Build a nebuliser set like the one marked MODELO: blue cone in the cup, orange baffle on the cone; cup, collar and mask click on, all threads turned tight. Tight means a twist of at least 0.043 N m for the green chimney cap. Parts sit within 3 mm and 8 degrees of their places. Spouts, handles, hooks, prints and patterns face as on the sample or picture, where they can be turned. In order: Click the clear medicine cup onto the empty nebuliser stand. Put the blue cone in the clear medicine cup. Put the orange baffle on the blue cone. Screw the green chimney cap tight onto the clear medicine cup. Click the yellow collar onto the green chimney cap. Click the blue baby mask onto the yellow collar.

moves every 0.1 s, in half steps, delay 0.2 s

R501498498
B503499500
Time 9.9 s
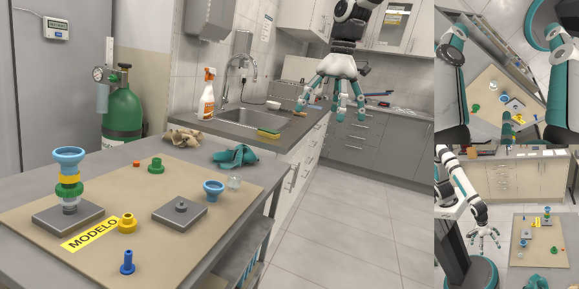C517 R580528442500600500443500418158t500410647i585472647m553573647r447573647l415472647e607399370

B512497500
R502500501 B523494500
B534492500
B541490500
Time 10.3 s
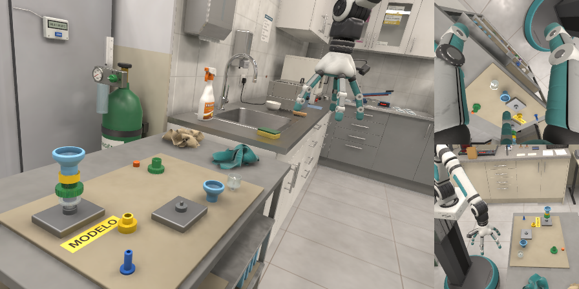C517 R576527447500600500443500418158t500410647i585472647m553573647r447573647l415472647e604399374

B545489501
B545488501
B541489500
B534491500
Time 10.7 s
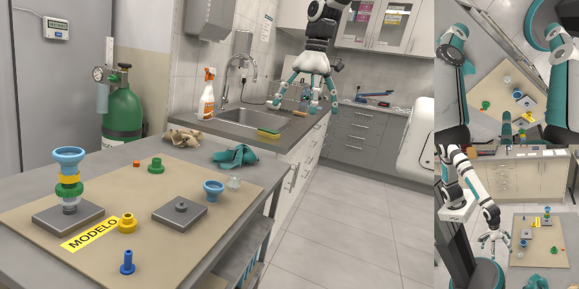C517 R564528461500600500443500418158t500410647i585472647m553573647r447573647l415472647e591399388

B525494500
B515497500
hold
hold
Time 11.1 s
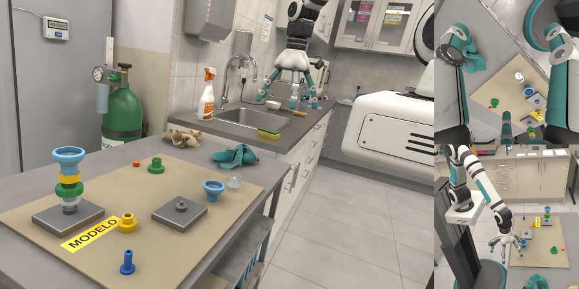C517 R556528470500600499443500418158t500410647i585472647m553573647r447573647l415472647e583399397

hold
hold
hold
hold
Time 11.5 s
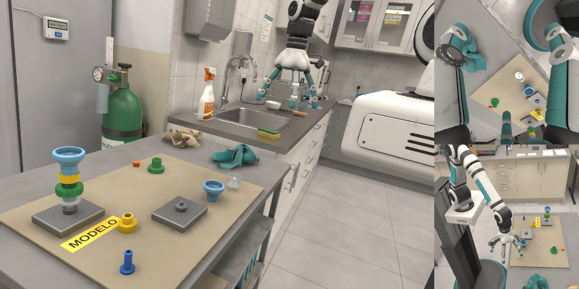C517 R556528469500600500443500418158t500410647i585472647m553573647r447573647l415472647e583399397

hold
hold
R496504494t500501500i499501500m499499500r501499500l501501500
R492512489t500505500i495502500m497496500r503496500l505502500
R484524483t500508500i492502500m495494500r505494500l508502500
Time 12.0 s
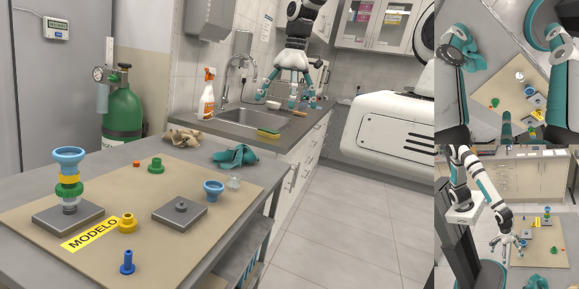C517 R556528469500600500443500418158t500410647i585472647m553573647r447573647l415472647e583399397

R478532476t500510500i491503500m494492500r506492500l509503500
R472540471t500510500i491503500m494492500r506492500l509503500
R467546467t500508500i490503500m494491500r506491500l510503500
R463550465t500506500i490503500m494491500r506491500l510503500
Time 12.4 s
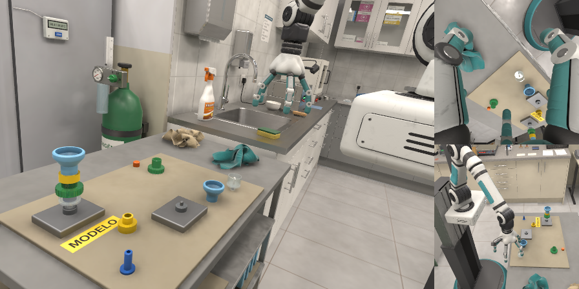C517 R551535465500600500443500418140t500422647i575476647m546563647r454563647l425476647e580401399

R460552463t500505500i490503500m494491500r506491500l510503500
R461556461t500506500i490503500m494491500r506491500l510503500
R462556462t500507500i490503500m494491500r506491500l510503500
R462554464t500508500i490504500m493491500r507491500l510504500
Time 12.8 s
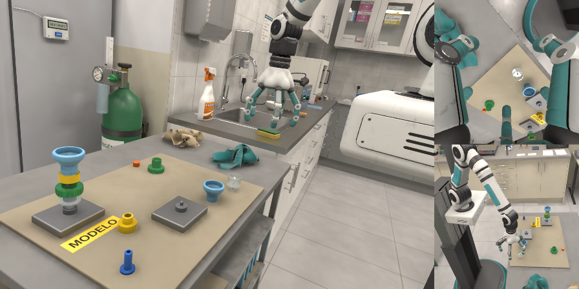C517 R543545458501600500443500418121t500429647i564479647m540554647r460554647l436479647e573404403

R463556465t500508500i489504500m493491500r507491500l511504500
R464556463t500508500i489504500m493491500r507491500l511504500
R466556464t500508500i489503500m493491500r507491500l511503500
R467556467t500508500i489503500m493490500r507490500l511503500
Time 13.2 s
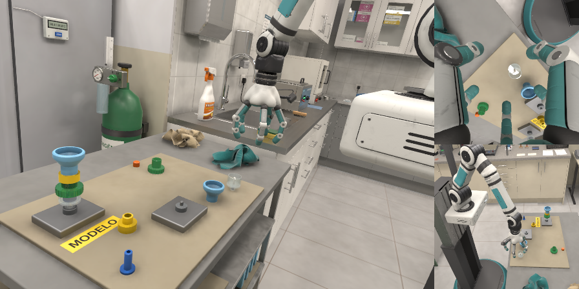C517 R535558450501600500443500418097t500438647i552483647m532544647r468544647l448483647e564409407

R470556470t500509500i489504500m493490500r507490500l511504500
R476550475t500510500i494502500m497495500r503495500l506502500
R484542483t500511500i494502500m497495500r503495500l506502500
R490530489t500511500
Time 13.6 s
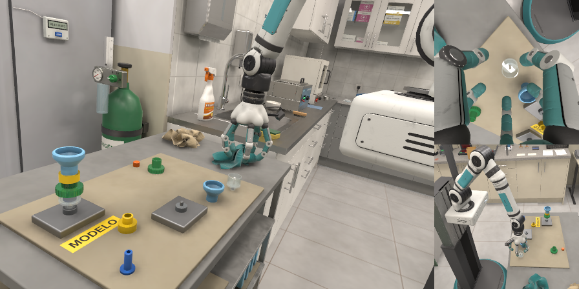C517 R528570443501600500443500418072t500448647i540487647m524533647r476533647l460487647e555417411

R496522494t500502499i497501499m498498499r502498499l503501499
R501510498t500510497i485505495m491488495r509488495l515505495
Rt500502500i499500500m499500500r501500500l501500500
Rt500504501m501502501r499502501
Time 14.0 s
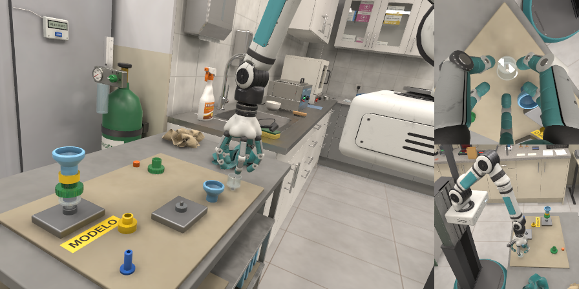C517 R525577441501600500443500418060t500458647i535489647m521529647r478529647l465489647e552420412

hold
hold
Rt500501500
hold
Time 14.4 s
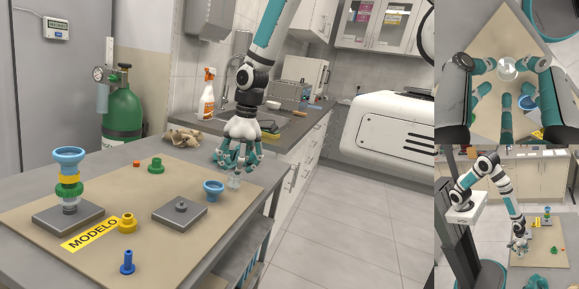C517 R525577441500600500443500418056t500463647i534489647m521529647r479529647l466489647e552420412

R503498499
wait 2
R503510499
R503522499
R503534499
R503538499
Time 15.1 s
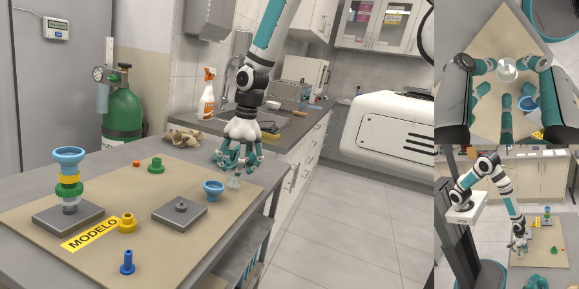C517 R526579441500600500443500418056t500463647i534489647m521529647r479529647l466489647e551422414

R503534499
R503524499
R501512498
hold
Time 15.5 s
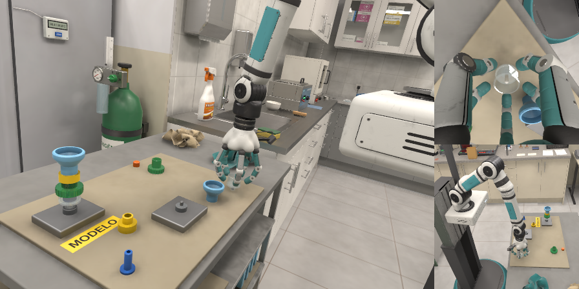C517 R526587441501600500443500418056t500463647i534489647m521529647r479529647l466489647e548427417

hold
R502498501
Rt500503500i498501500m499498500r501498500l502501500
Rt500506500i495502500m497496500r503496500l505502500
Ri495502500m497496500r503496500l505502500
Rt500506500i495502500m497496500r503496500l505502500
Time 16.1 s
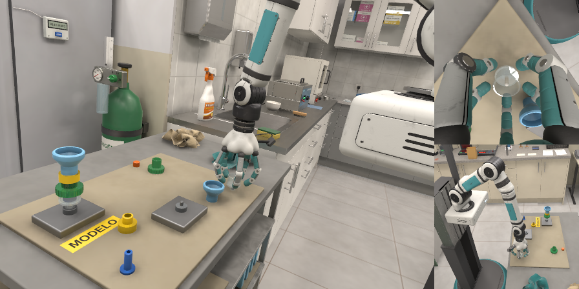C517 R525587441500600500443500418054t500465647i534489647m521529647r479529647l466489647e548428417

Rt500506500i495502500m497496500r503496500l505502500
Rt500506500i495502500m497496500r503496500l505502500
Rt500506500i494502500m497495500r503495500l506502500
Rt500501500i494501500m498498500r500499500l506501500
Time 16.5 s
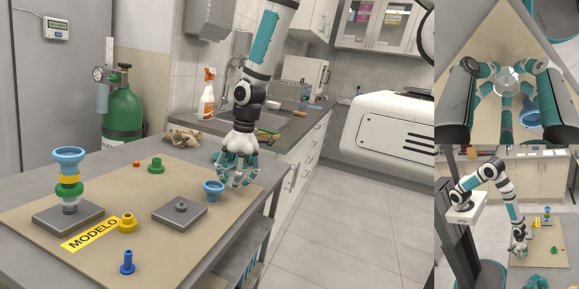C517 R525587441500600500443500418041t500473647i528491647m517524647r483524647l472491647e548428417

Rt500506497i493502497m496494497r505494497l507502497
Rt500515492i480506489m487483489r513482489l520506489
Rt500524486i470510479m481473480r520473480l531510479
Rt500526485i467511477m479471477r521470477l533511477
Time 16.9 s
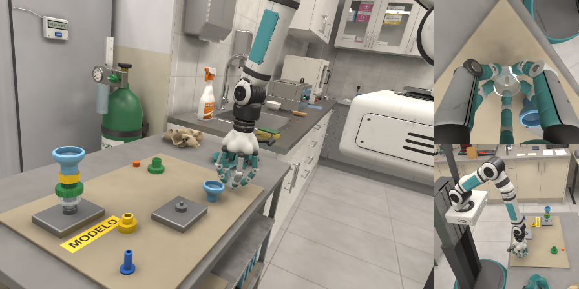C517 R525587441500600500443500418038t500475647i525492647m516522647r484523647l475492647e548428417

R503496499t500525485r521471477
R503484499t500524486
R501468498
R497448492
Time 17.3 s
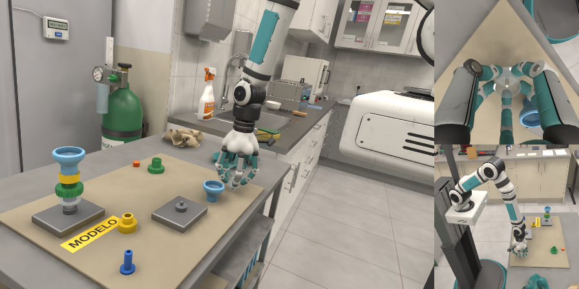C517 R526587441500600500443500418035t500476646i524493646m516521646r484522646l476493646e548427417

R489436481
R471438462
R458450440
R447468429
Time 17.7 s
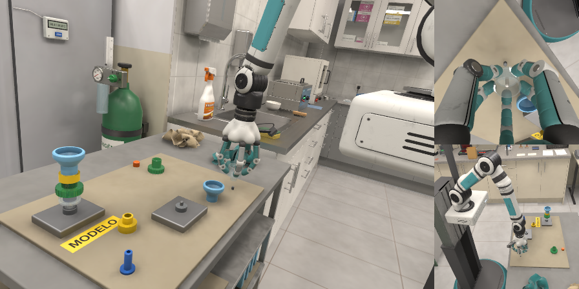C517 R523575439500600500443500418035t500476646i524493646m516521646r484522646l476493646e551418409

R442484422
R440496421
R441502419
R443508420499500502500
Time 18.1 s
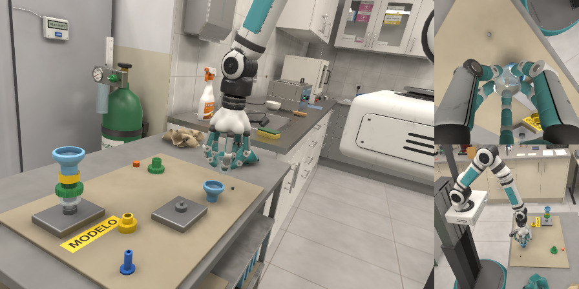C517 R512570423501600500443501418035t500476646i524493646m516521646r484522646l476493646e546415397

R444510423
R449512430
R456510439
R468508456
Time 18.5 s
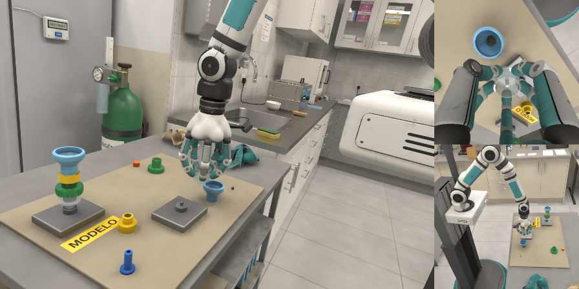C517 R499572406500600501443501418035t500476646i524493646m516521646r484522646l476493646e538417388

R479506470
R492502485i469511478m478472477
hold
hold
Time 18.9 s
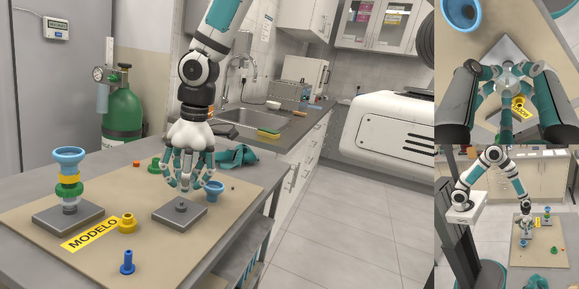C517 R492574397500600500443501418035t500476646i524493646m516521646r484522646l476493646e534419383

hold
hold
R502504501
R504510502
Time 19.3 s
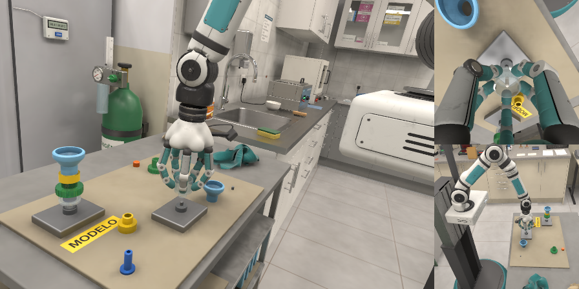C517 R492574397500600500443500418035t500476646i524493646m515522646r484522646l476493646e534419384

R504514502i469510479r522471477l532512478
R504514502
R504510502
R502508501
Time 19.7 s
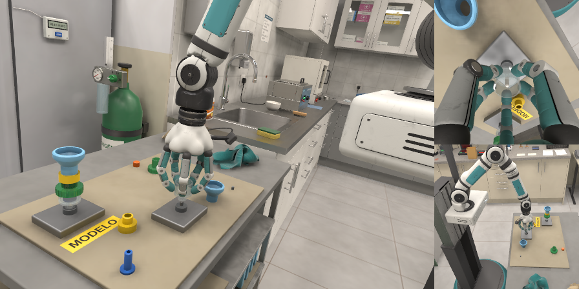C517 R492577397500600500443500418035t500476646i524493646m515522646r484522646l476493646e533421384

R502510501
R504514500
R504516500
R502516501
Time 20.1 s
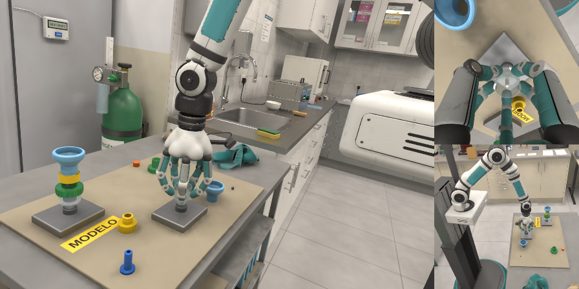C517 R492580397500600500443500418035t500476646i524493646m515522646r484522646l476493646e531423385

R502520501
R502526501i468510478m480472478r521471478l532510478
R503532499
R502536501
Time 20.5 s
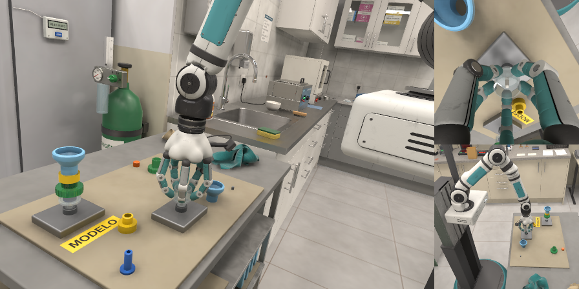C517 R492580397500600500443500418035t500476646i524493646m516521646r484522646l476493646e530424385

R502540501
R503542499
hold
hold
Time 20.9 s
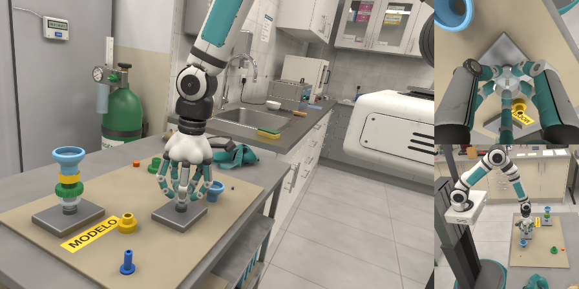C517 R492581397499600500443500418034t500476646i524492645m516521645r484521645l477492645e530425385

R504530502
R504518502
R504508500
R504500500
R503496499
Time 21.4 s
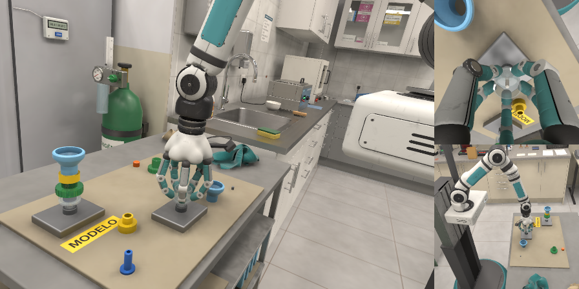C517 R492580397500600500443500418035t500476646i524492645m516521645r484521646l477492645e530424385

R502494501
R504494502
hold
hold
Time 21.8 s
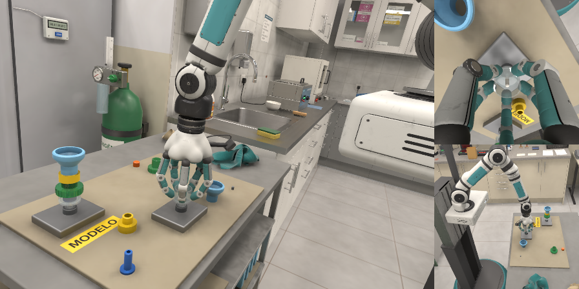C517 R492580397500600500443500418035t500476646i524492645m516521645r484521646l476492646e531424385

R504498500
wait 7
R502498501t500518491i476508487m485480487r515479487l524508487
Rt500505498i493502497m495494497r505493497l507502497
Rt500499500i500500501m500500501r500500501l499500500
Ri500500499m500501500r500501500
Rt500500499i500500499m500500499r500500499
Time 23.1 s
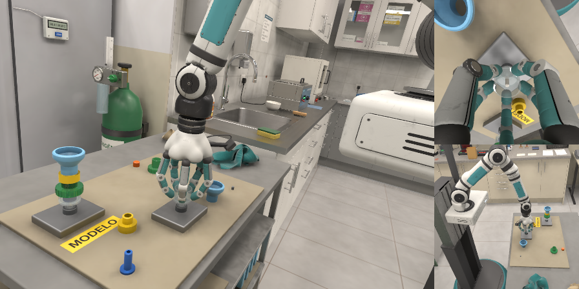C517 R492580397500600500443500418038t500474647i525492647m517522646r483523647l474492646e531424385

Rt500500499i500500499m500500499r500500499l500500499
Rt500497499i502499499m502502499r498502499l498499499
Rt500492500i507498500m504506500r496506500l493498500
Rt500492500i509497500m505507500r495506500l492497500
Rt500495501i505498501m503505501r497504501l495498501
R504494500m500501501
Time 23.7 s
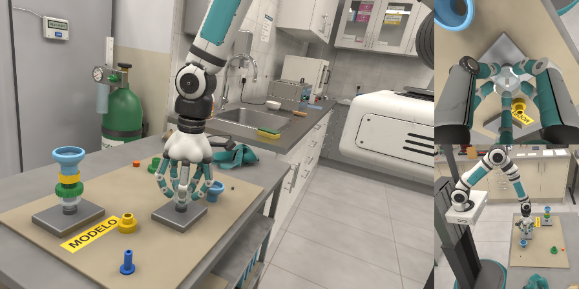C517 R492580397500600500443500418048t500469646i530490646m520526646r481526646l471491646e531424385

R504478500r501500501
R502462496r501499500
R497452483
R488452465
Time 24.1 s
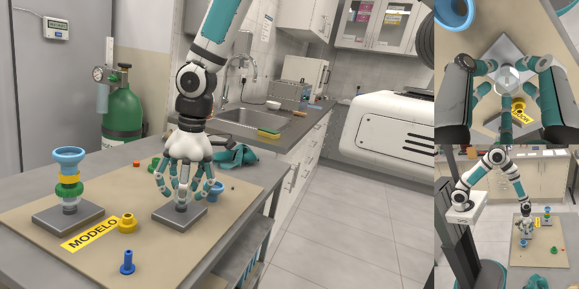C517 R492577397500600500443500418054t500465647i533489646m521529647r479529647l467489646e533421384

R477468436
R470484413
R465498401
R464504399
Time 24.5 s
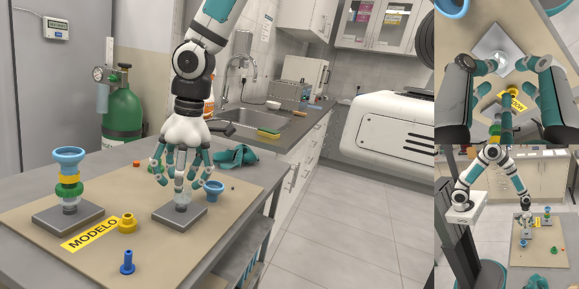C517 R488569386500600500443500418053t500465647i533489646m521528647r480528647l467489647e535417375

R466512398
R467516402
R469522410
R476528424
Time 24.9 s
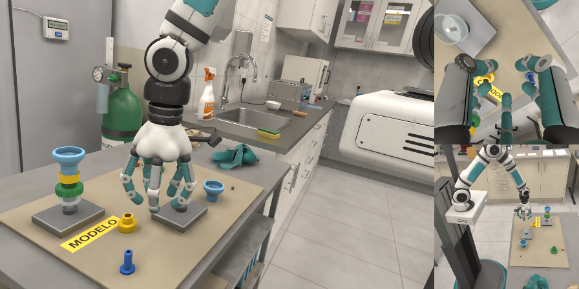C517 R480571364500600501443501418053t500465647i533489646m521528647r480528647l467489647e530421363

R484530450
R492526474
R500514491
hold
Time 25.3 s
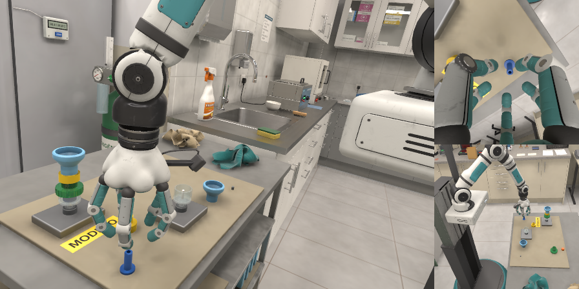C517 R475577350500600501443501418053t500465647i533489646m521528647r480528647l467489647e526427356

R502498501
hold
R502500501t500502500i499501500m499498500r501498500l502501500
R502506501t500506500i495502500m497495500r504495500l505502500
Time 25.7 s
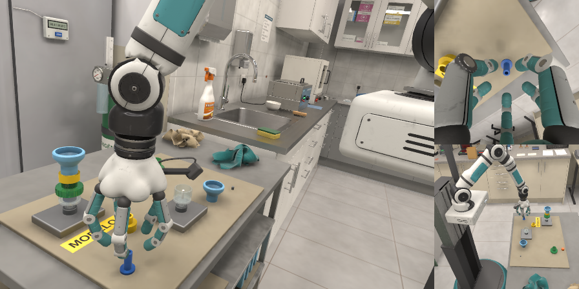C517 R475579350500600500443500418053t500465647i533489646m521528647r480528647l467489647e525427356

R502514501t500509500i492503500m495493500r505492500l508503500
R502524501t500510500i490503500m493491500r506491500l510503500
R502528501t500505500i495501500m497496500r503495500l505502500
R504524502t500504500i495502500m497496500r503496500l505502500
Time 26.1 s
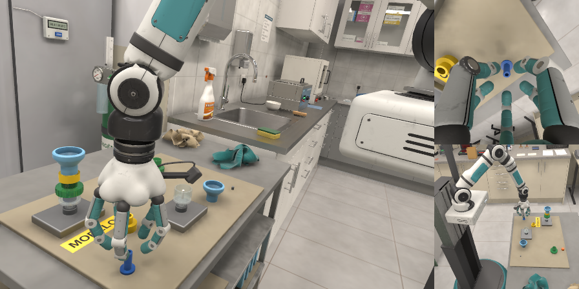C517 R475583350500600500443500418034t500475647i525492647m515521647r485521647l475492647e523430356

R504516502t500503499i496502498m497496498r504496498l505501498
Rt500511495i486505493m491487493r510487492l514505493
R503500499t500501500i498500500m499499500r501500500l501500500
Rt500498501r498503502
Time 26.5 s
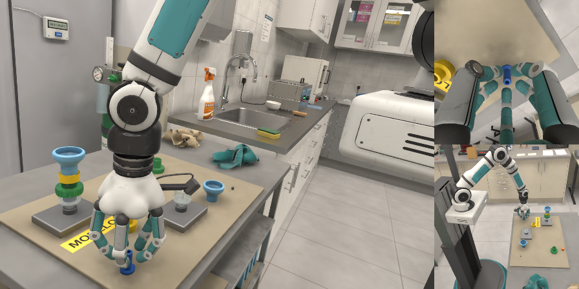C517 R475586350500600500443500418022t500480645i519494645m512516645r489515645l482494645e521433356

hold
Rt500500501m500501501r499501501l499500501
Rt500504501i497501501m498497501r502496501l503501501
Rr503496500l504501500
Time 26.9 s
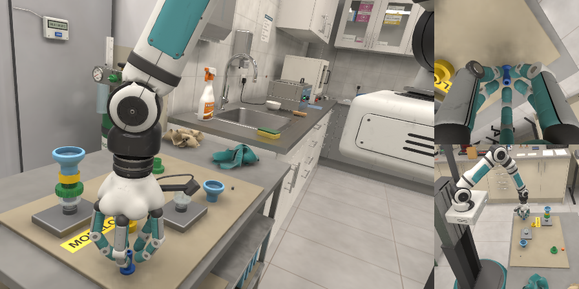C517 R475586350500600500443500418026t500479646i520493646m512517646r488517647l480493646e521433356

Rt500505500i496502500m497496500r503496500l504501500
Rt500506500i495502500m496495500r504495500l505502500
Rt500506500i495502500m496495500r503495500l505502500
Rt500505500i495502500m497495500r503495500l505502500
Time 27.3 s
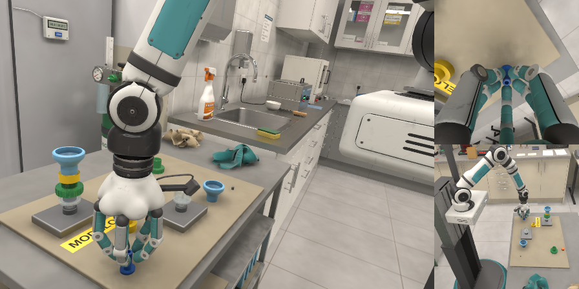C517 R475586350500600500443500418015t500485647i516495647m509513647r491513647l484495647e521433356

Rt500501499i494502499m499498499l505502499
Ri494502500r501499499l505502500
Rt500506497i495502497m495494496r504494496l505501497
Rt500510495i490503493m492489493r508489492l510503493
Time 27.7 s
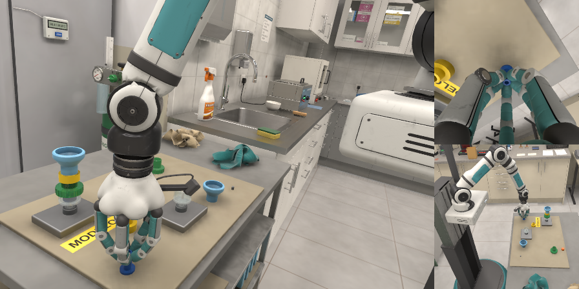C517 R475586350500600500443500418010t500487647i512496648m508511648r492511648l488496648e521433356

Rt500513493i485505488m489485489r511485489l515505489
R502494501
R502482501i485505491
R506466507m490486490
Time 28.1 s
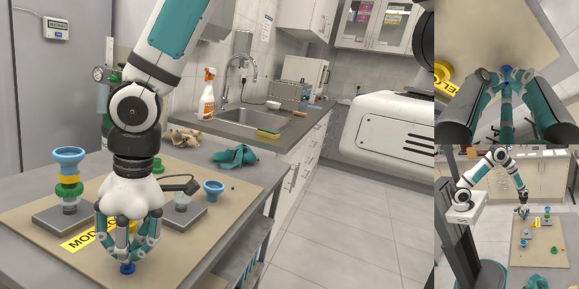C517 R475586350500600500443500418007t500488647i511496646m507510647r493510647l489497646e521433356

R513456528
R524452553
R529450574
R535452585
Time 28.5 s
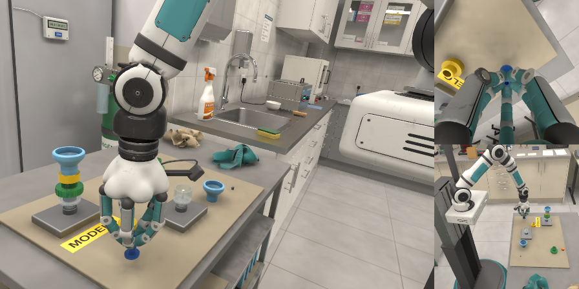C517 R477578356500600500443500418007t500488647i511496646m507510647r493510647l489497646e526426360

R537456590
R537458590
R536460592
R536466592
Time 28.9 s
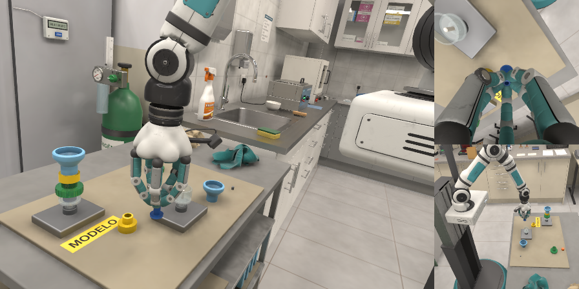C517 R484568374500600500443500418007t500488647i511496646m507510647r493510647l489497646e534417370

R535476585
R532486573
R522500552
R512512530
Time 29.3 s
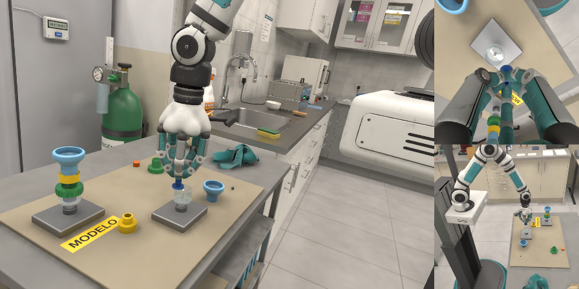C517 R491563394500600500443499418007t500488647i511496646m507510647r493510647l489497646e541412380

R506510512
R503502504
hold
hold
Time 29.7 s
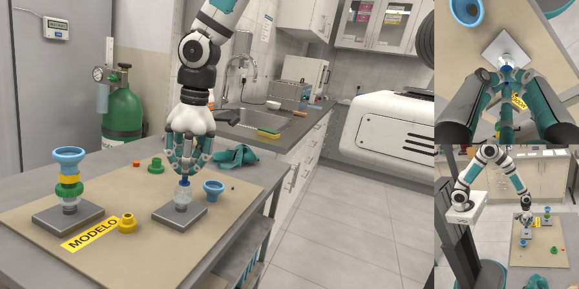C517 R492565397500600500443500418007t500488647i511496646m507510647r493510647l489497646e540414382

hold
R503504499
R503508499
R503510499
R502510501
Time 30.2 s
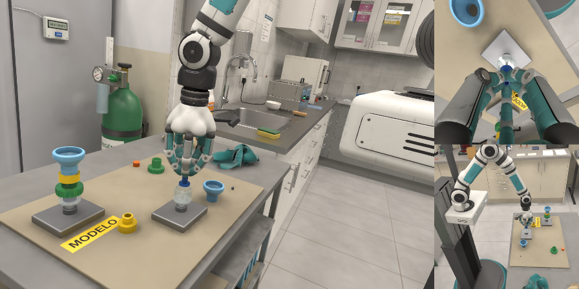C517 R492566397500600500443500418007t500488647i511496646m507510647r493510647l489497646e539414382

R504510502
R504508500
R503508499
R503508499
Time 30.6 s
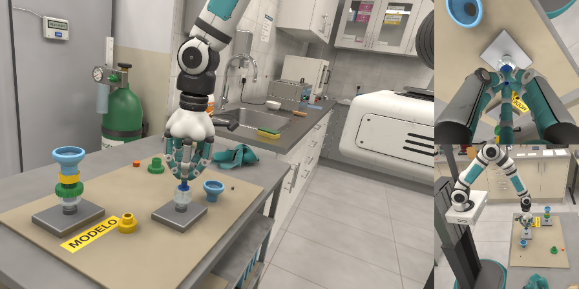C517 R492569397500600500443500418007t500488647i511496646m507510647r493510647l489497646e538416383

R502510501
R504510502
R504510502
R504508500t500511494i485506490m489487490r510485489l514504491
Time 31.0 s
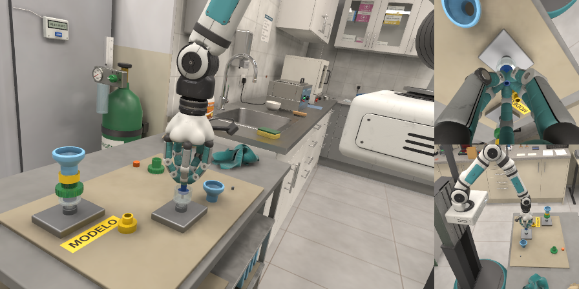C517 R492571397500600500443500418007t500488647i511496646m507510647r493510647l489497646e536417383

R503508499
R502510501
R502510501
R502506501
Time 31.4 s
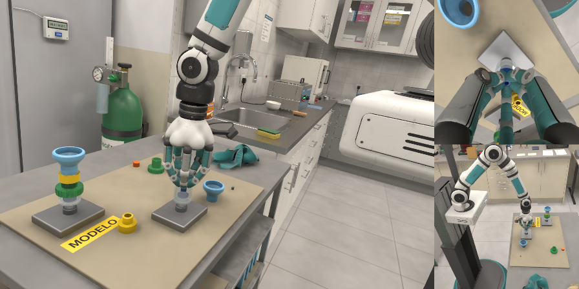C517 R492573396500600500443500418007t500488647i511497646m507510647r493509647l489496646e535419383

hold
hold
hold
Rt500506497i492503496m495493496r506492495l507502496
Rt500499500i499500500m500499500r500499500l501500500
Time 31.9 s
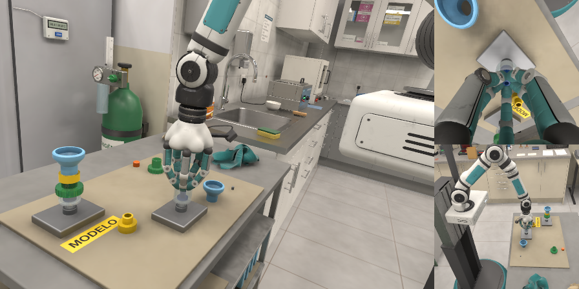C517 R492574397500600500443500418007t500488647i511497646m507510647r493509647l489496646e534420384

Ri501500500m500501500r500501500l499500500
R504500500m500501500r500501500
Rt500500499i501500499m500501499r500501499l499500499
Rt500499499m501501499r499501499
Rt500495499i505499499m503504499r497504499l496498499
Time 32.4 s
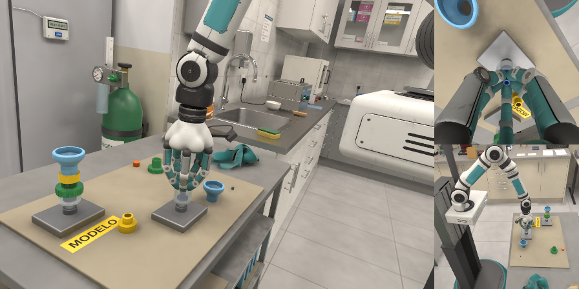C517 R492574397500600500443500418011t500487647i513496647m508511647r492511648l487496647e534420384

R502498501t500490500i508497500m506508499r494508499l492497500
Rt500487501i511496501m508511500r494509500l490497501
Rt500487501m508510500r494508500
Ri508497501m505506501r495507501l494498501
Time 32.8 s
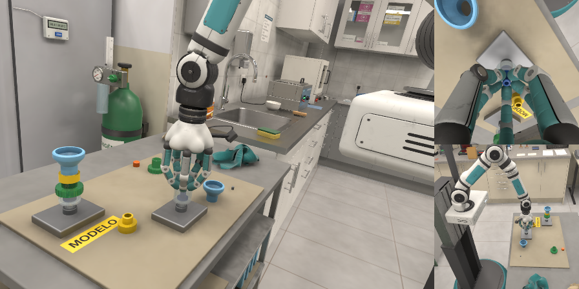C517 R492574396500600500443500418020t500482645i517495646m510515645r489515646l482494646e534420384

Rt500499500m501501501r498503501l495498501
R502492501t500503500i501500500m499498500r500500501l495498501
R502478501i499501500m498498500l495498502
R498466510500496500500m499498500l499500501
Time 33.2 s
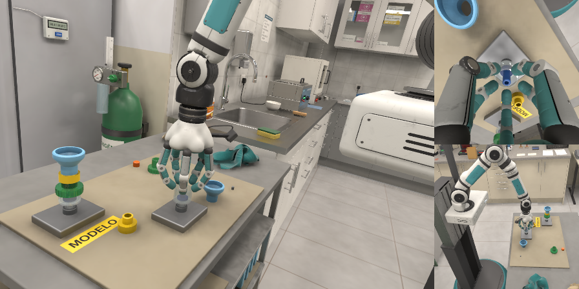C517 R492574396500600500443500418039t500472646i525492647m516522647r484522647l477493646e534419384

R488458525500488500500l501500500
R474464545500480500500i499500500
R458478564500478500500
R450494578500480500500
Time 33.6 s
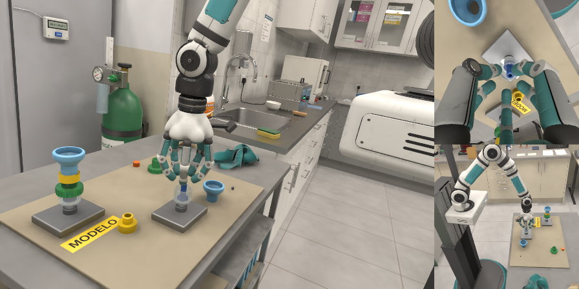C517 R490567400500600500448500414034t500475646i524492647m515520646r485521647l475492647e538416385

R445502583500480500500
R448508582500480500500
R448512582502480501500
R448516582502478501500
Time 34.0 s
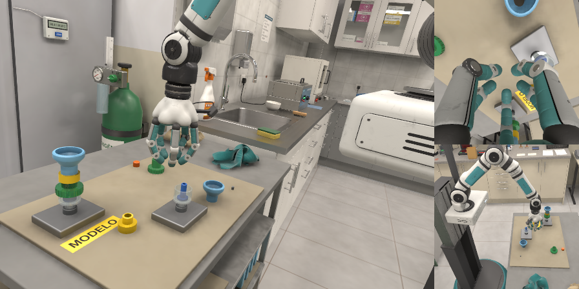C517 R478566417500600500462500407034t500475646i524492647m515520646r485521647l476492647e534424393

R448518582502478501500
R448522582501480503500
R449524580499480502500
R452526579500480500500
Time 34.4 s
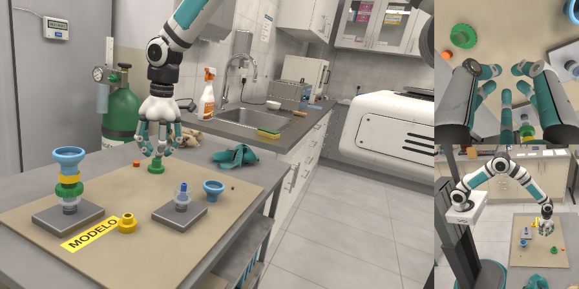C517 R466570434501600500478500403034t500475646i524492647m515520646r485521647l476492647e528436402

R450528578502480501500
R454530573502480501500
R459532563501480503500
R471530548501480503500
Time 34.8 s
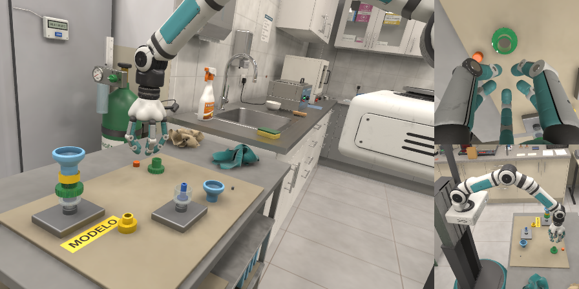C517 R454577451501600500493500400034t500475646i524492647m515520646r485521647l476492647e523455409

R484526530502480501500
R493518514502484501500
hold
R502500501
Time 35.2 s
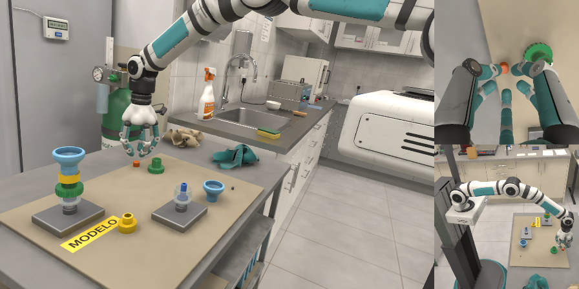C517 R448584460501600500509500400034t500475646i524492647m515520646r485521647l476492647e522468412

hold
hold
R500506500
R500516500
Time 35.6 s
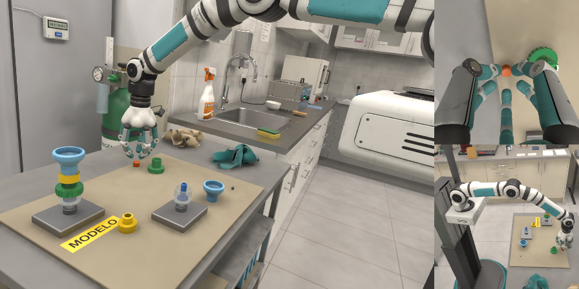C517 R448584460500600500509500400034t500475646i524492647m515520646r485521647l476492647e522468413

R503526499
R503530499
R503526499
R503518499
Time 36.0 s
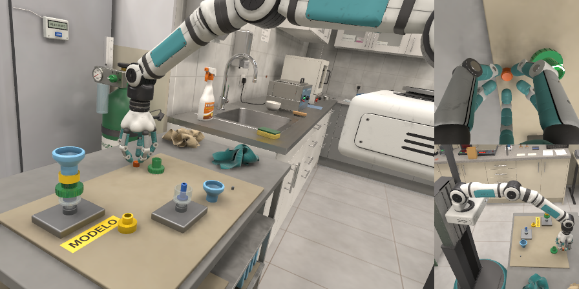C517 R448589460500600500509500400034t500475646i524492647m515520646r485521647l476492647e521473413

R502506501
R504502500
hold
hold
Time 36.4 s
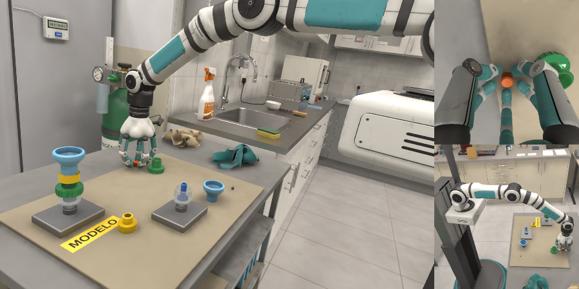C517 R448592460500600500509500400034t500475646i524492647m515520646r485521647l476492647e521476413

Rt500501500i499500500m499499500r502498499l502501500
Rt500504500i495501500m497496500r504495499l505502500
Rr503495500
Rt500504500i495502500m497496500r503496500l505502500
Rt500504500i495502500m497496500r503496500l505502500
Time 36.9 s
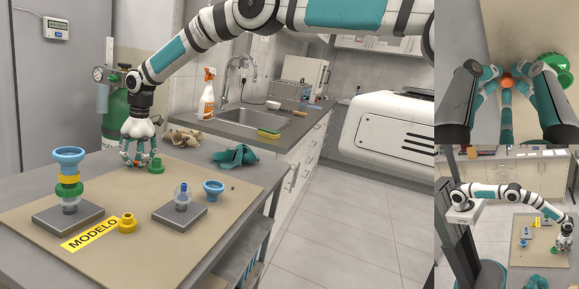C517 R448592460500600500509500400027t500478646i521493647m513518647r488517646l479493647e521476413

Rt500504500i495502500m497496500r503496500l505502500
Rt500504500i495502500m497496500r503496500l505502500
Rt500504501i497501500m497496500r503496500l506502500
Rt500501500i497501499m498498499r502498499l503501499
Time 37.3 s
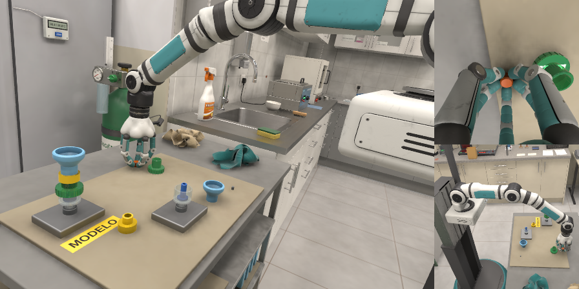C517 R448592460500600500509500400018t500482646i516495647m510514647r490514647l484495647e521476413

Rt500504497i491503495m495493495r505493495l508502495
Rt500508494i486505491m492489491r508489491l514504491
Rt500510493i483506489m490487490r510487490l516505489
R502494501i484505490r509488491l515505490
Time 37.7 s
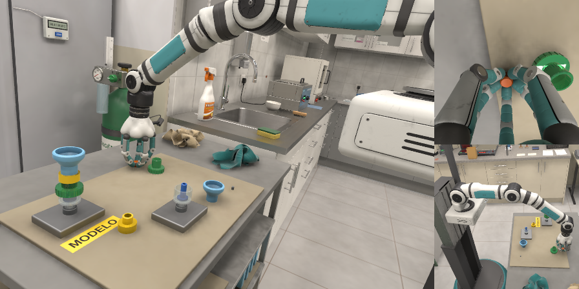C517 R448592460500600500509500400016t500483646i515495647m509512646r491512646l485495647e521476413

R502480501t500509495i485505491m491489492r509488492l515505491
R504464495500498500500t500509496
R516448481500486500500m492488492
R530438461500476500500
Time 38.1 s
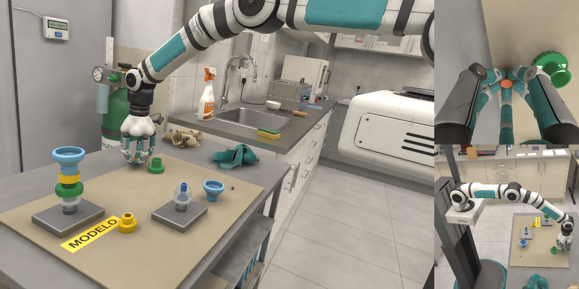C517 R448589460500600500510500400015t500483645i515495646m509512646r491512646l485495646e521472413

R545440437500470500500
R556450423500470500500
R562460416498470499500
R563466413498470499500
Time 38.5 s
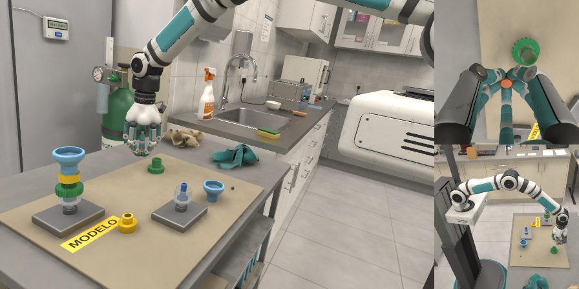C517 R456577448500600501529501404015t500484646i515495646m509512646r491512646l485495646e524449407

R563472413498470499500
R564476411498470499500
R564478411498470499500
R564480411500470500500
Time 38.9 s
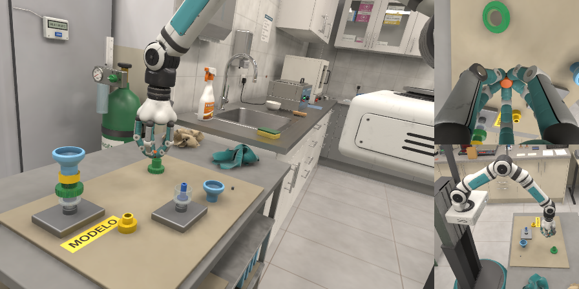C517 R470571429499600500550501413015t500484646i515495646m509512646r491512646l485495646e530431398

R564482411501470498500
R564484411499470497500
R559488417498470499500
R552492427498470499500
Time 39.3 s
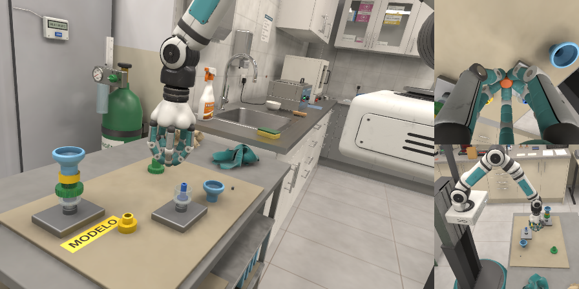C517 R483567409500600501568501427015t500484646i515495646m509512646r491512646l485495646e536419388

R539498445498470499500t500509495i485506491m491489492l516504491
R528504464498472499500
R514504484500482500500
hold
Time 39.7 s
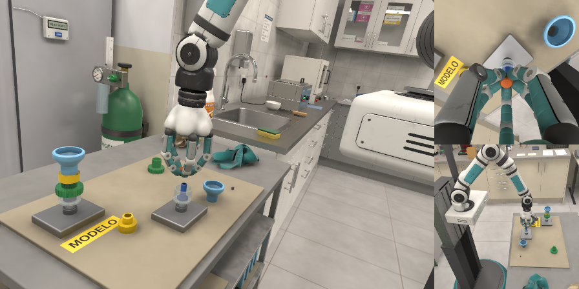C517 R492567397500600500583500444015t500484646i515495646m509512646r491512646l485495646e539415382

hold
R502500501
R503504499
R503508499
R503508499
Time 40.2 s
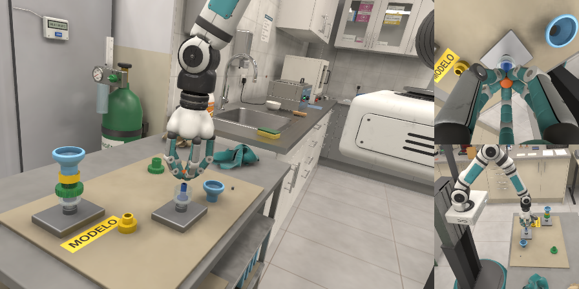C517 R492568397500600500584500446015t500484646i515495646m509512646r491512646l485495646e538415382

R504510500
R504510500
R504510500
R502508501
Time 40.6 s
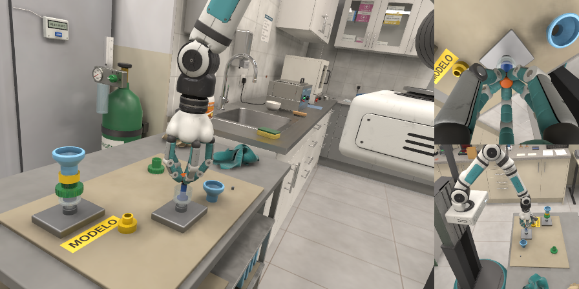C517 R492570396500600500584500446015t500484646i515495646m509512646r491512646l485495646e537417383

R502508501
R502508501
R504510500
R504510500
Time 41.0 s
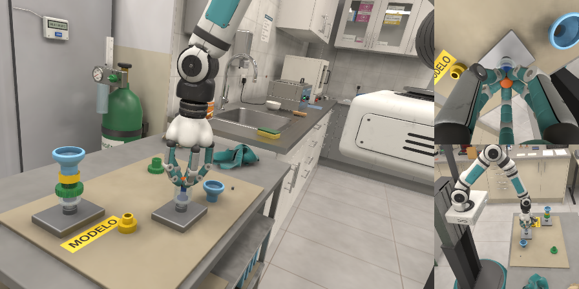C517 R492572396500600500584500446015t500484646i515495646m509512646r491512646l485495646e535418383

R502506501
R502500501i485505491m493488493
hold
hold
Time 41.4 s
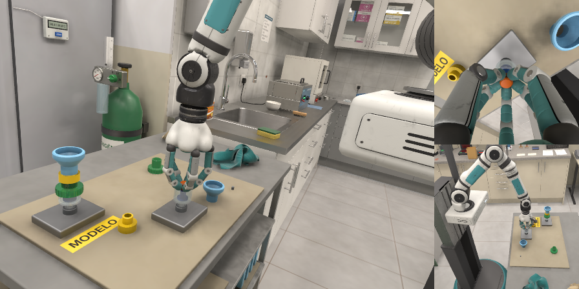C517 R492574396500600500584500446015t500484646i515495646m509512646r491512646l485495646e534419383

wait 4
Rm491489492
hold
Rt500507497i488504494m493492495r507491494l512503494
Rt500502499i496501498m498497498r503497498l504501498
Rt500499500i501500500m501500500r500501500l499500500
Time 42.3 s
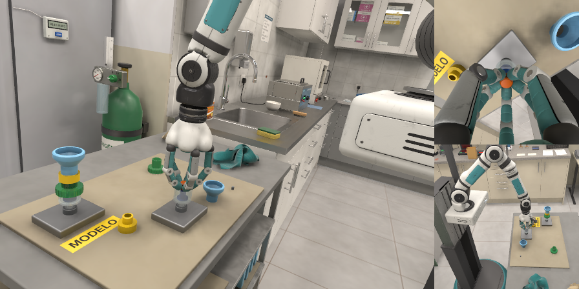C517 R492574396500600500584500446015t500484646i515495646m509512646r491512646l485495646e534419383

Rm501500500
Rt500499500m501500500r499501500
Ri501500500m501501500l499500500
Rt500497500i503499500m502502500r498502500l497499500
Rt500492500i508497500m505507500r495507500l492497500
Rt500489500i513496499m508512499r492512499l487496499
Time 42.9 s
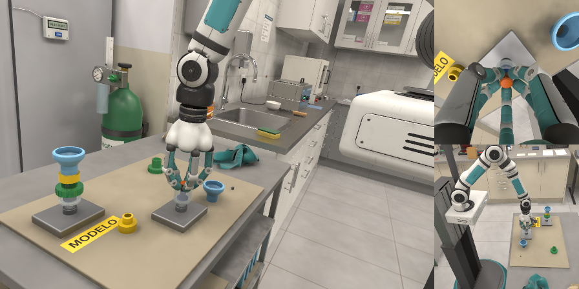C517 R492574396500600500584500446020t500481646i517494647m511514646r490514646l483495647e534419383

Ri515495500m508512500r491513500l486495500
Rt500496500i509497500m504506500r495507500
Ri502500501m501501501r499501501l498499501
R502496501m499499501l502501501
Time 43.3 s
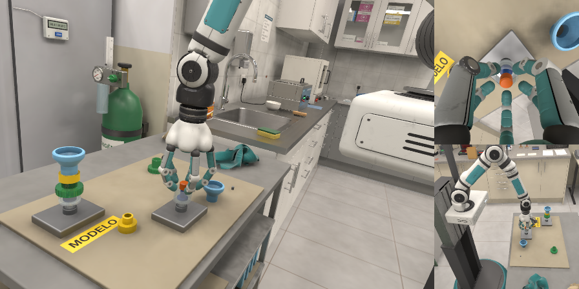C517 R492574396500600500584500446045t500471646i530490646m518525646r481526646l470490646e534419383

R502482501i497501500l503501500
R500466504
R494456522500504500500
R484458543500510500500
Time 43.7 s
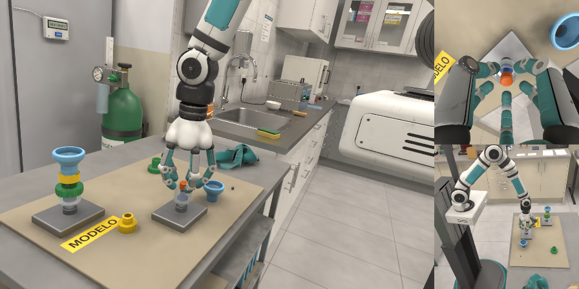C517 R492571397500600501584500446043t500470646i529491647m518524647r482524647l471491647e536417383

R471476570500512500500
R462496590500510500500
R459510600500510500500
R457516599500510500500
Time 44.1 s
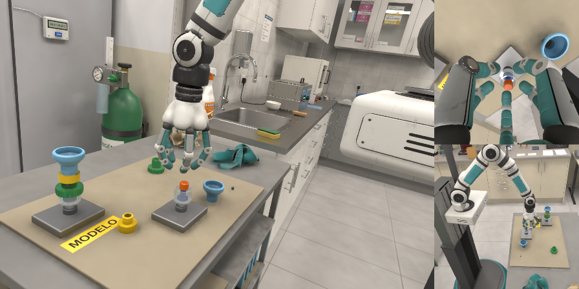C517 R486566410500600500580500440043t500471646i528491646m518524647r482524647l472491646e538418389

R458520598500510500500
R461524597501510503500
R461526597501512503500
R461526597502512501500
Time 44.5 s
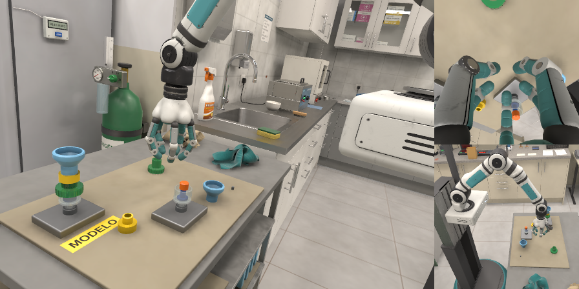C517 R476570432500600500575500434043t500470646i528491646m518524647r482524647l472491646e533429400

R462526590502510501500
R468524578502510501500
R477516558502510501500
R486510540502510501500
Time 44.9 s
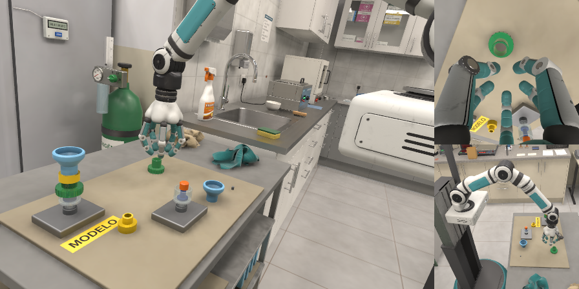C517 R467576451500600500570500428043t500471646i528491646m518524647r482524647l472491646e529443410

R492504521
hold
hold
hold
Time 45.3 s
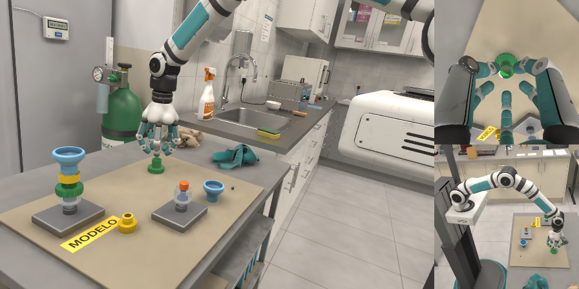C517 R465578456500600500566500425043t500471646i528491646m518524647r482524647l472491646e528448412

R503508499
R503520499
R503532499
R502536501
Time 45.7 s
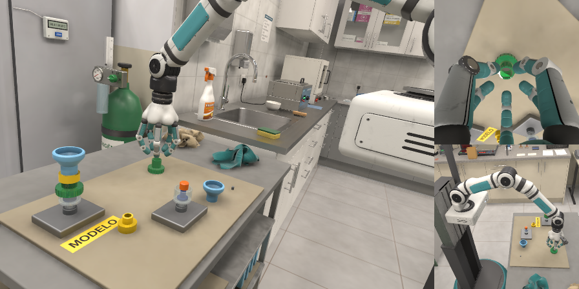C517 R465580456500600500566500425043t500471646i528491646m518524647r482524647l472491646e527449412

R502532501
R502522501
hold
hold
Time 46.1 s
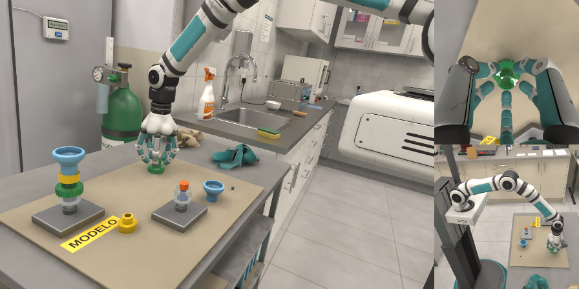C517 R465587456500600500566500425043t500471646i528491646m518524647r482524647l472491646e526455413

hold
R503498499
Rt500501500i499501500m498498500r501499500l501500500
Rt500504500i496502500m497496500r503496500l504501500
Rm497495500
Rt500504501i495501500m497495500r503496500l504502500
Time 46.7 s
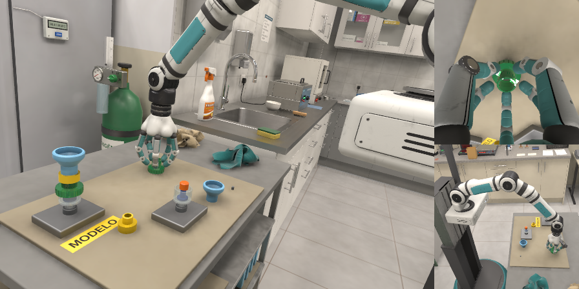C517 R465588456500600501566500425042t500471646i528491646m517523647r483524647l472491646e526455413

Rt500504501i495501500m496495500r503496500l504502500
Rt500505500i495501500m496495500r503496500l504502500
Rt500506500i495502500m496495500r503496500l505501500
Rt500504500i495502500m499499499r503495500l505501500
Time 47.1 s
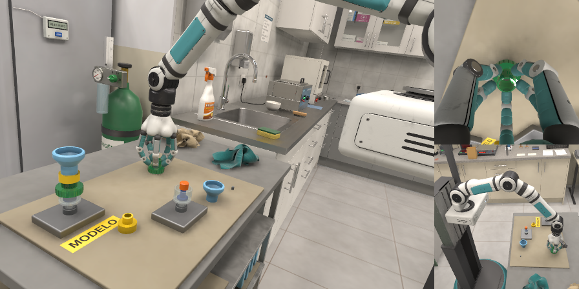C517 R465588456500600501566500425028t500477647i522493647m513517647r487518647l477493647e526455413

Rt500502499i499500499m498497498r501499499l501500499
Rt500506496i493502496m494491495r505493495l507502496
Rt500511494i486504492m490485491r509488491l514504492
Rt500515492i482506489m488483488r512484489l518506490
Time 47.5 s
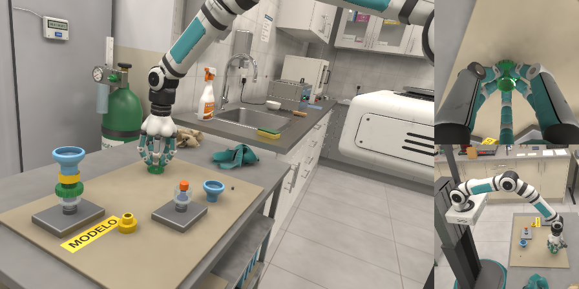C517 R465588456500600501566500425025t500478647i520494647m512516647r488517647l479493647e526455413

R502496501i483506490m488484489r511485490
R502484501t500514493r510486491l517505491
R504468497
R509452486499496502500
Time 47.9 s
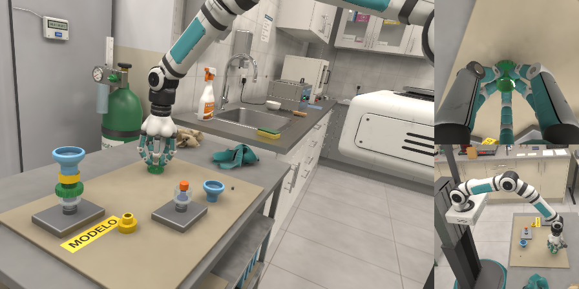C517 R465587456500600501566500425023t500479647i518494646m511515647r488516646l480494646e526454413

R516440470500494500500
R527438448500492500500
R533444429498490499500
R538454420498490499500
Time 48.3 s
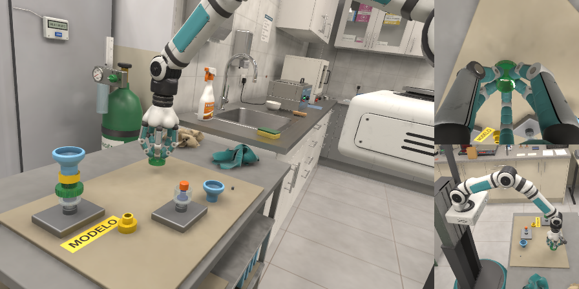C517 R467577452500600501569501427023t500479647i518494646m511515647r488516646l480494646e529441409

R539460417500490500500
R543466414500492500500
R542468411498492499500
R542472411498490499500
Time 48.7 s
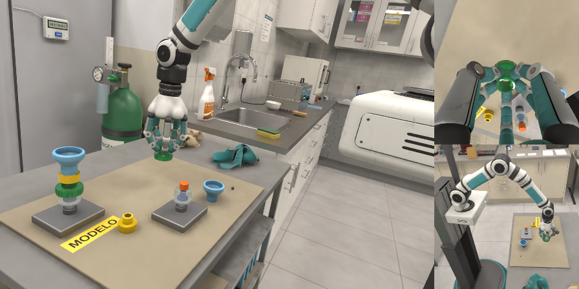C517 R475567434499600501574501433023t500479647i518494646m511515647r488516646l480494646e534426399

R542474411498490499500
R544478412498490499500
R543484414500490500500
R540492419500492500500
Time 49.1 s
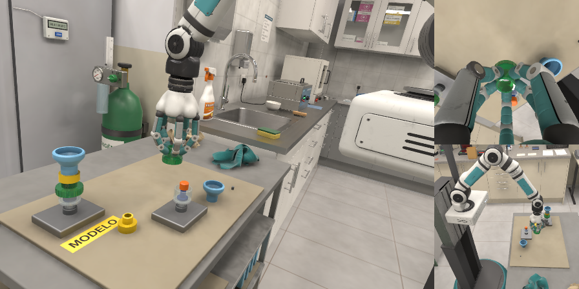C517 R483562415500600500578501438023t500479647i518494646m511515647r488516646l480494646e540416389

R532498431498492499500
R522508453498490499500
R515514472498490499500
R510510489i484505491m489485490l518504490
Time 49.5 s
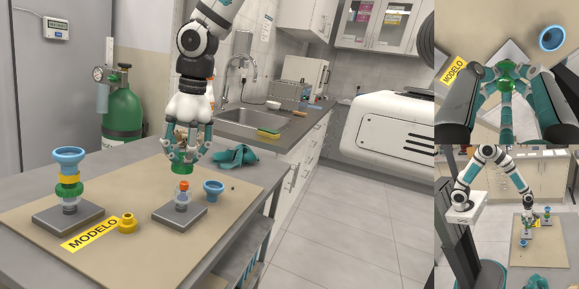C517 R491561399500600501582500443023t500479647i518494646m511515647r488516646l480494646e542412382

R505502498
hold
hold
R502506501
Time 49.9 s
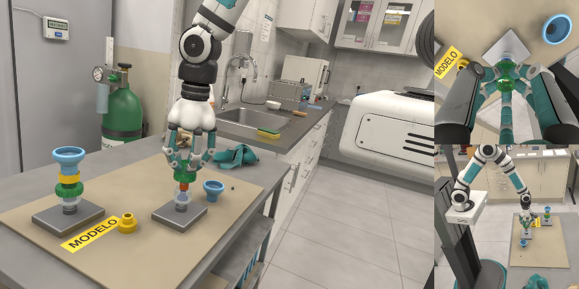C517 R492563396500600500584500446023t500479647i518494646m511515647r488516646l480494646e542412381

R502512501
R502516501
R502514501
R502514501
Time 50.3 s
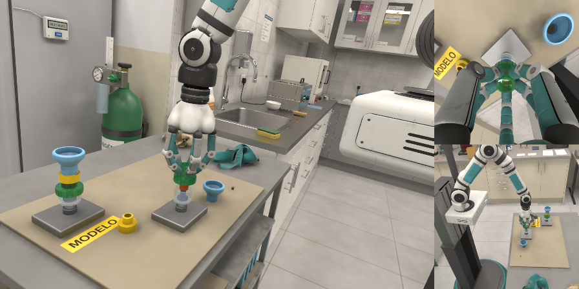C517 R492565396500600500584500446023t500479647i518494646m511515647r488516646l480494646e540414382

R504514502
R504510502
hold
R502500501
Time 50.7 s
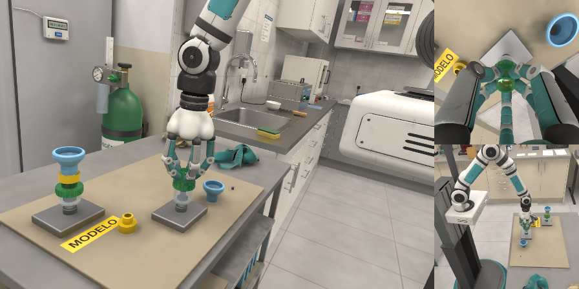C517 R492568397500600500584500446023t500479647i518494646m511515647r488516646l480494646e538416383

R503502499
hold
R504502502
R504506502
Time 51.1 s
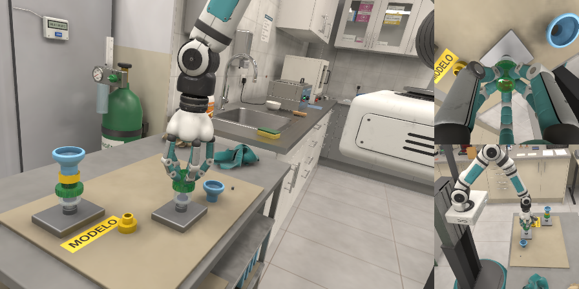C517 R492569396500600500584500446023t500479647i518494646m511515647r488516646l480494646e538416383

R504508502500504500500
R503504499500524500500
R503502499500550500500
R502502501500578500500
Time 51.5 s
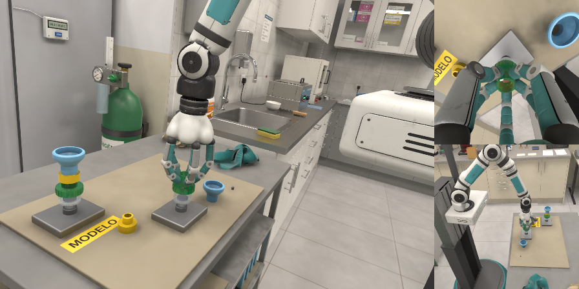C517 R492570397500600500580500440023t500479647i518494646m511515647r488516646l480494646e537417383

R502502501500598500500
R502502501500606500500t500514492r509485491
R502502501499606502500
R502502501499606502500
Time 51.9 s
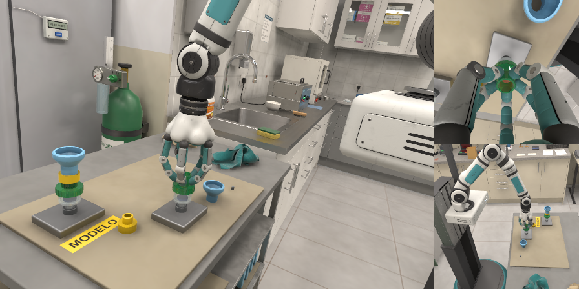C517 R492570396500600500527500404023t500479646i518494646m511515647r488516646l480494646e537417383

R502502501500606500500
R501502503500606500500
R501502503500608500500
R501502503500608500500
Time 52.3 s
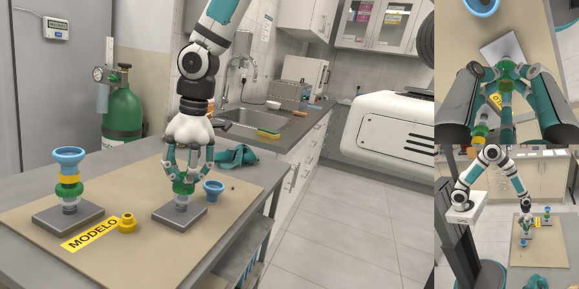C517 R492570396500600500451500413023t500479646i518494646m511515647r488516646l480494646e537417383

R501502503500606500500
R503502504499606502500
R503502504499606502500
R503502504500608500500
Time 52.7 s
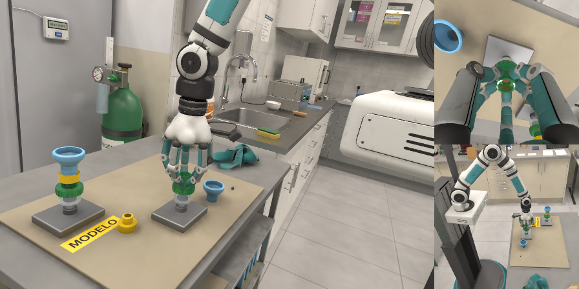C517 R492570396500600500404500473023t500479646i519494646m511515647r488516646l480494646e536417383

R503502504500608500500
R503502504500606500500
R505502504500606500500
R505502504500606500500
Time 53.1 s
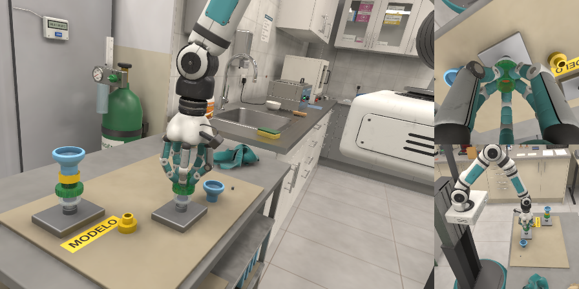C517 R492571397500600500413500549023t500479646i519494646m511515647r488516646l480494646e536417383

R505502503500606500500
R505502503500608500500
R505502503500608500500
R505502503500606500500
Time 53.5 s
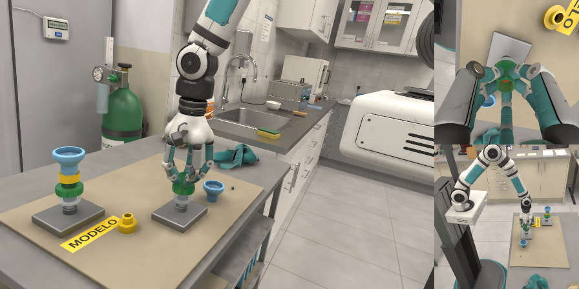C517 R492571397500600500473500596023t500479646i519494646m511515647r488516646l480494646e536417383

R506502501500606500500
R506502501500608500500
R506502501500608500500
R504502500500606500500
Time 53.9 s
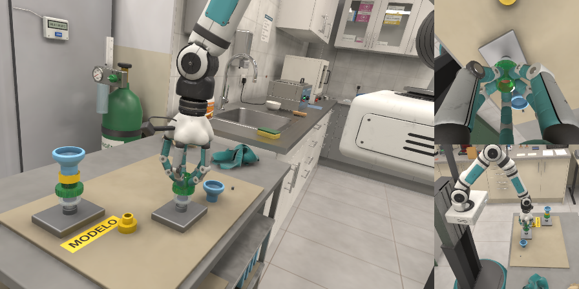C517 R492571397500600500549500587023t500479646i518494646m511515647r488516646l480494646e536417383

R504502500500606500500
R504502500500606500500
R504502500500594500500
R504502500500576500500
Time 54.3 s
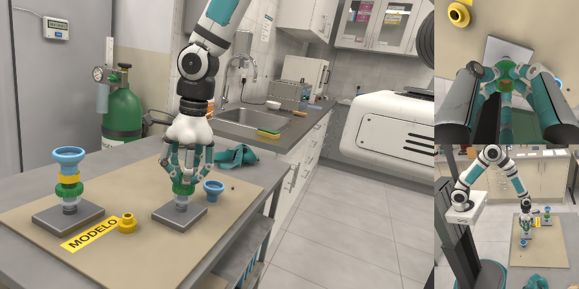C517 R492571397500600500596500527023t500479646i518494646m511515647r488516646l480494646e536417383

R504500500500548500500
hold
hold
Rt500513494i486504493m491486492r509487493l516503492
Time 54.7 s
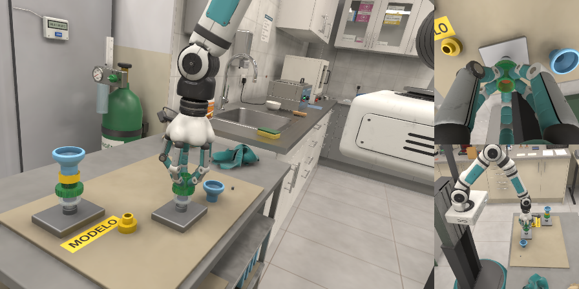C517 R492571397500600500600500491023t500479646i518494646m511515647r488516646l480494646e536417383

Rt500506497i493502497m496494497r504494497l508502497
Rt500499500i500500501m499500500r500500499l500501500
Ri501500500m500501500r500500499l499500500
R503502499r500501500
Rt500500499i501500499m501501499r500501500l500500499
Rt500498500i502499500r499501500l499499500
Rt500496500i503499500m502502500r498502500l497499500
Rm502502500
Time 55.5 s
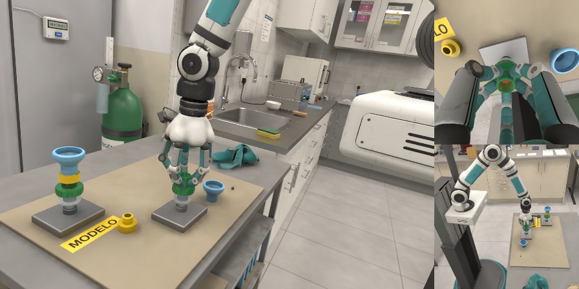C517 R492571397500600500600500491027t500477646i521493646m512517647r487518646l478493646e536417383

Rt500499500
Rm502503500r499502500l500499500
R504496502500492500500i501500500
R502494501500478500500i501500500
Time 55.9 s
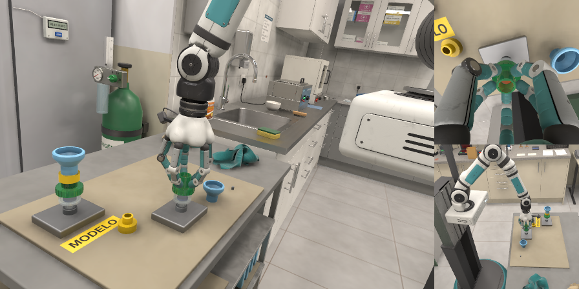C517 R492571397500600500600500491033t500474646i523492646m514519647r486520646l476492646e536417383

R502494501500462500500l500500501
R502496501500452500500
R502498501500434500500i501500500
R502498501500414500500
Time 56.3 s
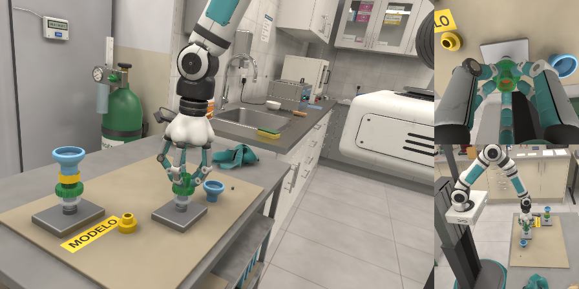C517 R492571397500600500599500511035t500474646i524492646m515521647r485521646l476492647e536417383

R502498501500404500500
R502498501499400502500
R504500502499400502500
R504498500500400500500
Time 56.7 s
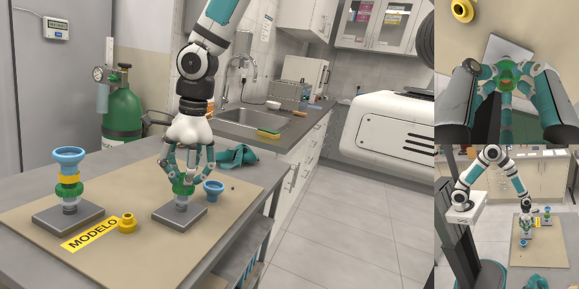C517 R492571397500600500573500568035t500474646i525492646m515521647r485521646l476492647e536417383

R503498499500400500500
R502498501500400500500
R504498502500400500500
R504498502500400500500
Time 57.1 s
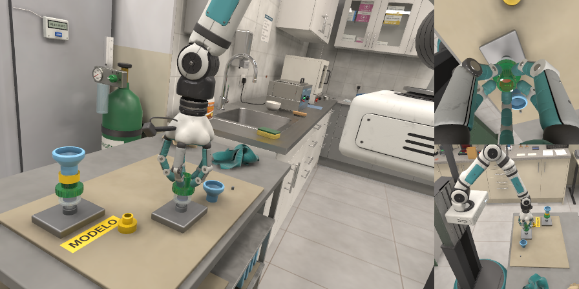C517 R492571397500600500508500600035t500474646i525492646m515521647r485521646l476492647e536417383

R502498501500402500500
R503500499500400500500
R503498499500400500500
R504498502500400500500
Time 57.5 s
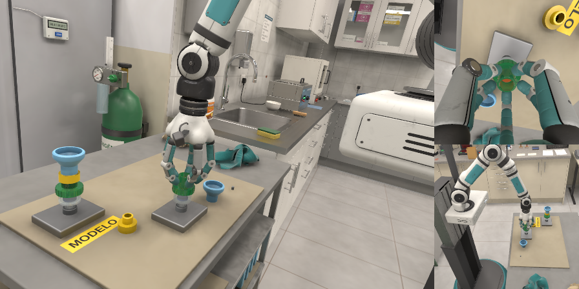C517 R492571397500600500438500579035t500474646i525492646m515521647r485521646l476492647e536417383

R502498501500400500500
R502498501500400500500
R503498499500400500500
R504498500502402501500
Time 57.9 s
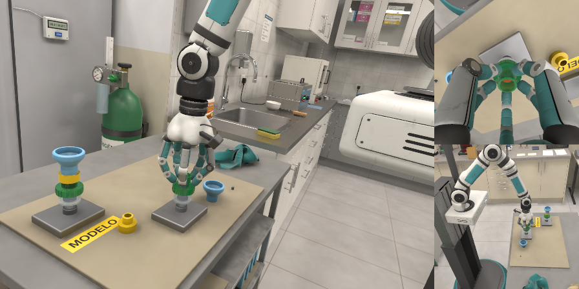C517 R492571397500600500401500516035t500474646i525492646m515521647r485521646l476492647e536417383

R504498502502414501500
R502498501500432500500
R502498501500458500500
hold
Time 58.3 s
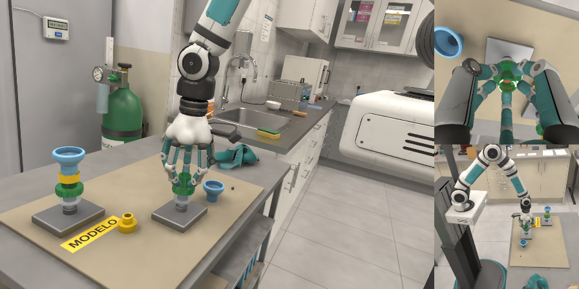C517 R492571397500600501413500451035t500474646i525492646m515521647r485521646l476492647e536417383

hold
R503498499500500500500m499499499l502501499
Rt500504500i497501500m497496499r502497500l505502499
Ri496501500m497496500
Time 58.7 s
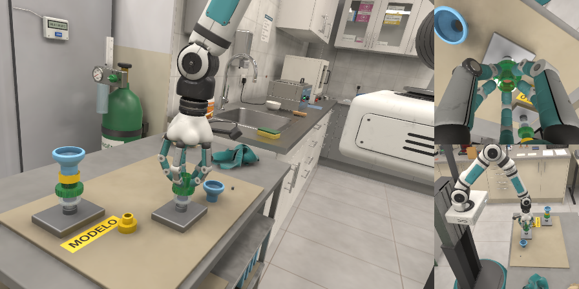C517 R492571397500600500420500440035t500474646i525492646m515521647r485521646l476492647e536417383

Rt500504500r502496500l505502500
Rt500505500i496501500m498497500r503496500l504502500
Rt500503500i496501500m500501500l499500500
Rt500501499i499500499m499499499r501499499l502501499
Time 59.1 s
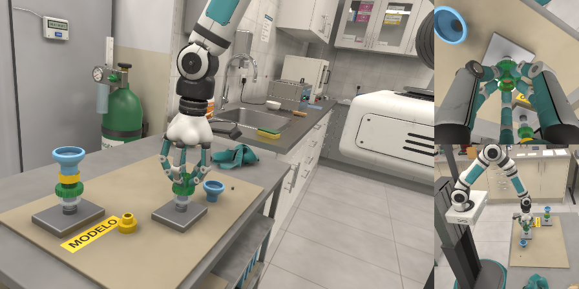C517 R492570397500600500420500440027t500479647i521493647m513518647r487518647l480494647e536417383

Rt500504498i494502497m495494497r504495497l508502497
Rt500507496i491503495m493490495r506491494l512504494
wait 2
R504498502500516500500r505493496l510503495
R504500502500540500500
R504500502499568502500
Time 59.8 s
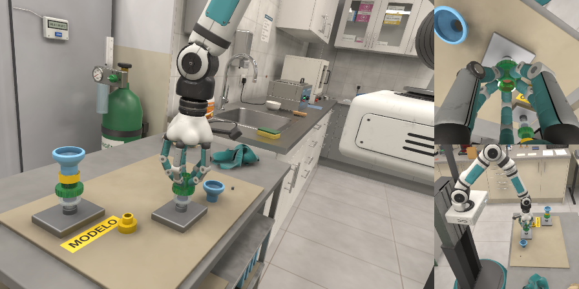C517 R492571397500600500419500441025t500480646i520494646m512517646r488517646l481494646e536417383

R504500500499588502500
R503500499500600500500t500507496i490503495m493491494r505491495l511504494
R502500501500602500500t500508496i489504494m492489493r506489494l513504493
R502500501500602500500t500509496i488504494m491489493l514505493
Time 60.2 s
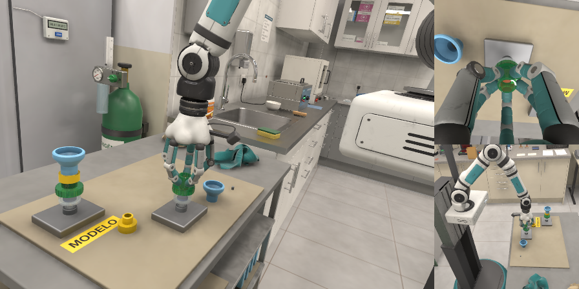C517 R492571397500600500400500491025t500480646i520494646m513517646r488517646l481494646e536417383

R504500502499604502500r507489494
R504498502499604502500
R502498501499604502500
R502500501500604500500
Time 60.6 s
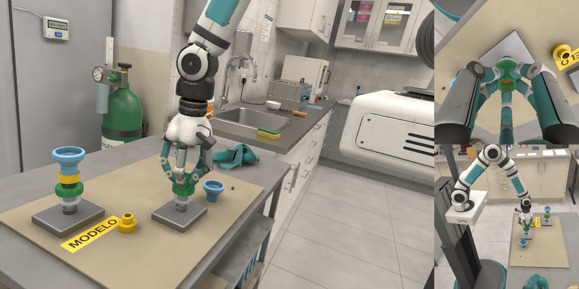C517 R492571397500600500422500563024t500480646i520494646m512517646r488516646l481494646e536417383

R502500501500602500500
R502500501499602502500
R504500502499604502500
R504498502500604500500
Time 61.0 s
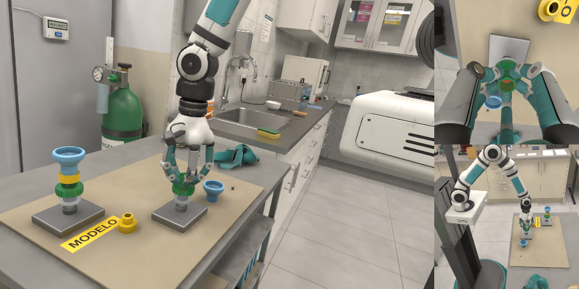C517 R492571397500600500488500599024t500480646i520493646m512516646r488516646l481494647e536417383

R502500501500602500500
R502500501500602500500
R504498502499604502500
R504500502502604501500
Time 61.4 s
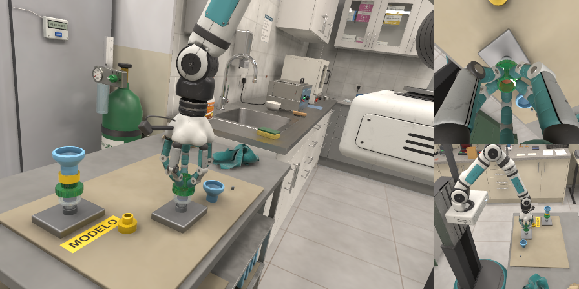C517 R492571397500600500560500580024t500480646i520493646m512516646r488516646l481494647e536417383

R504500502502602501500
R504500502500588500500
R504500502500570500500
R504500502500544500500
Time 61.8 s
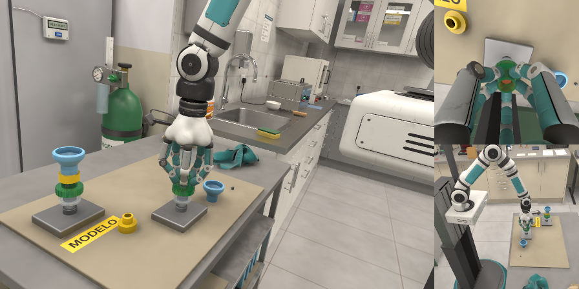C517 R492571397500600500599500517024t500480646i519493646m512516646r488516646l481494647e536417383

hold
hold
R502498501500500500500
hold
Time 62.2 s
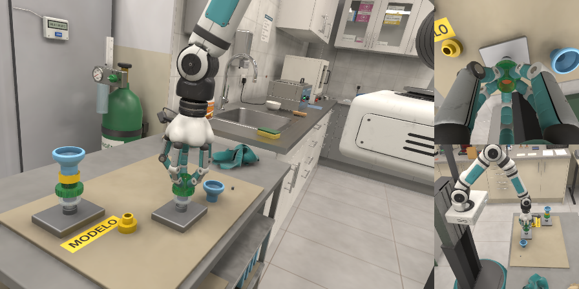C517 R492571397500600500600500490024t500480646i519494646m512516646r488516646l481494647e536417383

Rm492490494r506489493
hold
hold
R502498501500500500500
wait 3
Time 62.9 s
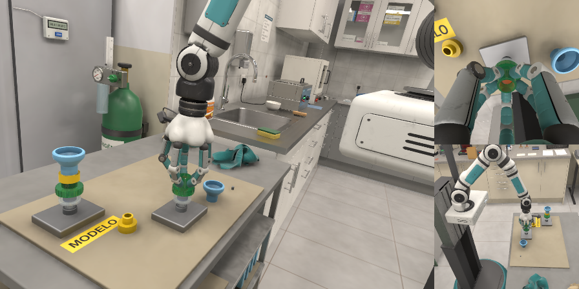C517 R492571397500600500599500490026t500479647i520494646m512518647r487517646l480494647e536418383

Rt500506498i493502497m495493497r504493497l509503496
Rt500501499i499500499m499499499r501499499l502501499
Rt500499500i501500500m500501500r500501500l499500500
hold
Rt500499500i501500500m500500499r499500500l499500500
Rt500499500m501500500r499500500
Rt500496500i503499500m502502500r498502500l497499500
Rt500497500m502503500r498503500
Ri501499500m502502500r499502500
R504498500t500499500i501499500m501501500l498499500
R504498500500494500500
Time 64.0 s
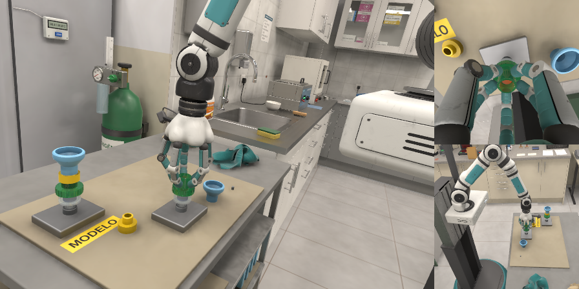C517 R492571397500600500599500490034t500475647i523493646m514520646r485520646l477493647e536418383

R504498502500482500500
R504498502502468501500i501500500
R504498502502456501500
R503498499500442500500
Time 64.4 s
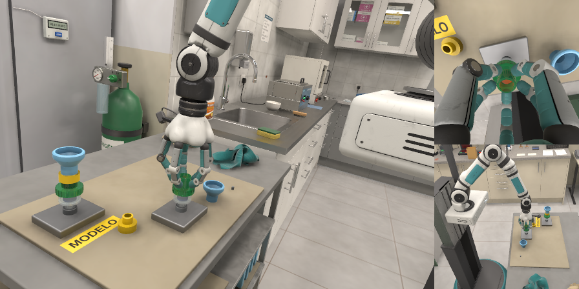C517 R492571397500600500600500499035t500475647i524492646m515521647r485521646l475492647e536417383

R502498501500422500500
R502498501500406500500
R504498502500402500500
R504498500500400500500
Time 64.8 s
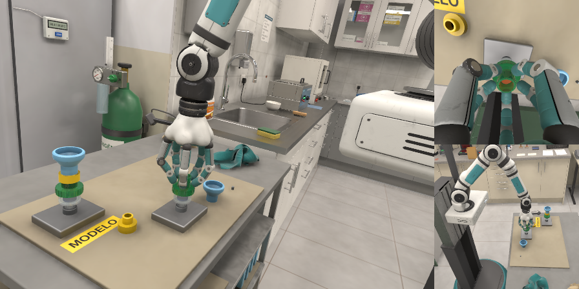C517 R492571397500600501588500547035t500475647i524492646m515521647r485521646l475492647e536417383

R504498500500400500500
R502498501500400500500
R502498501500400500500
R502500501500400500500
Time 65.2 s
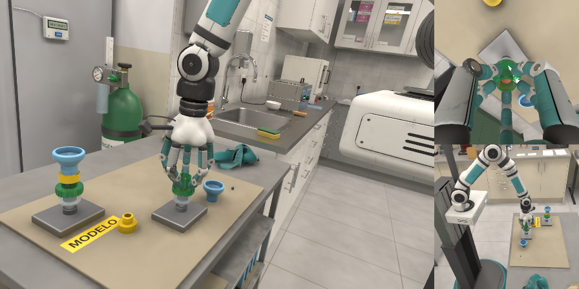C517 R492571397500600500533500594035t500475647i524492646m515521647r485521646l475492647e536417383

R503498499500400500500
R502498501500402500500
R504498502500402500500
R504498502500400500500
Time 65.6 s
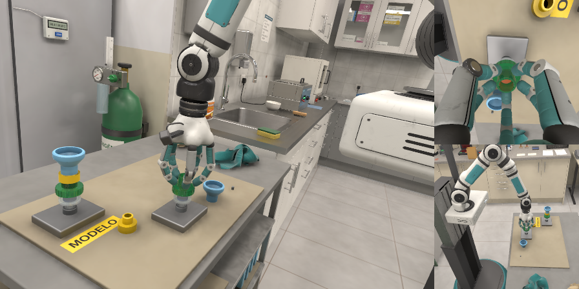C517 R492571397500600500460500592035t500475647i524492646m515521647r485521646l475492647e536417383

R503498499500400500500
R503498499500400500500
R502498501500400500500
R504498502500400500500
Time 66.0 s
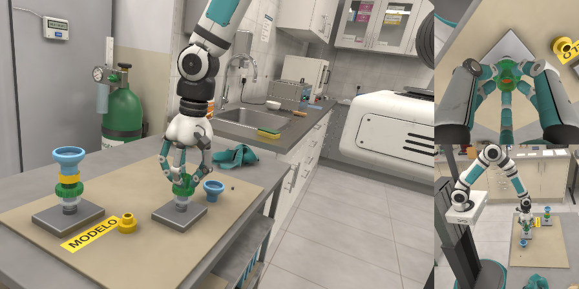C517 R492571397500600500409500541035t500475647i524492646m515521647r485521646l475492647e536417383

R504498502500400500500
R504498500502408501500
R503498499502424501500
R503498499500446500500
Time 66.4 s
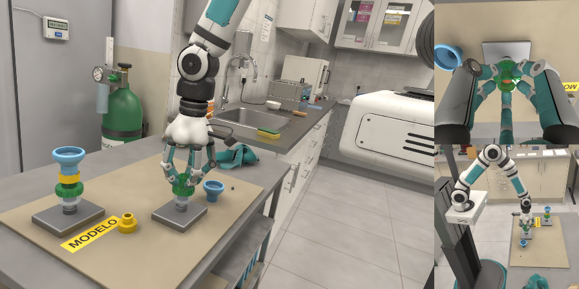C517 R492571397500600500405500469035t500475647i524492646m515521647r485521646l475492647e536417383

R502498501500474500500
hold
hold
Rt500501500m500499500r501499500l502501499
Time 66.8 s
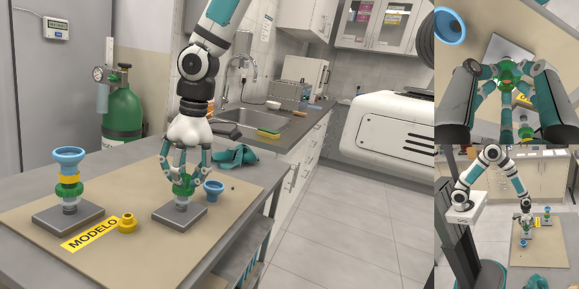C517 R492571397500600500420500440035t500475647i524492646m515521647r485521646l475492647e536417383

Rt500505500i497501500m498496500r503497500l505502499
R502498501500500500500i496501500m497496500r503496500l506502499
Rt500505500m497496500r503496500l505501500
Rt500505500i496501500m497496500r503496500l504501500
Rt500500499i496501500m500500499r500499500l499500500
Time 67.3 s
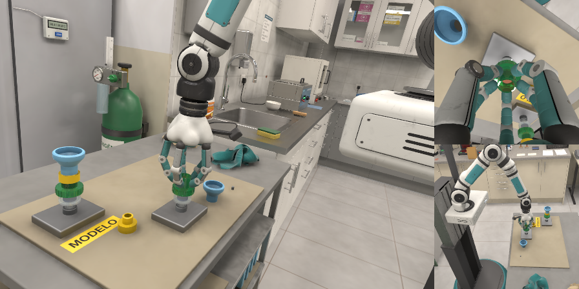C517 R492571397500600500420500440028t500478647i522493646m513518647r487518647l480493646e536417383

R504500500t500503498i497501499m497496498r503496498l504501498
Rt500507496i492502496m493492495r506492495l509503495
R502500501500502500500t500511495i488504493m491488493r509488492l514505493
R502500501500520500500r509488492l514505493
R504500502500544500500
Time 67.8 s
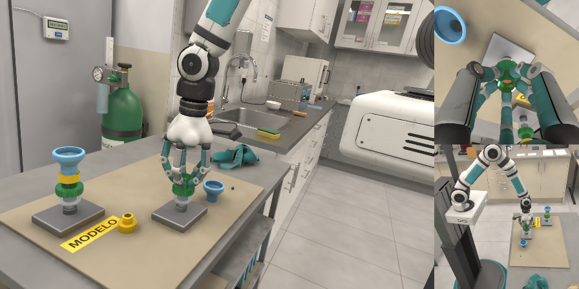C517 R492571397500600500419500441025t500480646i520494646m512517647r488517647l481494646e536417383

R504498500500572500500m491489493
R503498499500594500500
R502500501500604500500
R502500501499608502500
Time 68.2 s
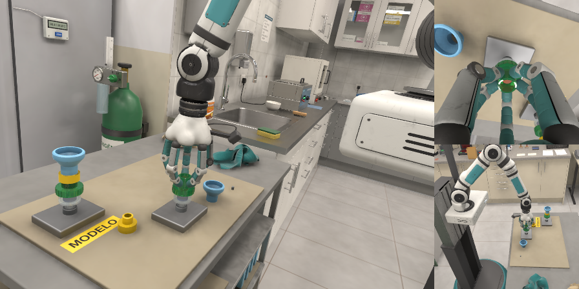C517 R492571397500600500403500477024t500480646i520493646m513517647r488517646l481494646e536417383

R502500501499608502500
R502500501500608500500
R502500501500608500500
R502500501499608502500
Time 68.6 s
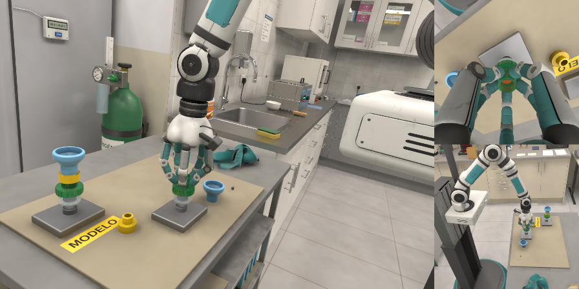C517 R492571397500600500421500561024t500480646i520493646m513516647r488517646l481494646e536418383

R502498501499608502500
R502498501500608500500
R502500501500608500500
R502500501500606500500i489505494m490490493r507488493
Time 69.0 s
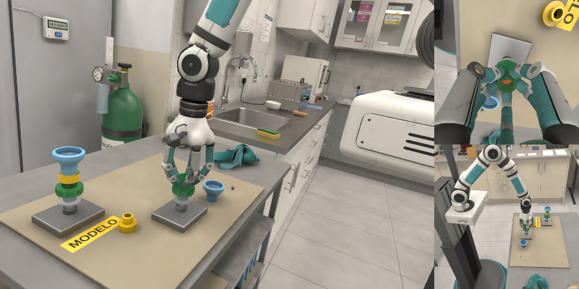C517 R492571397500600500480500598024t500480646i520493646m513516647r488517646l481494646e536418383

R504498502499590502500
R504498502499570502500
R504500502500558500500
R504500502500556500500
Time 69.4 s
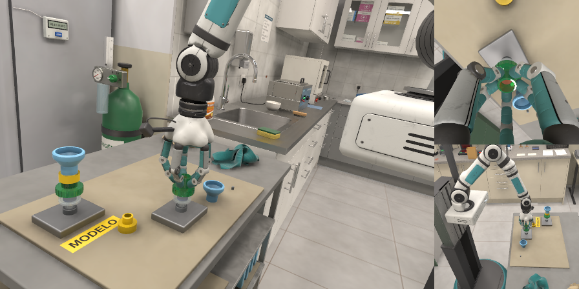C517 R492571396500600500549500587024t500480646i520493646m513517646r488516646l481494646e536418383

R504498502502556501500
R503498504500556500500i489506494m489490493l513502494
R503498504500556500500i490509493m487492492r505487493l514500493
R503498504500556500500i490511494m485492493r503486494l514497494
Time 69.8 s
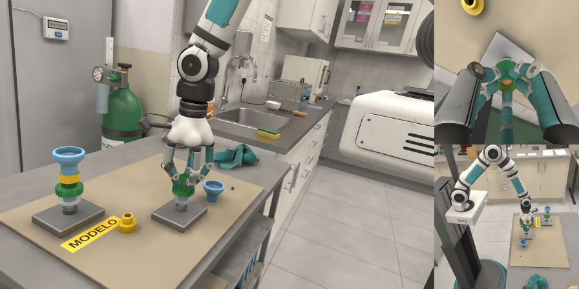C517 R492572396500600500580500560024t500480646i519491646m515515646r490517646l481497646e536418383

R504498502500484500500i492513494m485494493r501485493l515495493
Rm484496494r500483493l516492493
hold
hold
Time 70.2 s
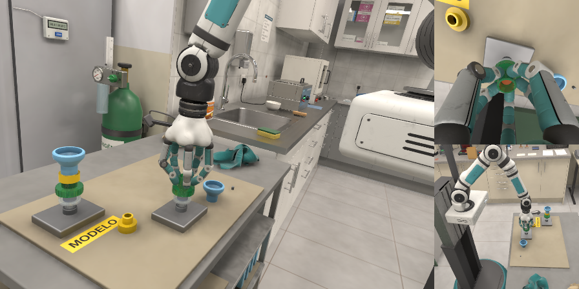C517 R492572397500600500585500553024t500480647i518491645m514514646r490518646l480497646e536418383

R503498499
Rt500506497i495505497m493496497r502491496l510499496
Rt500501500i499501500m499499500r500498500l502499500
Rt500499500i500499500m500501500r499500500l499500500
Ri501500500r499500500
Rt500499499m499501499r499500499l499499499
Ri501501499m500501499r499500499
Rt500496500i504500500m501503500r497503500l497497500
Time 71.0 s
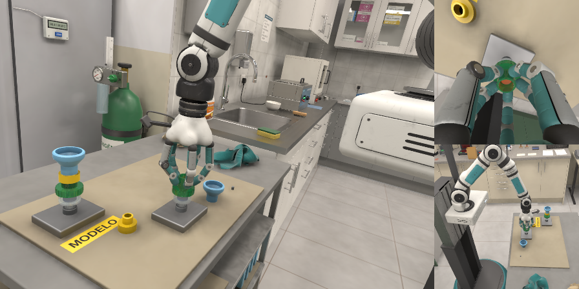C517 R492571397500600500585500553028t500478647i520492646m515516646r489519647l478496646e536418383

Ri504499499m502504499l497498500
Ri503499500m501503500r498502500
Ri501500500l499499500
R504492502i500501501m500501501r499500500l500498500
R504478502i501501501m499501501
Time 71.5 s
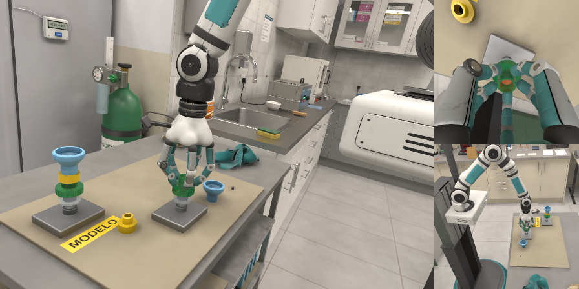C517 R492572396500600500585500553035t500474647i524491645m516519646r486521646l475494646e536418383

R499464497500494500500
R487454490500484500500r499500500
R471462477500474500500
R447486462500470500500
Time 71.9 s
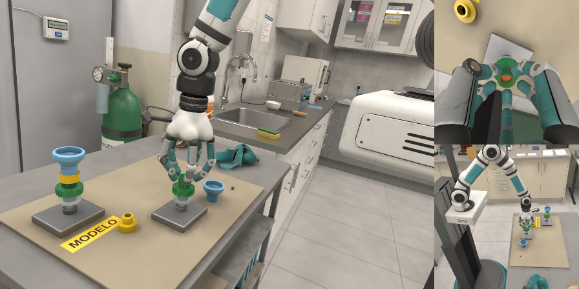C517 R491566396500600500583500556035t500474647i524492646m515521647r486521646l475492646e540414381

R430514451500470500500
R425538449499470502500
R432550452499470502500
R444556460499472502500
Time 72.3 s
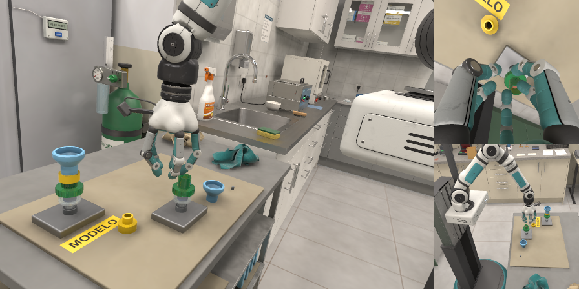C517 R479566387501600500569499573036t500474647i524492646m515521647r485521646l475492646e532419376

R457552469499472502500
R474542481499470502500
R489528490499474502500
R497512496
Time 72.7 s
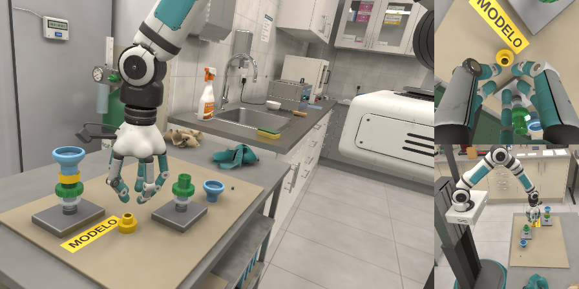C517 R467577379500600500551500586036t500474647i524492646m515521647r485521646l475492646e523430373

hold
hold
hold
hold
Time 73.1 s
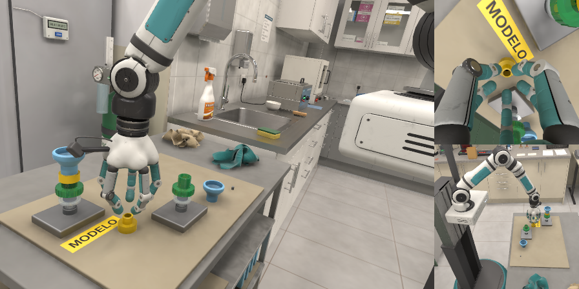C517 R466580378500600500544500590036t500474647i524492646m515521647r485521646l475492646e522432373

R504506502
R504516502
R504526502
R502530501
R502526501
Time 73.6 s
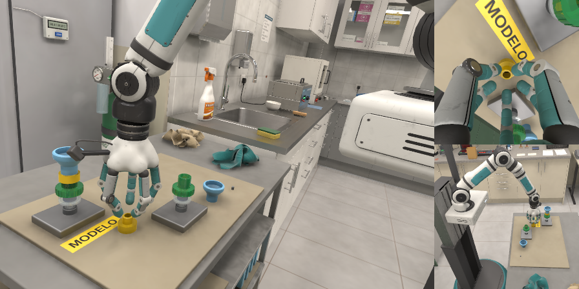C517 R466584379500600500544500590036t500474647i524492646m515521647r485521646l475492646e520434373

R504518502
R504508502
hold
hold
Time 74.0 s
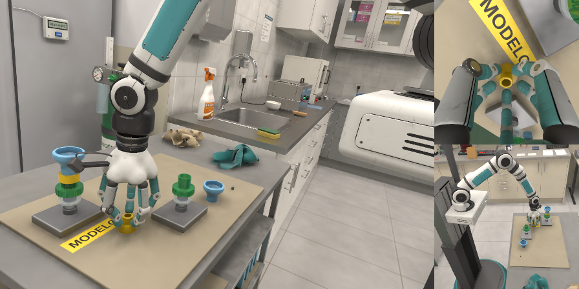C517 R466588379500600500544500590036t500474647i524492646m515521647r485521646l475492646e518438373

R503498499t500502499i499500500m499498499r501499500l501500500
Rt500506499i496501500m497496499r502496500l504501500
Rt500505500m497496500
Rt500504500i496501500m497497500r503496500l504501500
Rt500504500i496501500m497497500r503496500l504501500
Rt500505500i496501500m497496500r503496500l504501500
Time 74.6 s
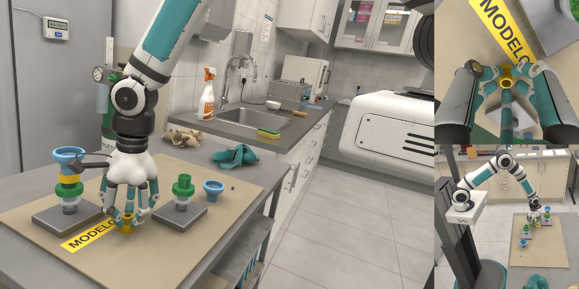C517 R466588379500600500544500590026t500479646i521493646m512517647r487518647l479493646e518438373

Ri496501500m497496500r503496500l504501500
Rt500504500i496502500m497496500r503496500l505501500
Rt500499500i496502500m500500499r500499500l505501500
Rt500501499i499500499m499498499r501498499l501500499
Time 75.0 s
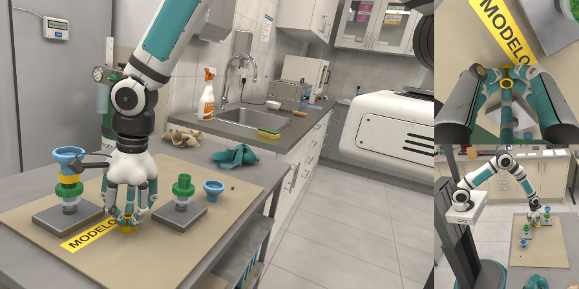C517 R466588379500600500544500590019t500483647i517494647m510514647r489514647l483494647e518438373

Rt500510495i488504493m492488492r508489492l512504493
Rt500518489i477507484m485479484r515479483l522508484
R502496501t500523485i470510477m481473476r520474476l530511477
R502484501i471510478m481474477r519474477
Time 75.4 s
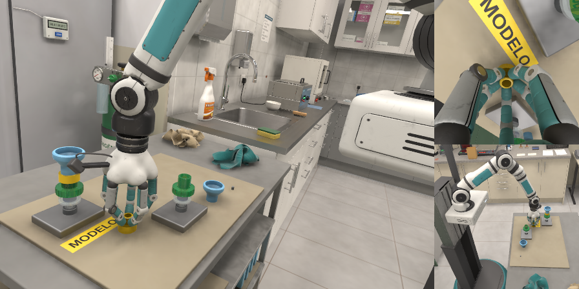C517 R466588379500600500544500590016t500484646i515495646m509513646r491513646l485494646e518438373

R504470502i472510479m482474477l528510479
R505452503
R511436505
R521422512
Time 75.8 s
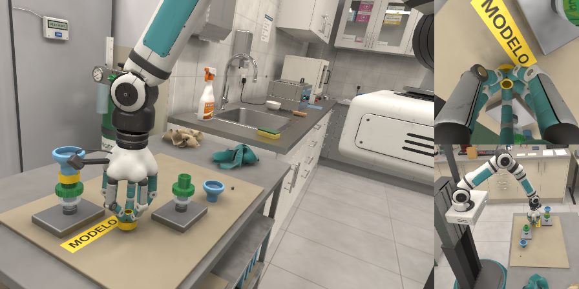C517 R466584379500600500544500590015t500485646i514495645m509513646r491513646l486495645e521434373

R533418520
R544422529
R555432537r517474478l527511479
R565446544
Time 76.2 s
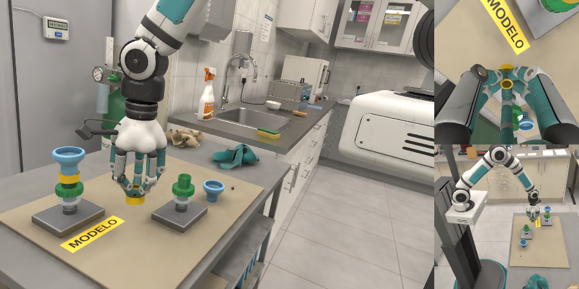C517 R471568382499600500544501590015t500485646i514495645m509513646r491513646l486495645e531420374

R571460547
R568476543
R559490539
R543502527
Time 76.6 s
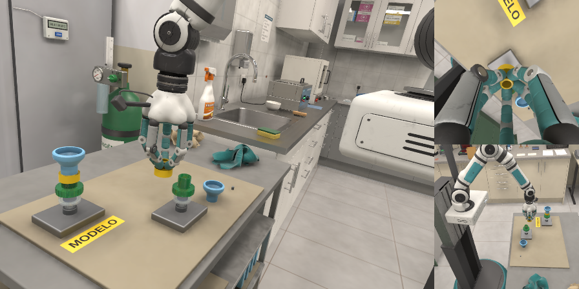C517 R484558391499600499544501590015t500485646i514495645m509513646r491513646l485495645e543411378

R527510517i473511479m482473477l527512479
R514508509
hold
hold
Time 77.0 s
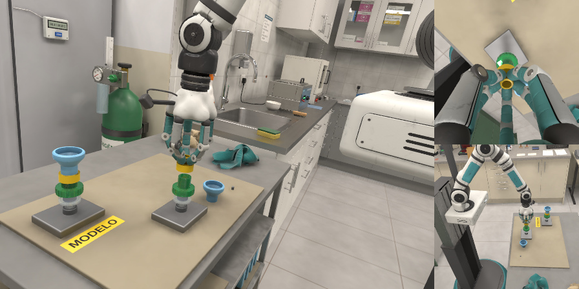C517 R492559397500600499544501590015t500485645i514495645m509513646r491513646l485495645e544410381

hold
R502504501
R502510501
R502512501
R503512499
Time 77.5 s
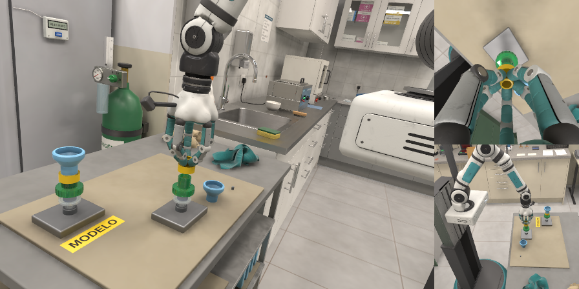C517 R492560397500600499544501590015t500485645i514495645m509513646r491513646l485495645e544411381

R503510499
R502508501
R502512501
R502518501
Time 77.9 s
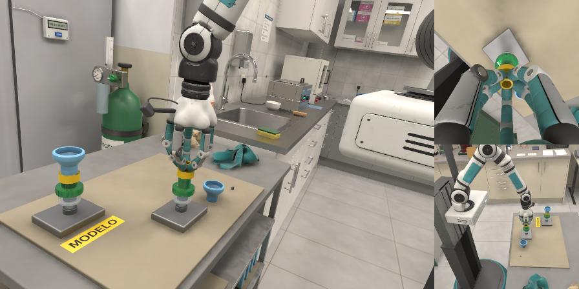C517 R492562397500600500544501590015t500485645i514495645m509513646r491513646l485495645e542412381

R502518501
R502516501
R504520500t500521487i474512479m483473477r517473478
R504526500t500521486i472509479m482474477r518474477l528510478
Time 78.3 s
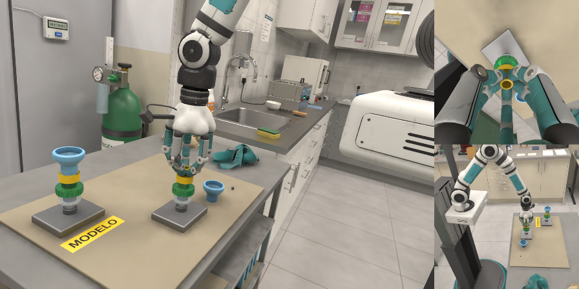C517 R492565397500600500544500590015t500485645i514495645m509513646r491513646l485495645e540414382

R504530500
R504534500
R504540500
R504542500
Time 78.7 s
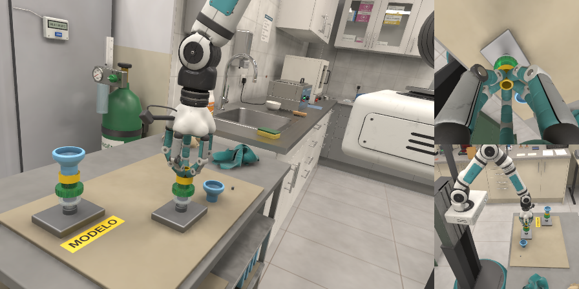C517 R492566397499600500544500590014t500485645i514494645m508513645r491513645l486494645e539414382

hold
hold
R504530500
R504518500
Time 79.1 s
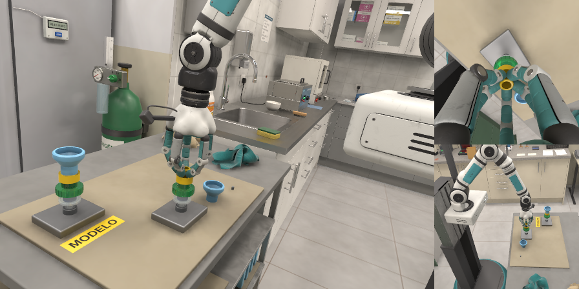C517 R492566397499600500544501590014t500485645i514494645m508513645r491513645l486494645e539415382

R504508500
R504500500
R504496500
R504494502
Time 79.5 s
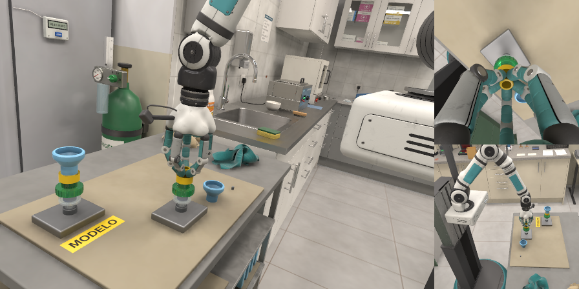C517 R492566397500600500544500590014t500485645i514494645m508513645r491513645l486494645e540414382

R504494502
hold
hold
Rt500511494i485506491m490486491r510486491l515506491
R503496499t500501500i499500500m500499500r500499500l501500500
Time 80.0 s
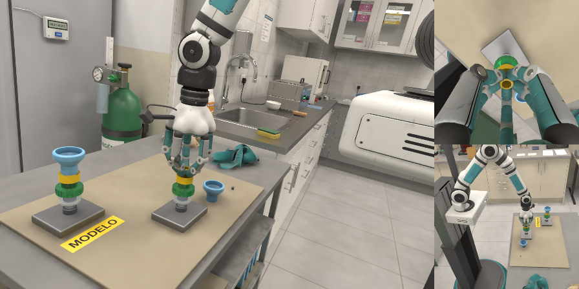C517 R492565397500600500544501590015t500485645i514494645m509513646r491513646l485494645e540414382

R503498499t500499500i501500500m500501500r500501500l499500500
Rm500500499r500500499
Rt500500499i500500499m500500499r500500499l500500499
Rt500499499i500500499m500500499r500500499l500500499
R504498502t500495499i504498499m503504499r497503499l496499499
Rt500489500i510497500m507508500r494508500l490497500
Rt500488501i513496501m509511501r492511501l487496501
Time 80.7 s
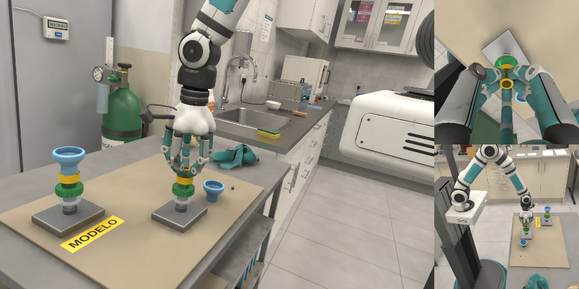C517 R492565396500600500544501590020t500482645i517494646m510515646r489515646l483494645e540414382

R503496499t500488501i513497501m508511501r492511501l487496501
R503482499t500489501i512497501m507510501r493510501l488497501
R505464503t500488500i512497500m507509500r493509500l488497500
R521454508t500490500i510497500m506508500r494508500l490497500
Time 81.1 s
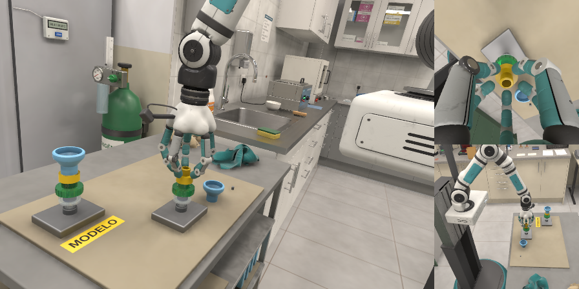C517 R492565396500600499544501590048t500468646i530490646m519526646r481526646l470490646e541413382

R540460514i507498500l493498500
R558486532
R569518550r499502500
R566544567
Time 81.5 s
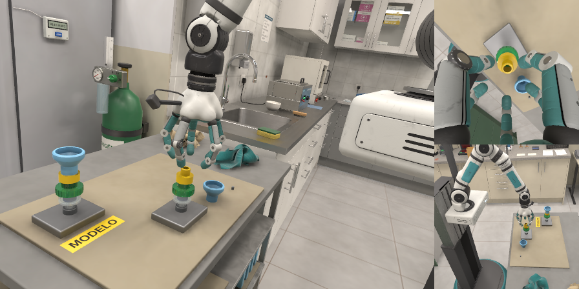C517 R497556399499600500544501590069t500457646i541487646m525535647r475534646l459487646e549407382

R552558573
R533562571
R518560564
R510550545
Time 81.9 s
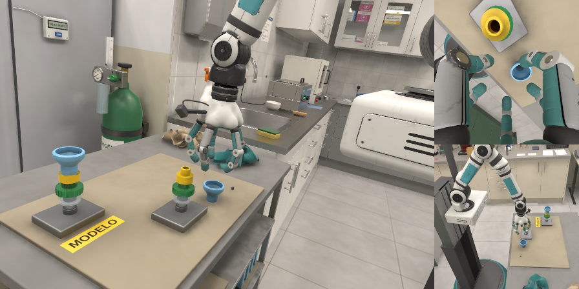C517 R509567413500600499544501590071t500456646i541487646m526535647r474536646l458486646e546413394

R505536522
R503518508
hold
hold
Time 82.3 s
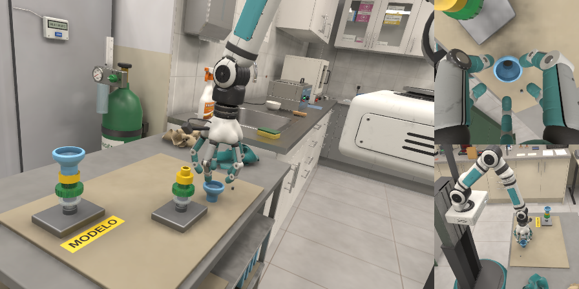C517 R510577421500600499544501590071t500456646i541487646m526535647r474536646l458486646e542419401

hold
R500508500
R500518500
R500526500
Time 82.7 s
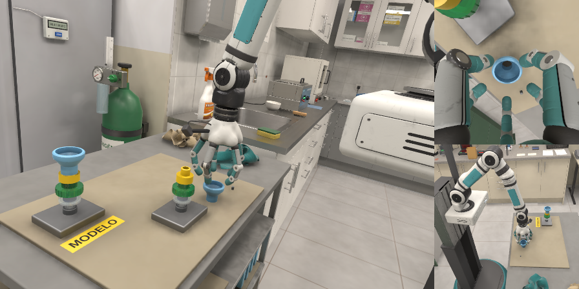C517 R510577421500600499544501590071t500456646i541487646m526535647r474536646l458486646e542420401

R502528501
R502526501
R502518501
R503508499
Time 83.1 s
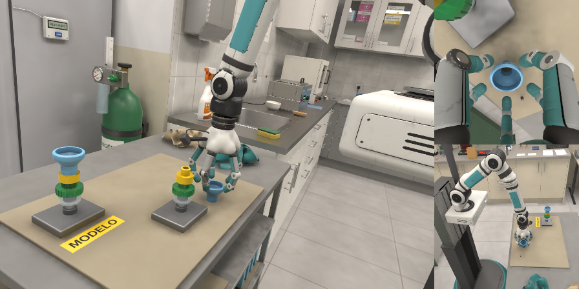C517 R510583421500600499544501590071t500456646i541487646m526535647r474536646l458486646e539425403

hold
hold
hold
Rt500503500i497501500m498497500r502497500l502501500
Rt500504500i496501500m497496500r502496500l504501500
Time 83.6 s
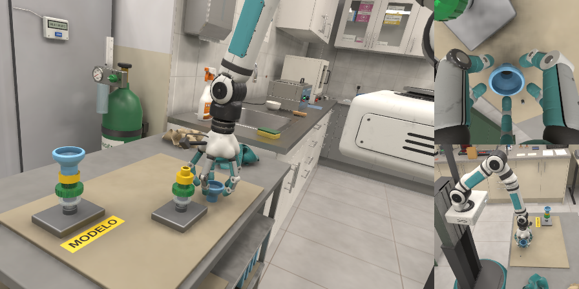C517 R510585421500600499544501590071t500456646i541487646m526535647r474536646l458486646e538425403

Rt500504500r502496500
Rt500504500i496501500m497496500r503496500l504501500
Rt500504500i496501500m497496500r503496500l504501500
Rt500504500i496501500m497496500
Rt500504500i496501500m497496500r503496500l504501500
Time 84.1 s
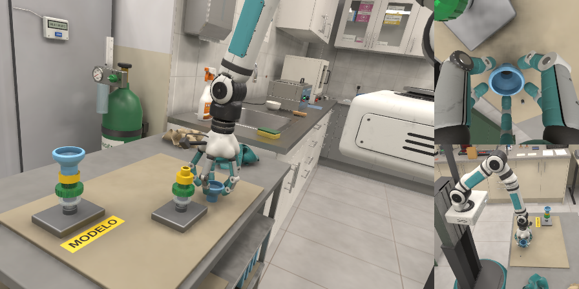C517 R510585421500600499544501590060t500462646i537488646m522531647r477531646l463488646e538425403

Rt500504500i496501500m497496500r503496500
Rt500499500i496501500m500500499r500501500l504501500
Rt500505498i494502498m495493497r505494497l506502498
Rt500517493i479507490m486480489r514481489l521507491
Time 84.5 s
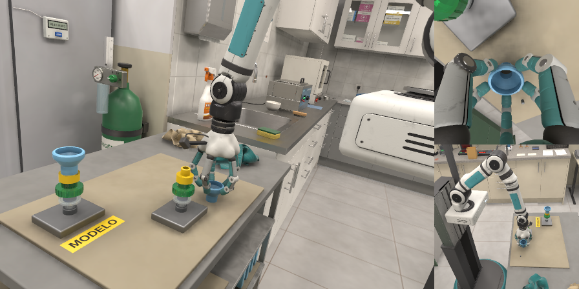C517 R510584421500600499544501590054t500464647i533489647m520528647r479529647l466488646e538425403

Rt500527487i466511480m478470479r522470479l534511480
R502492501t500529485i463513477m476467475r524467476l537513477
R502478501m476468476r524468477
R503460499l536512478
R502440496
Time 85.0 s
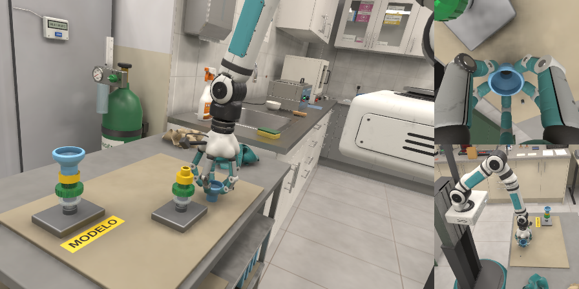C517 R510584421500600499544501590050t500467646i531490645m520526646r480527645l468489645e539424403

R494426488
R484416477
R478414463
R469420454
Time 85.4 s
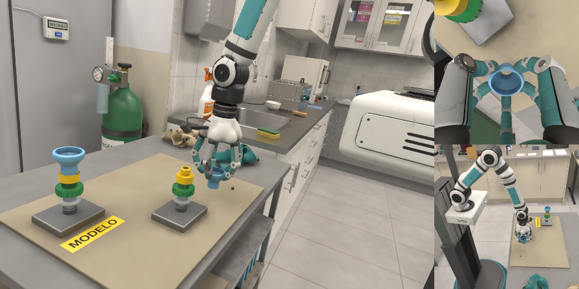C517 R509570420499600500544501590050t500467645i531490645m520526646r480527645l468489645e546414395

R461430446500498500500
R456438439
R457450437
R459466441
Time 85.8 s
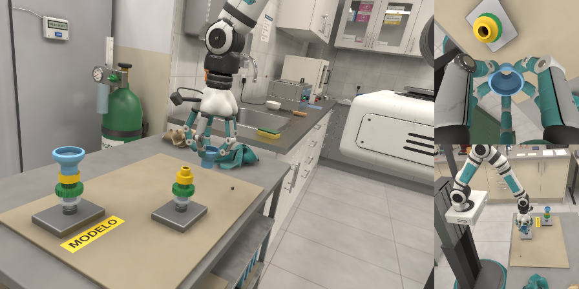C517 R501554409500600500543500590050t500467645i531490645m520526646r480527645l468489645e553405384

R469486454
R482506472
R493514488i464512478m475469476r525469477
hold
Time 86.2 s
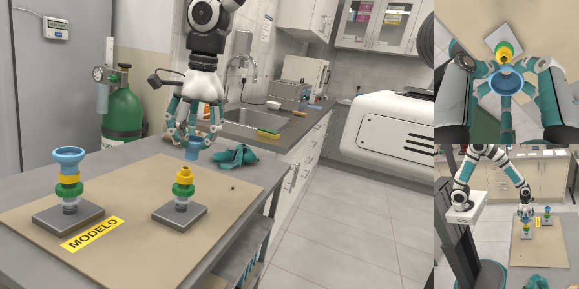C517 R493548397500600500543500590050t500467645i531490645m520526646r480527645l468489645e551405379

hold
hold
hold
R502504501
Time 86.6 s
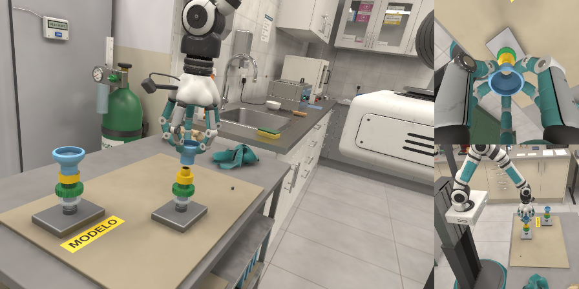C517 R492550397500600500543500590050t500467645i531490645m519527646r480527646l468489645e551406379

R500510500
R502512501
R503512499
R504510500
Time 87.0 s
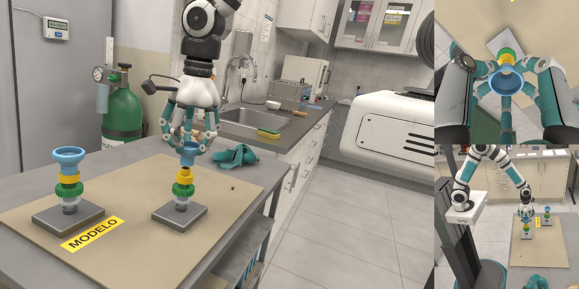C517 R492552397500600500543500590050t500467645i531490645m519527646r480527646l468489645e549407379

R504508502
R504510502
R502512501
R503514499
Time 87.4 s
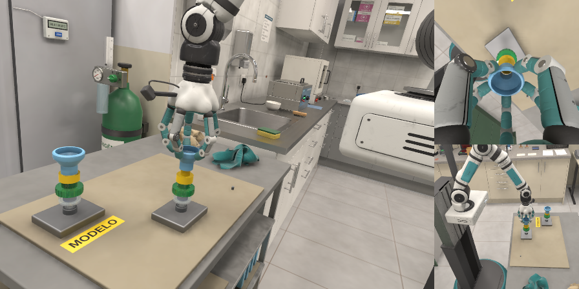C517 R492554397500600500543500590050t500467645i531490645m519527646r480527646l468489645e547408380

R503514499
R504514500
R504516502
R504520500
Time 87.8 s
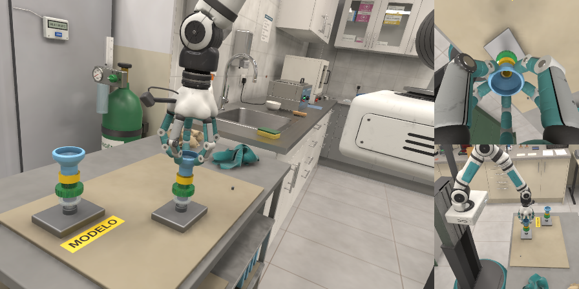C517 R492557396500600500543500590050t500467645i531490645m519527646r480527645l468489645e545409380

R504526500m477468476r524468477
R504530500
R504534500
R504540500
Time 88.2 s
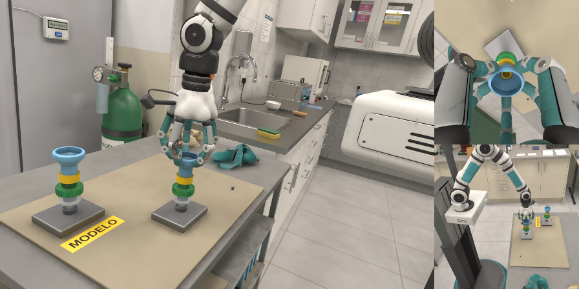C517 R492558397499600500543500590050t500467645i531490645m520527645r480527645l468490645e544410381

R504542500
R504542500
R504540500
R504530500
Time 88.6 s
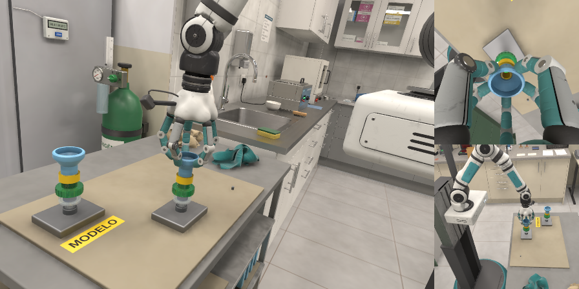C517 R492558397499600500543500590050t500468645i531490645m520527645r480527645l468490644e544410381

R504518500
R504510500
R504502500
R504498500
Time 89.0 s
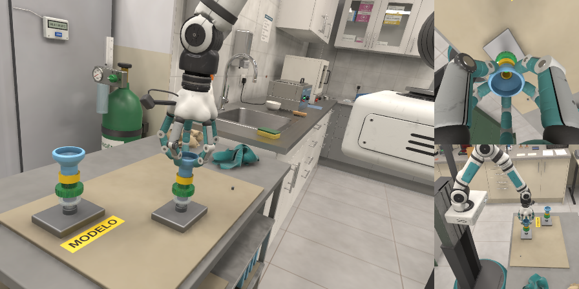C517 R492558397499600500543500590050t500467645i531490645m520526645r480527645l468490645e545410380

R504494500
hold
hold
Rt500521490i472509485m481475484r519475484l528509485
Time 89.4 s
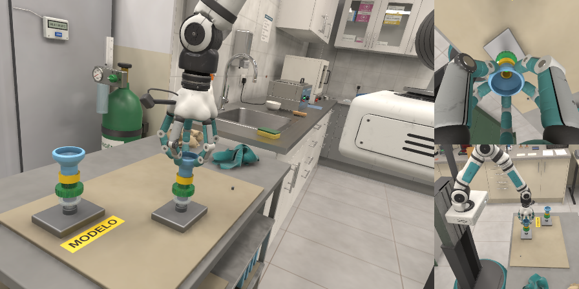C517 R492558397500600500543500590050t500467645i531490645m520527646r480527646l468490645e545409380

Rt500507497i490503496m493491496r507491496l510503496
Rt500499500i500500501m500500501r500500501l500500501
Ri501500500m501500500r499500500l499500500
Rr500500499
Rt500500499i500500499m500500499r500500499l500500499
Rt500498499i501499499m501501499r499502499l498499499
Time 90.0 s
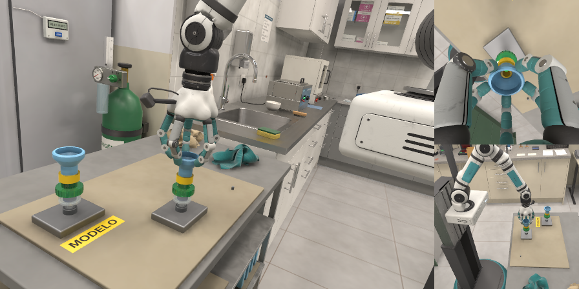C517 R492557396500600500543500590055t500465646i534489646m522529647r478529646l466489646e546409380

Rt500492500i507497500m504506499r496506500l493498500
Rt500489501i512496500m507510500r494508500l490497501
Ri509497501m505508501r495507501l492498502
Rt500496501l496499501
Rm500501500l498499500
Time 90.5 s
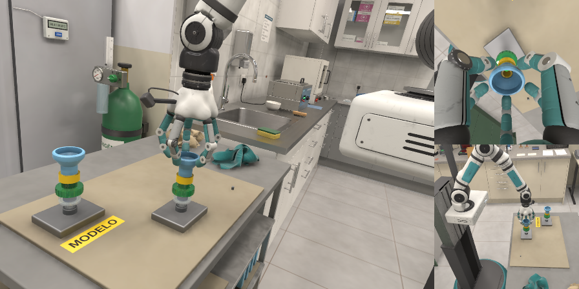C517 R492557396500600500543500590071t500456646i541486646m526535646r474535646l459487646e546409380

R502496501
R502486501
R504474500
R507456499
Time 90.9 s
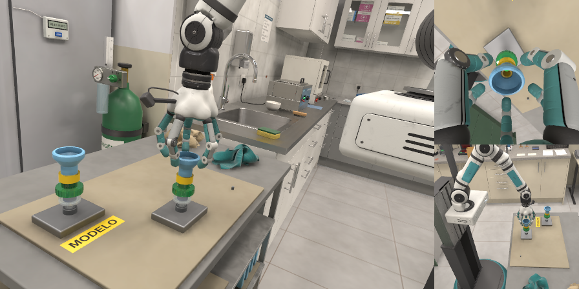C517 R492556396500600500543500590076t500454646i544486647m527537646r472538647l456486646e546409380

R512440497
R528432493
R543432489
R552444485
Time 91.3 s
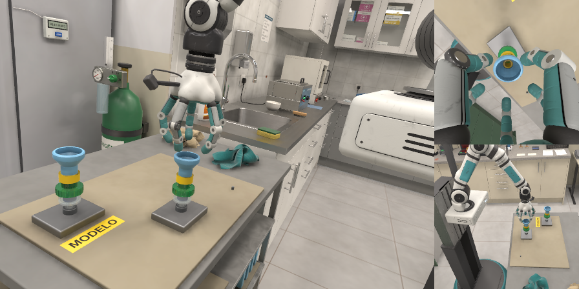C517 R494545396499600500543500590076t500454646i544486647m527537646r472538647l456485646e556402377

R552460485
R542476487
R530484492
R517492497
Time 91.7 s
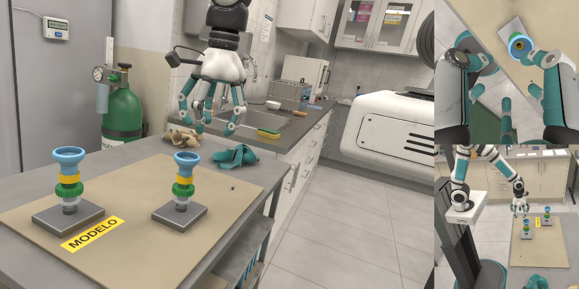C517 R504536392499600500543500590076t500454646i544486647m527537646r472538647l456485646e569396373

hold
hold
hold
hold
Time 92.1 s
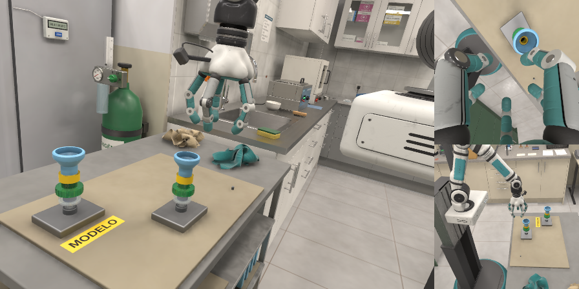C517 R506535392500600500543500590076t500454646i544486647m527537646r472538647l456485646e571396372

hold
hold
hold
hold
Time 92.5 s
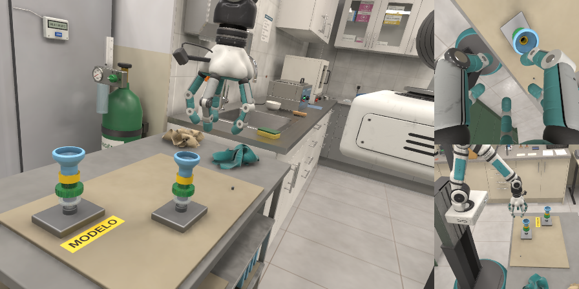C517 R506535392500600500543500590076t500454646i544486647m527537646r472538647l456485646e571396372

hold
hold
hold
hold
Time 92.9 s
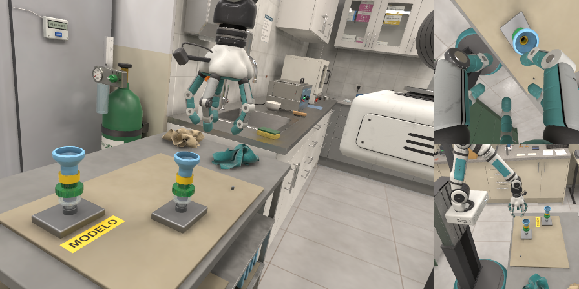C517 R506535392500600500543500590076t500454646i544486647m527537646r472538647l456485646e571396372

done
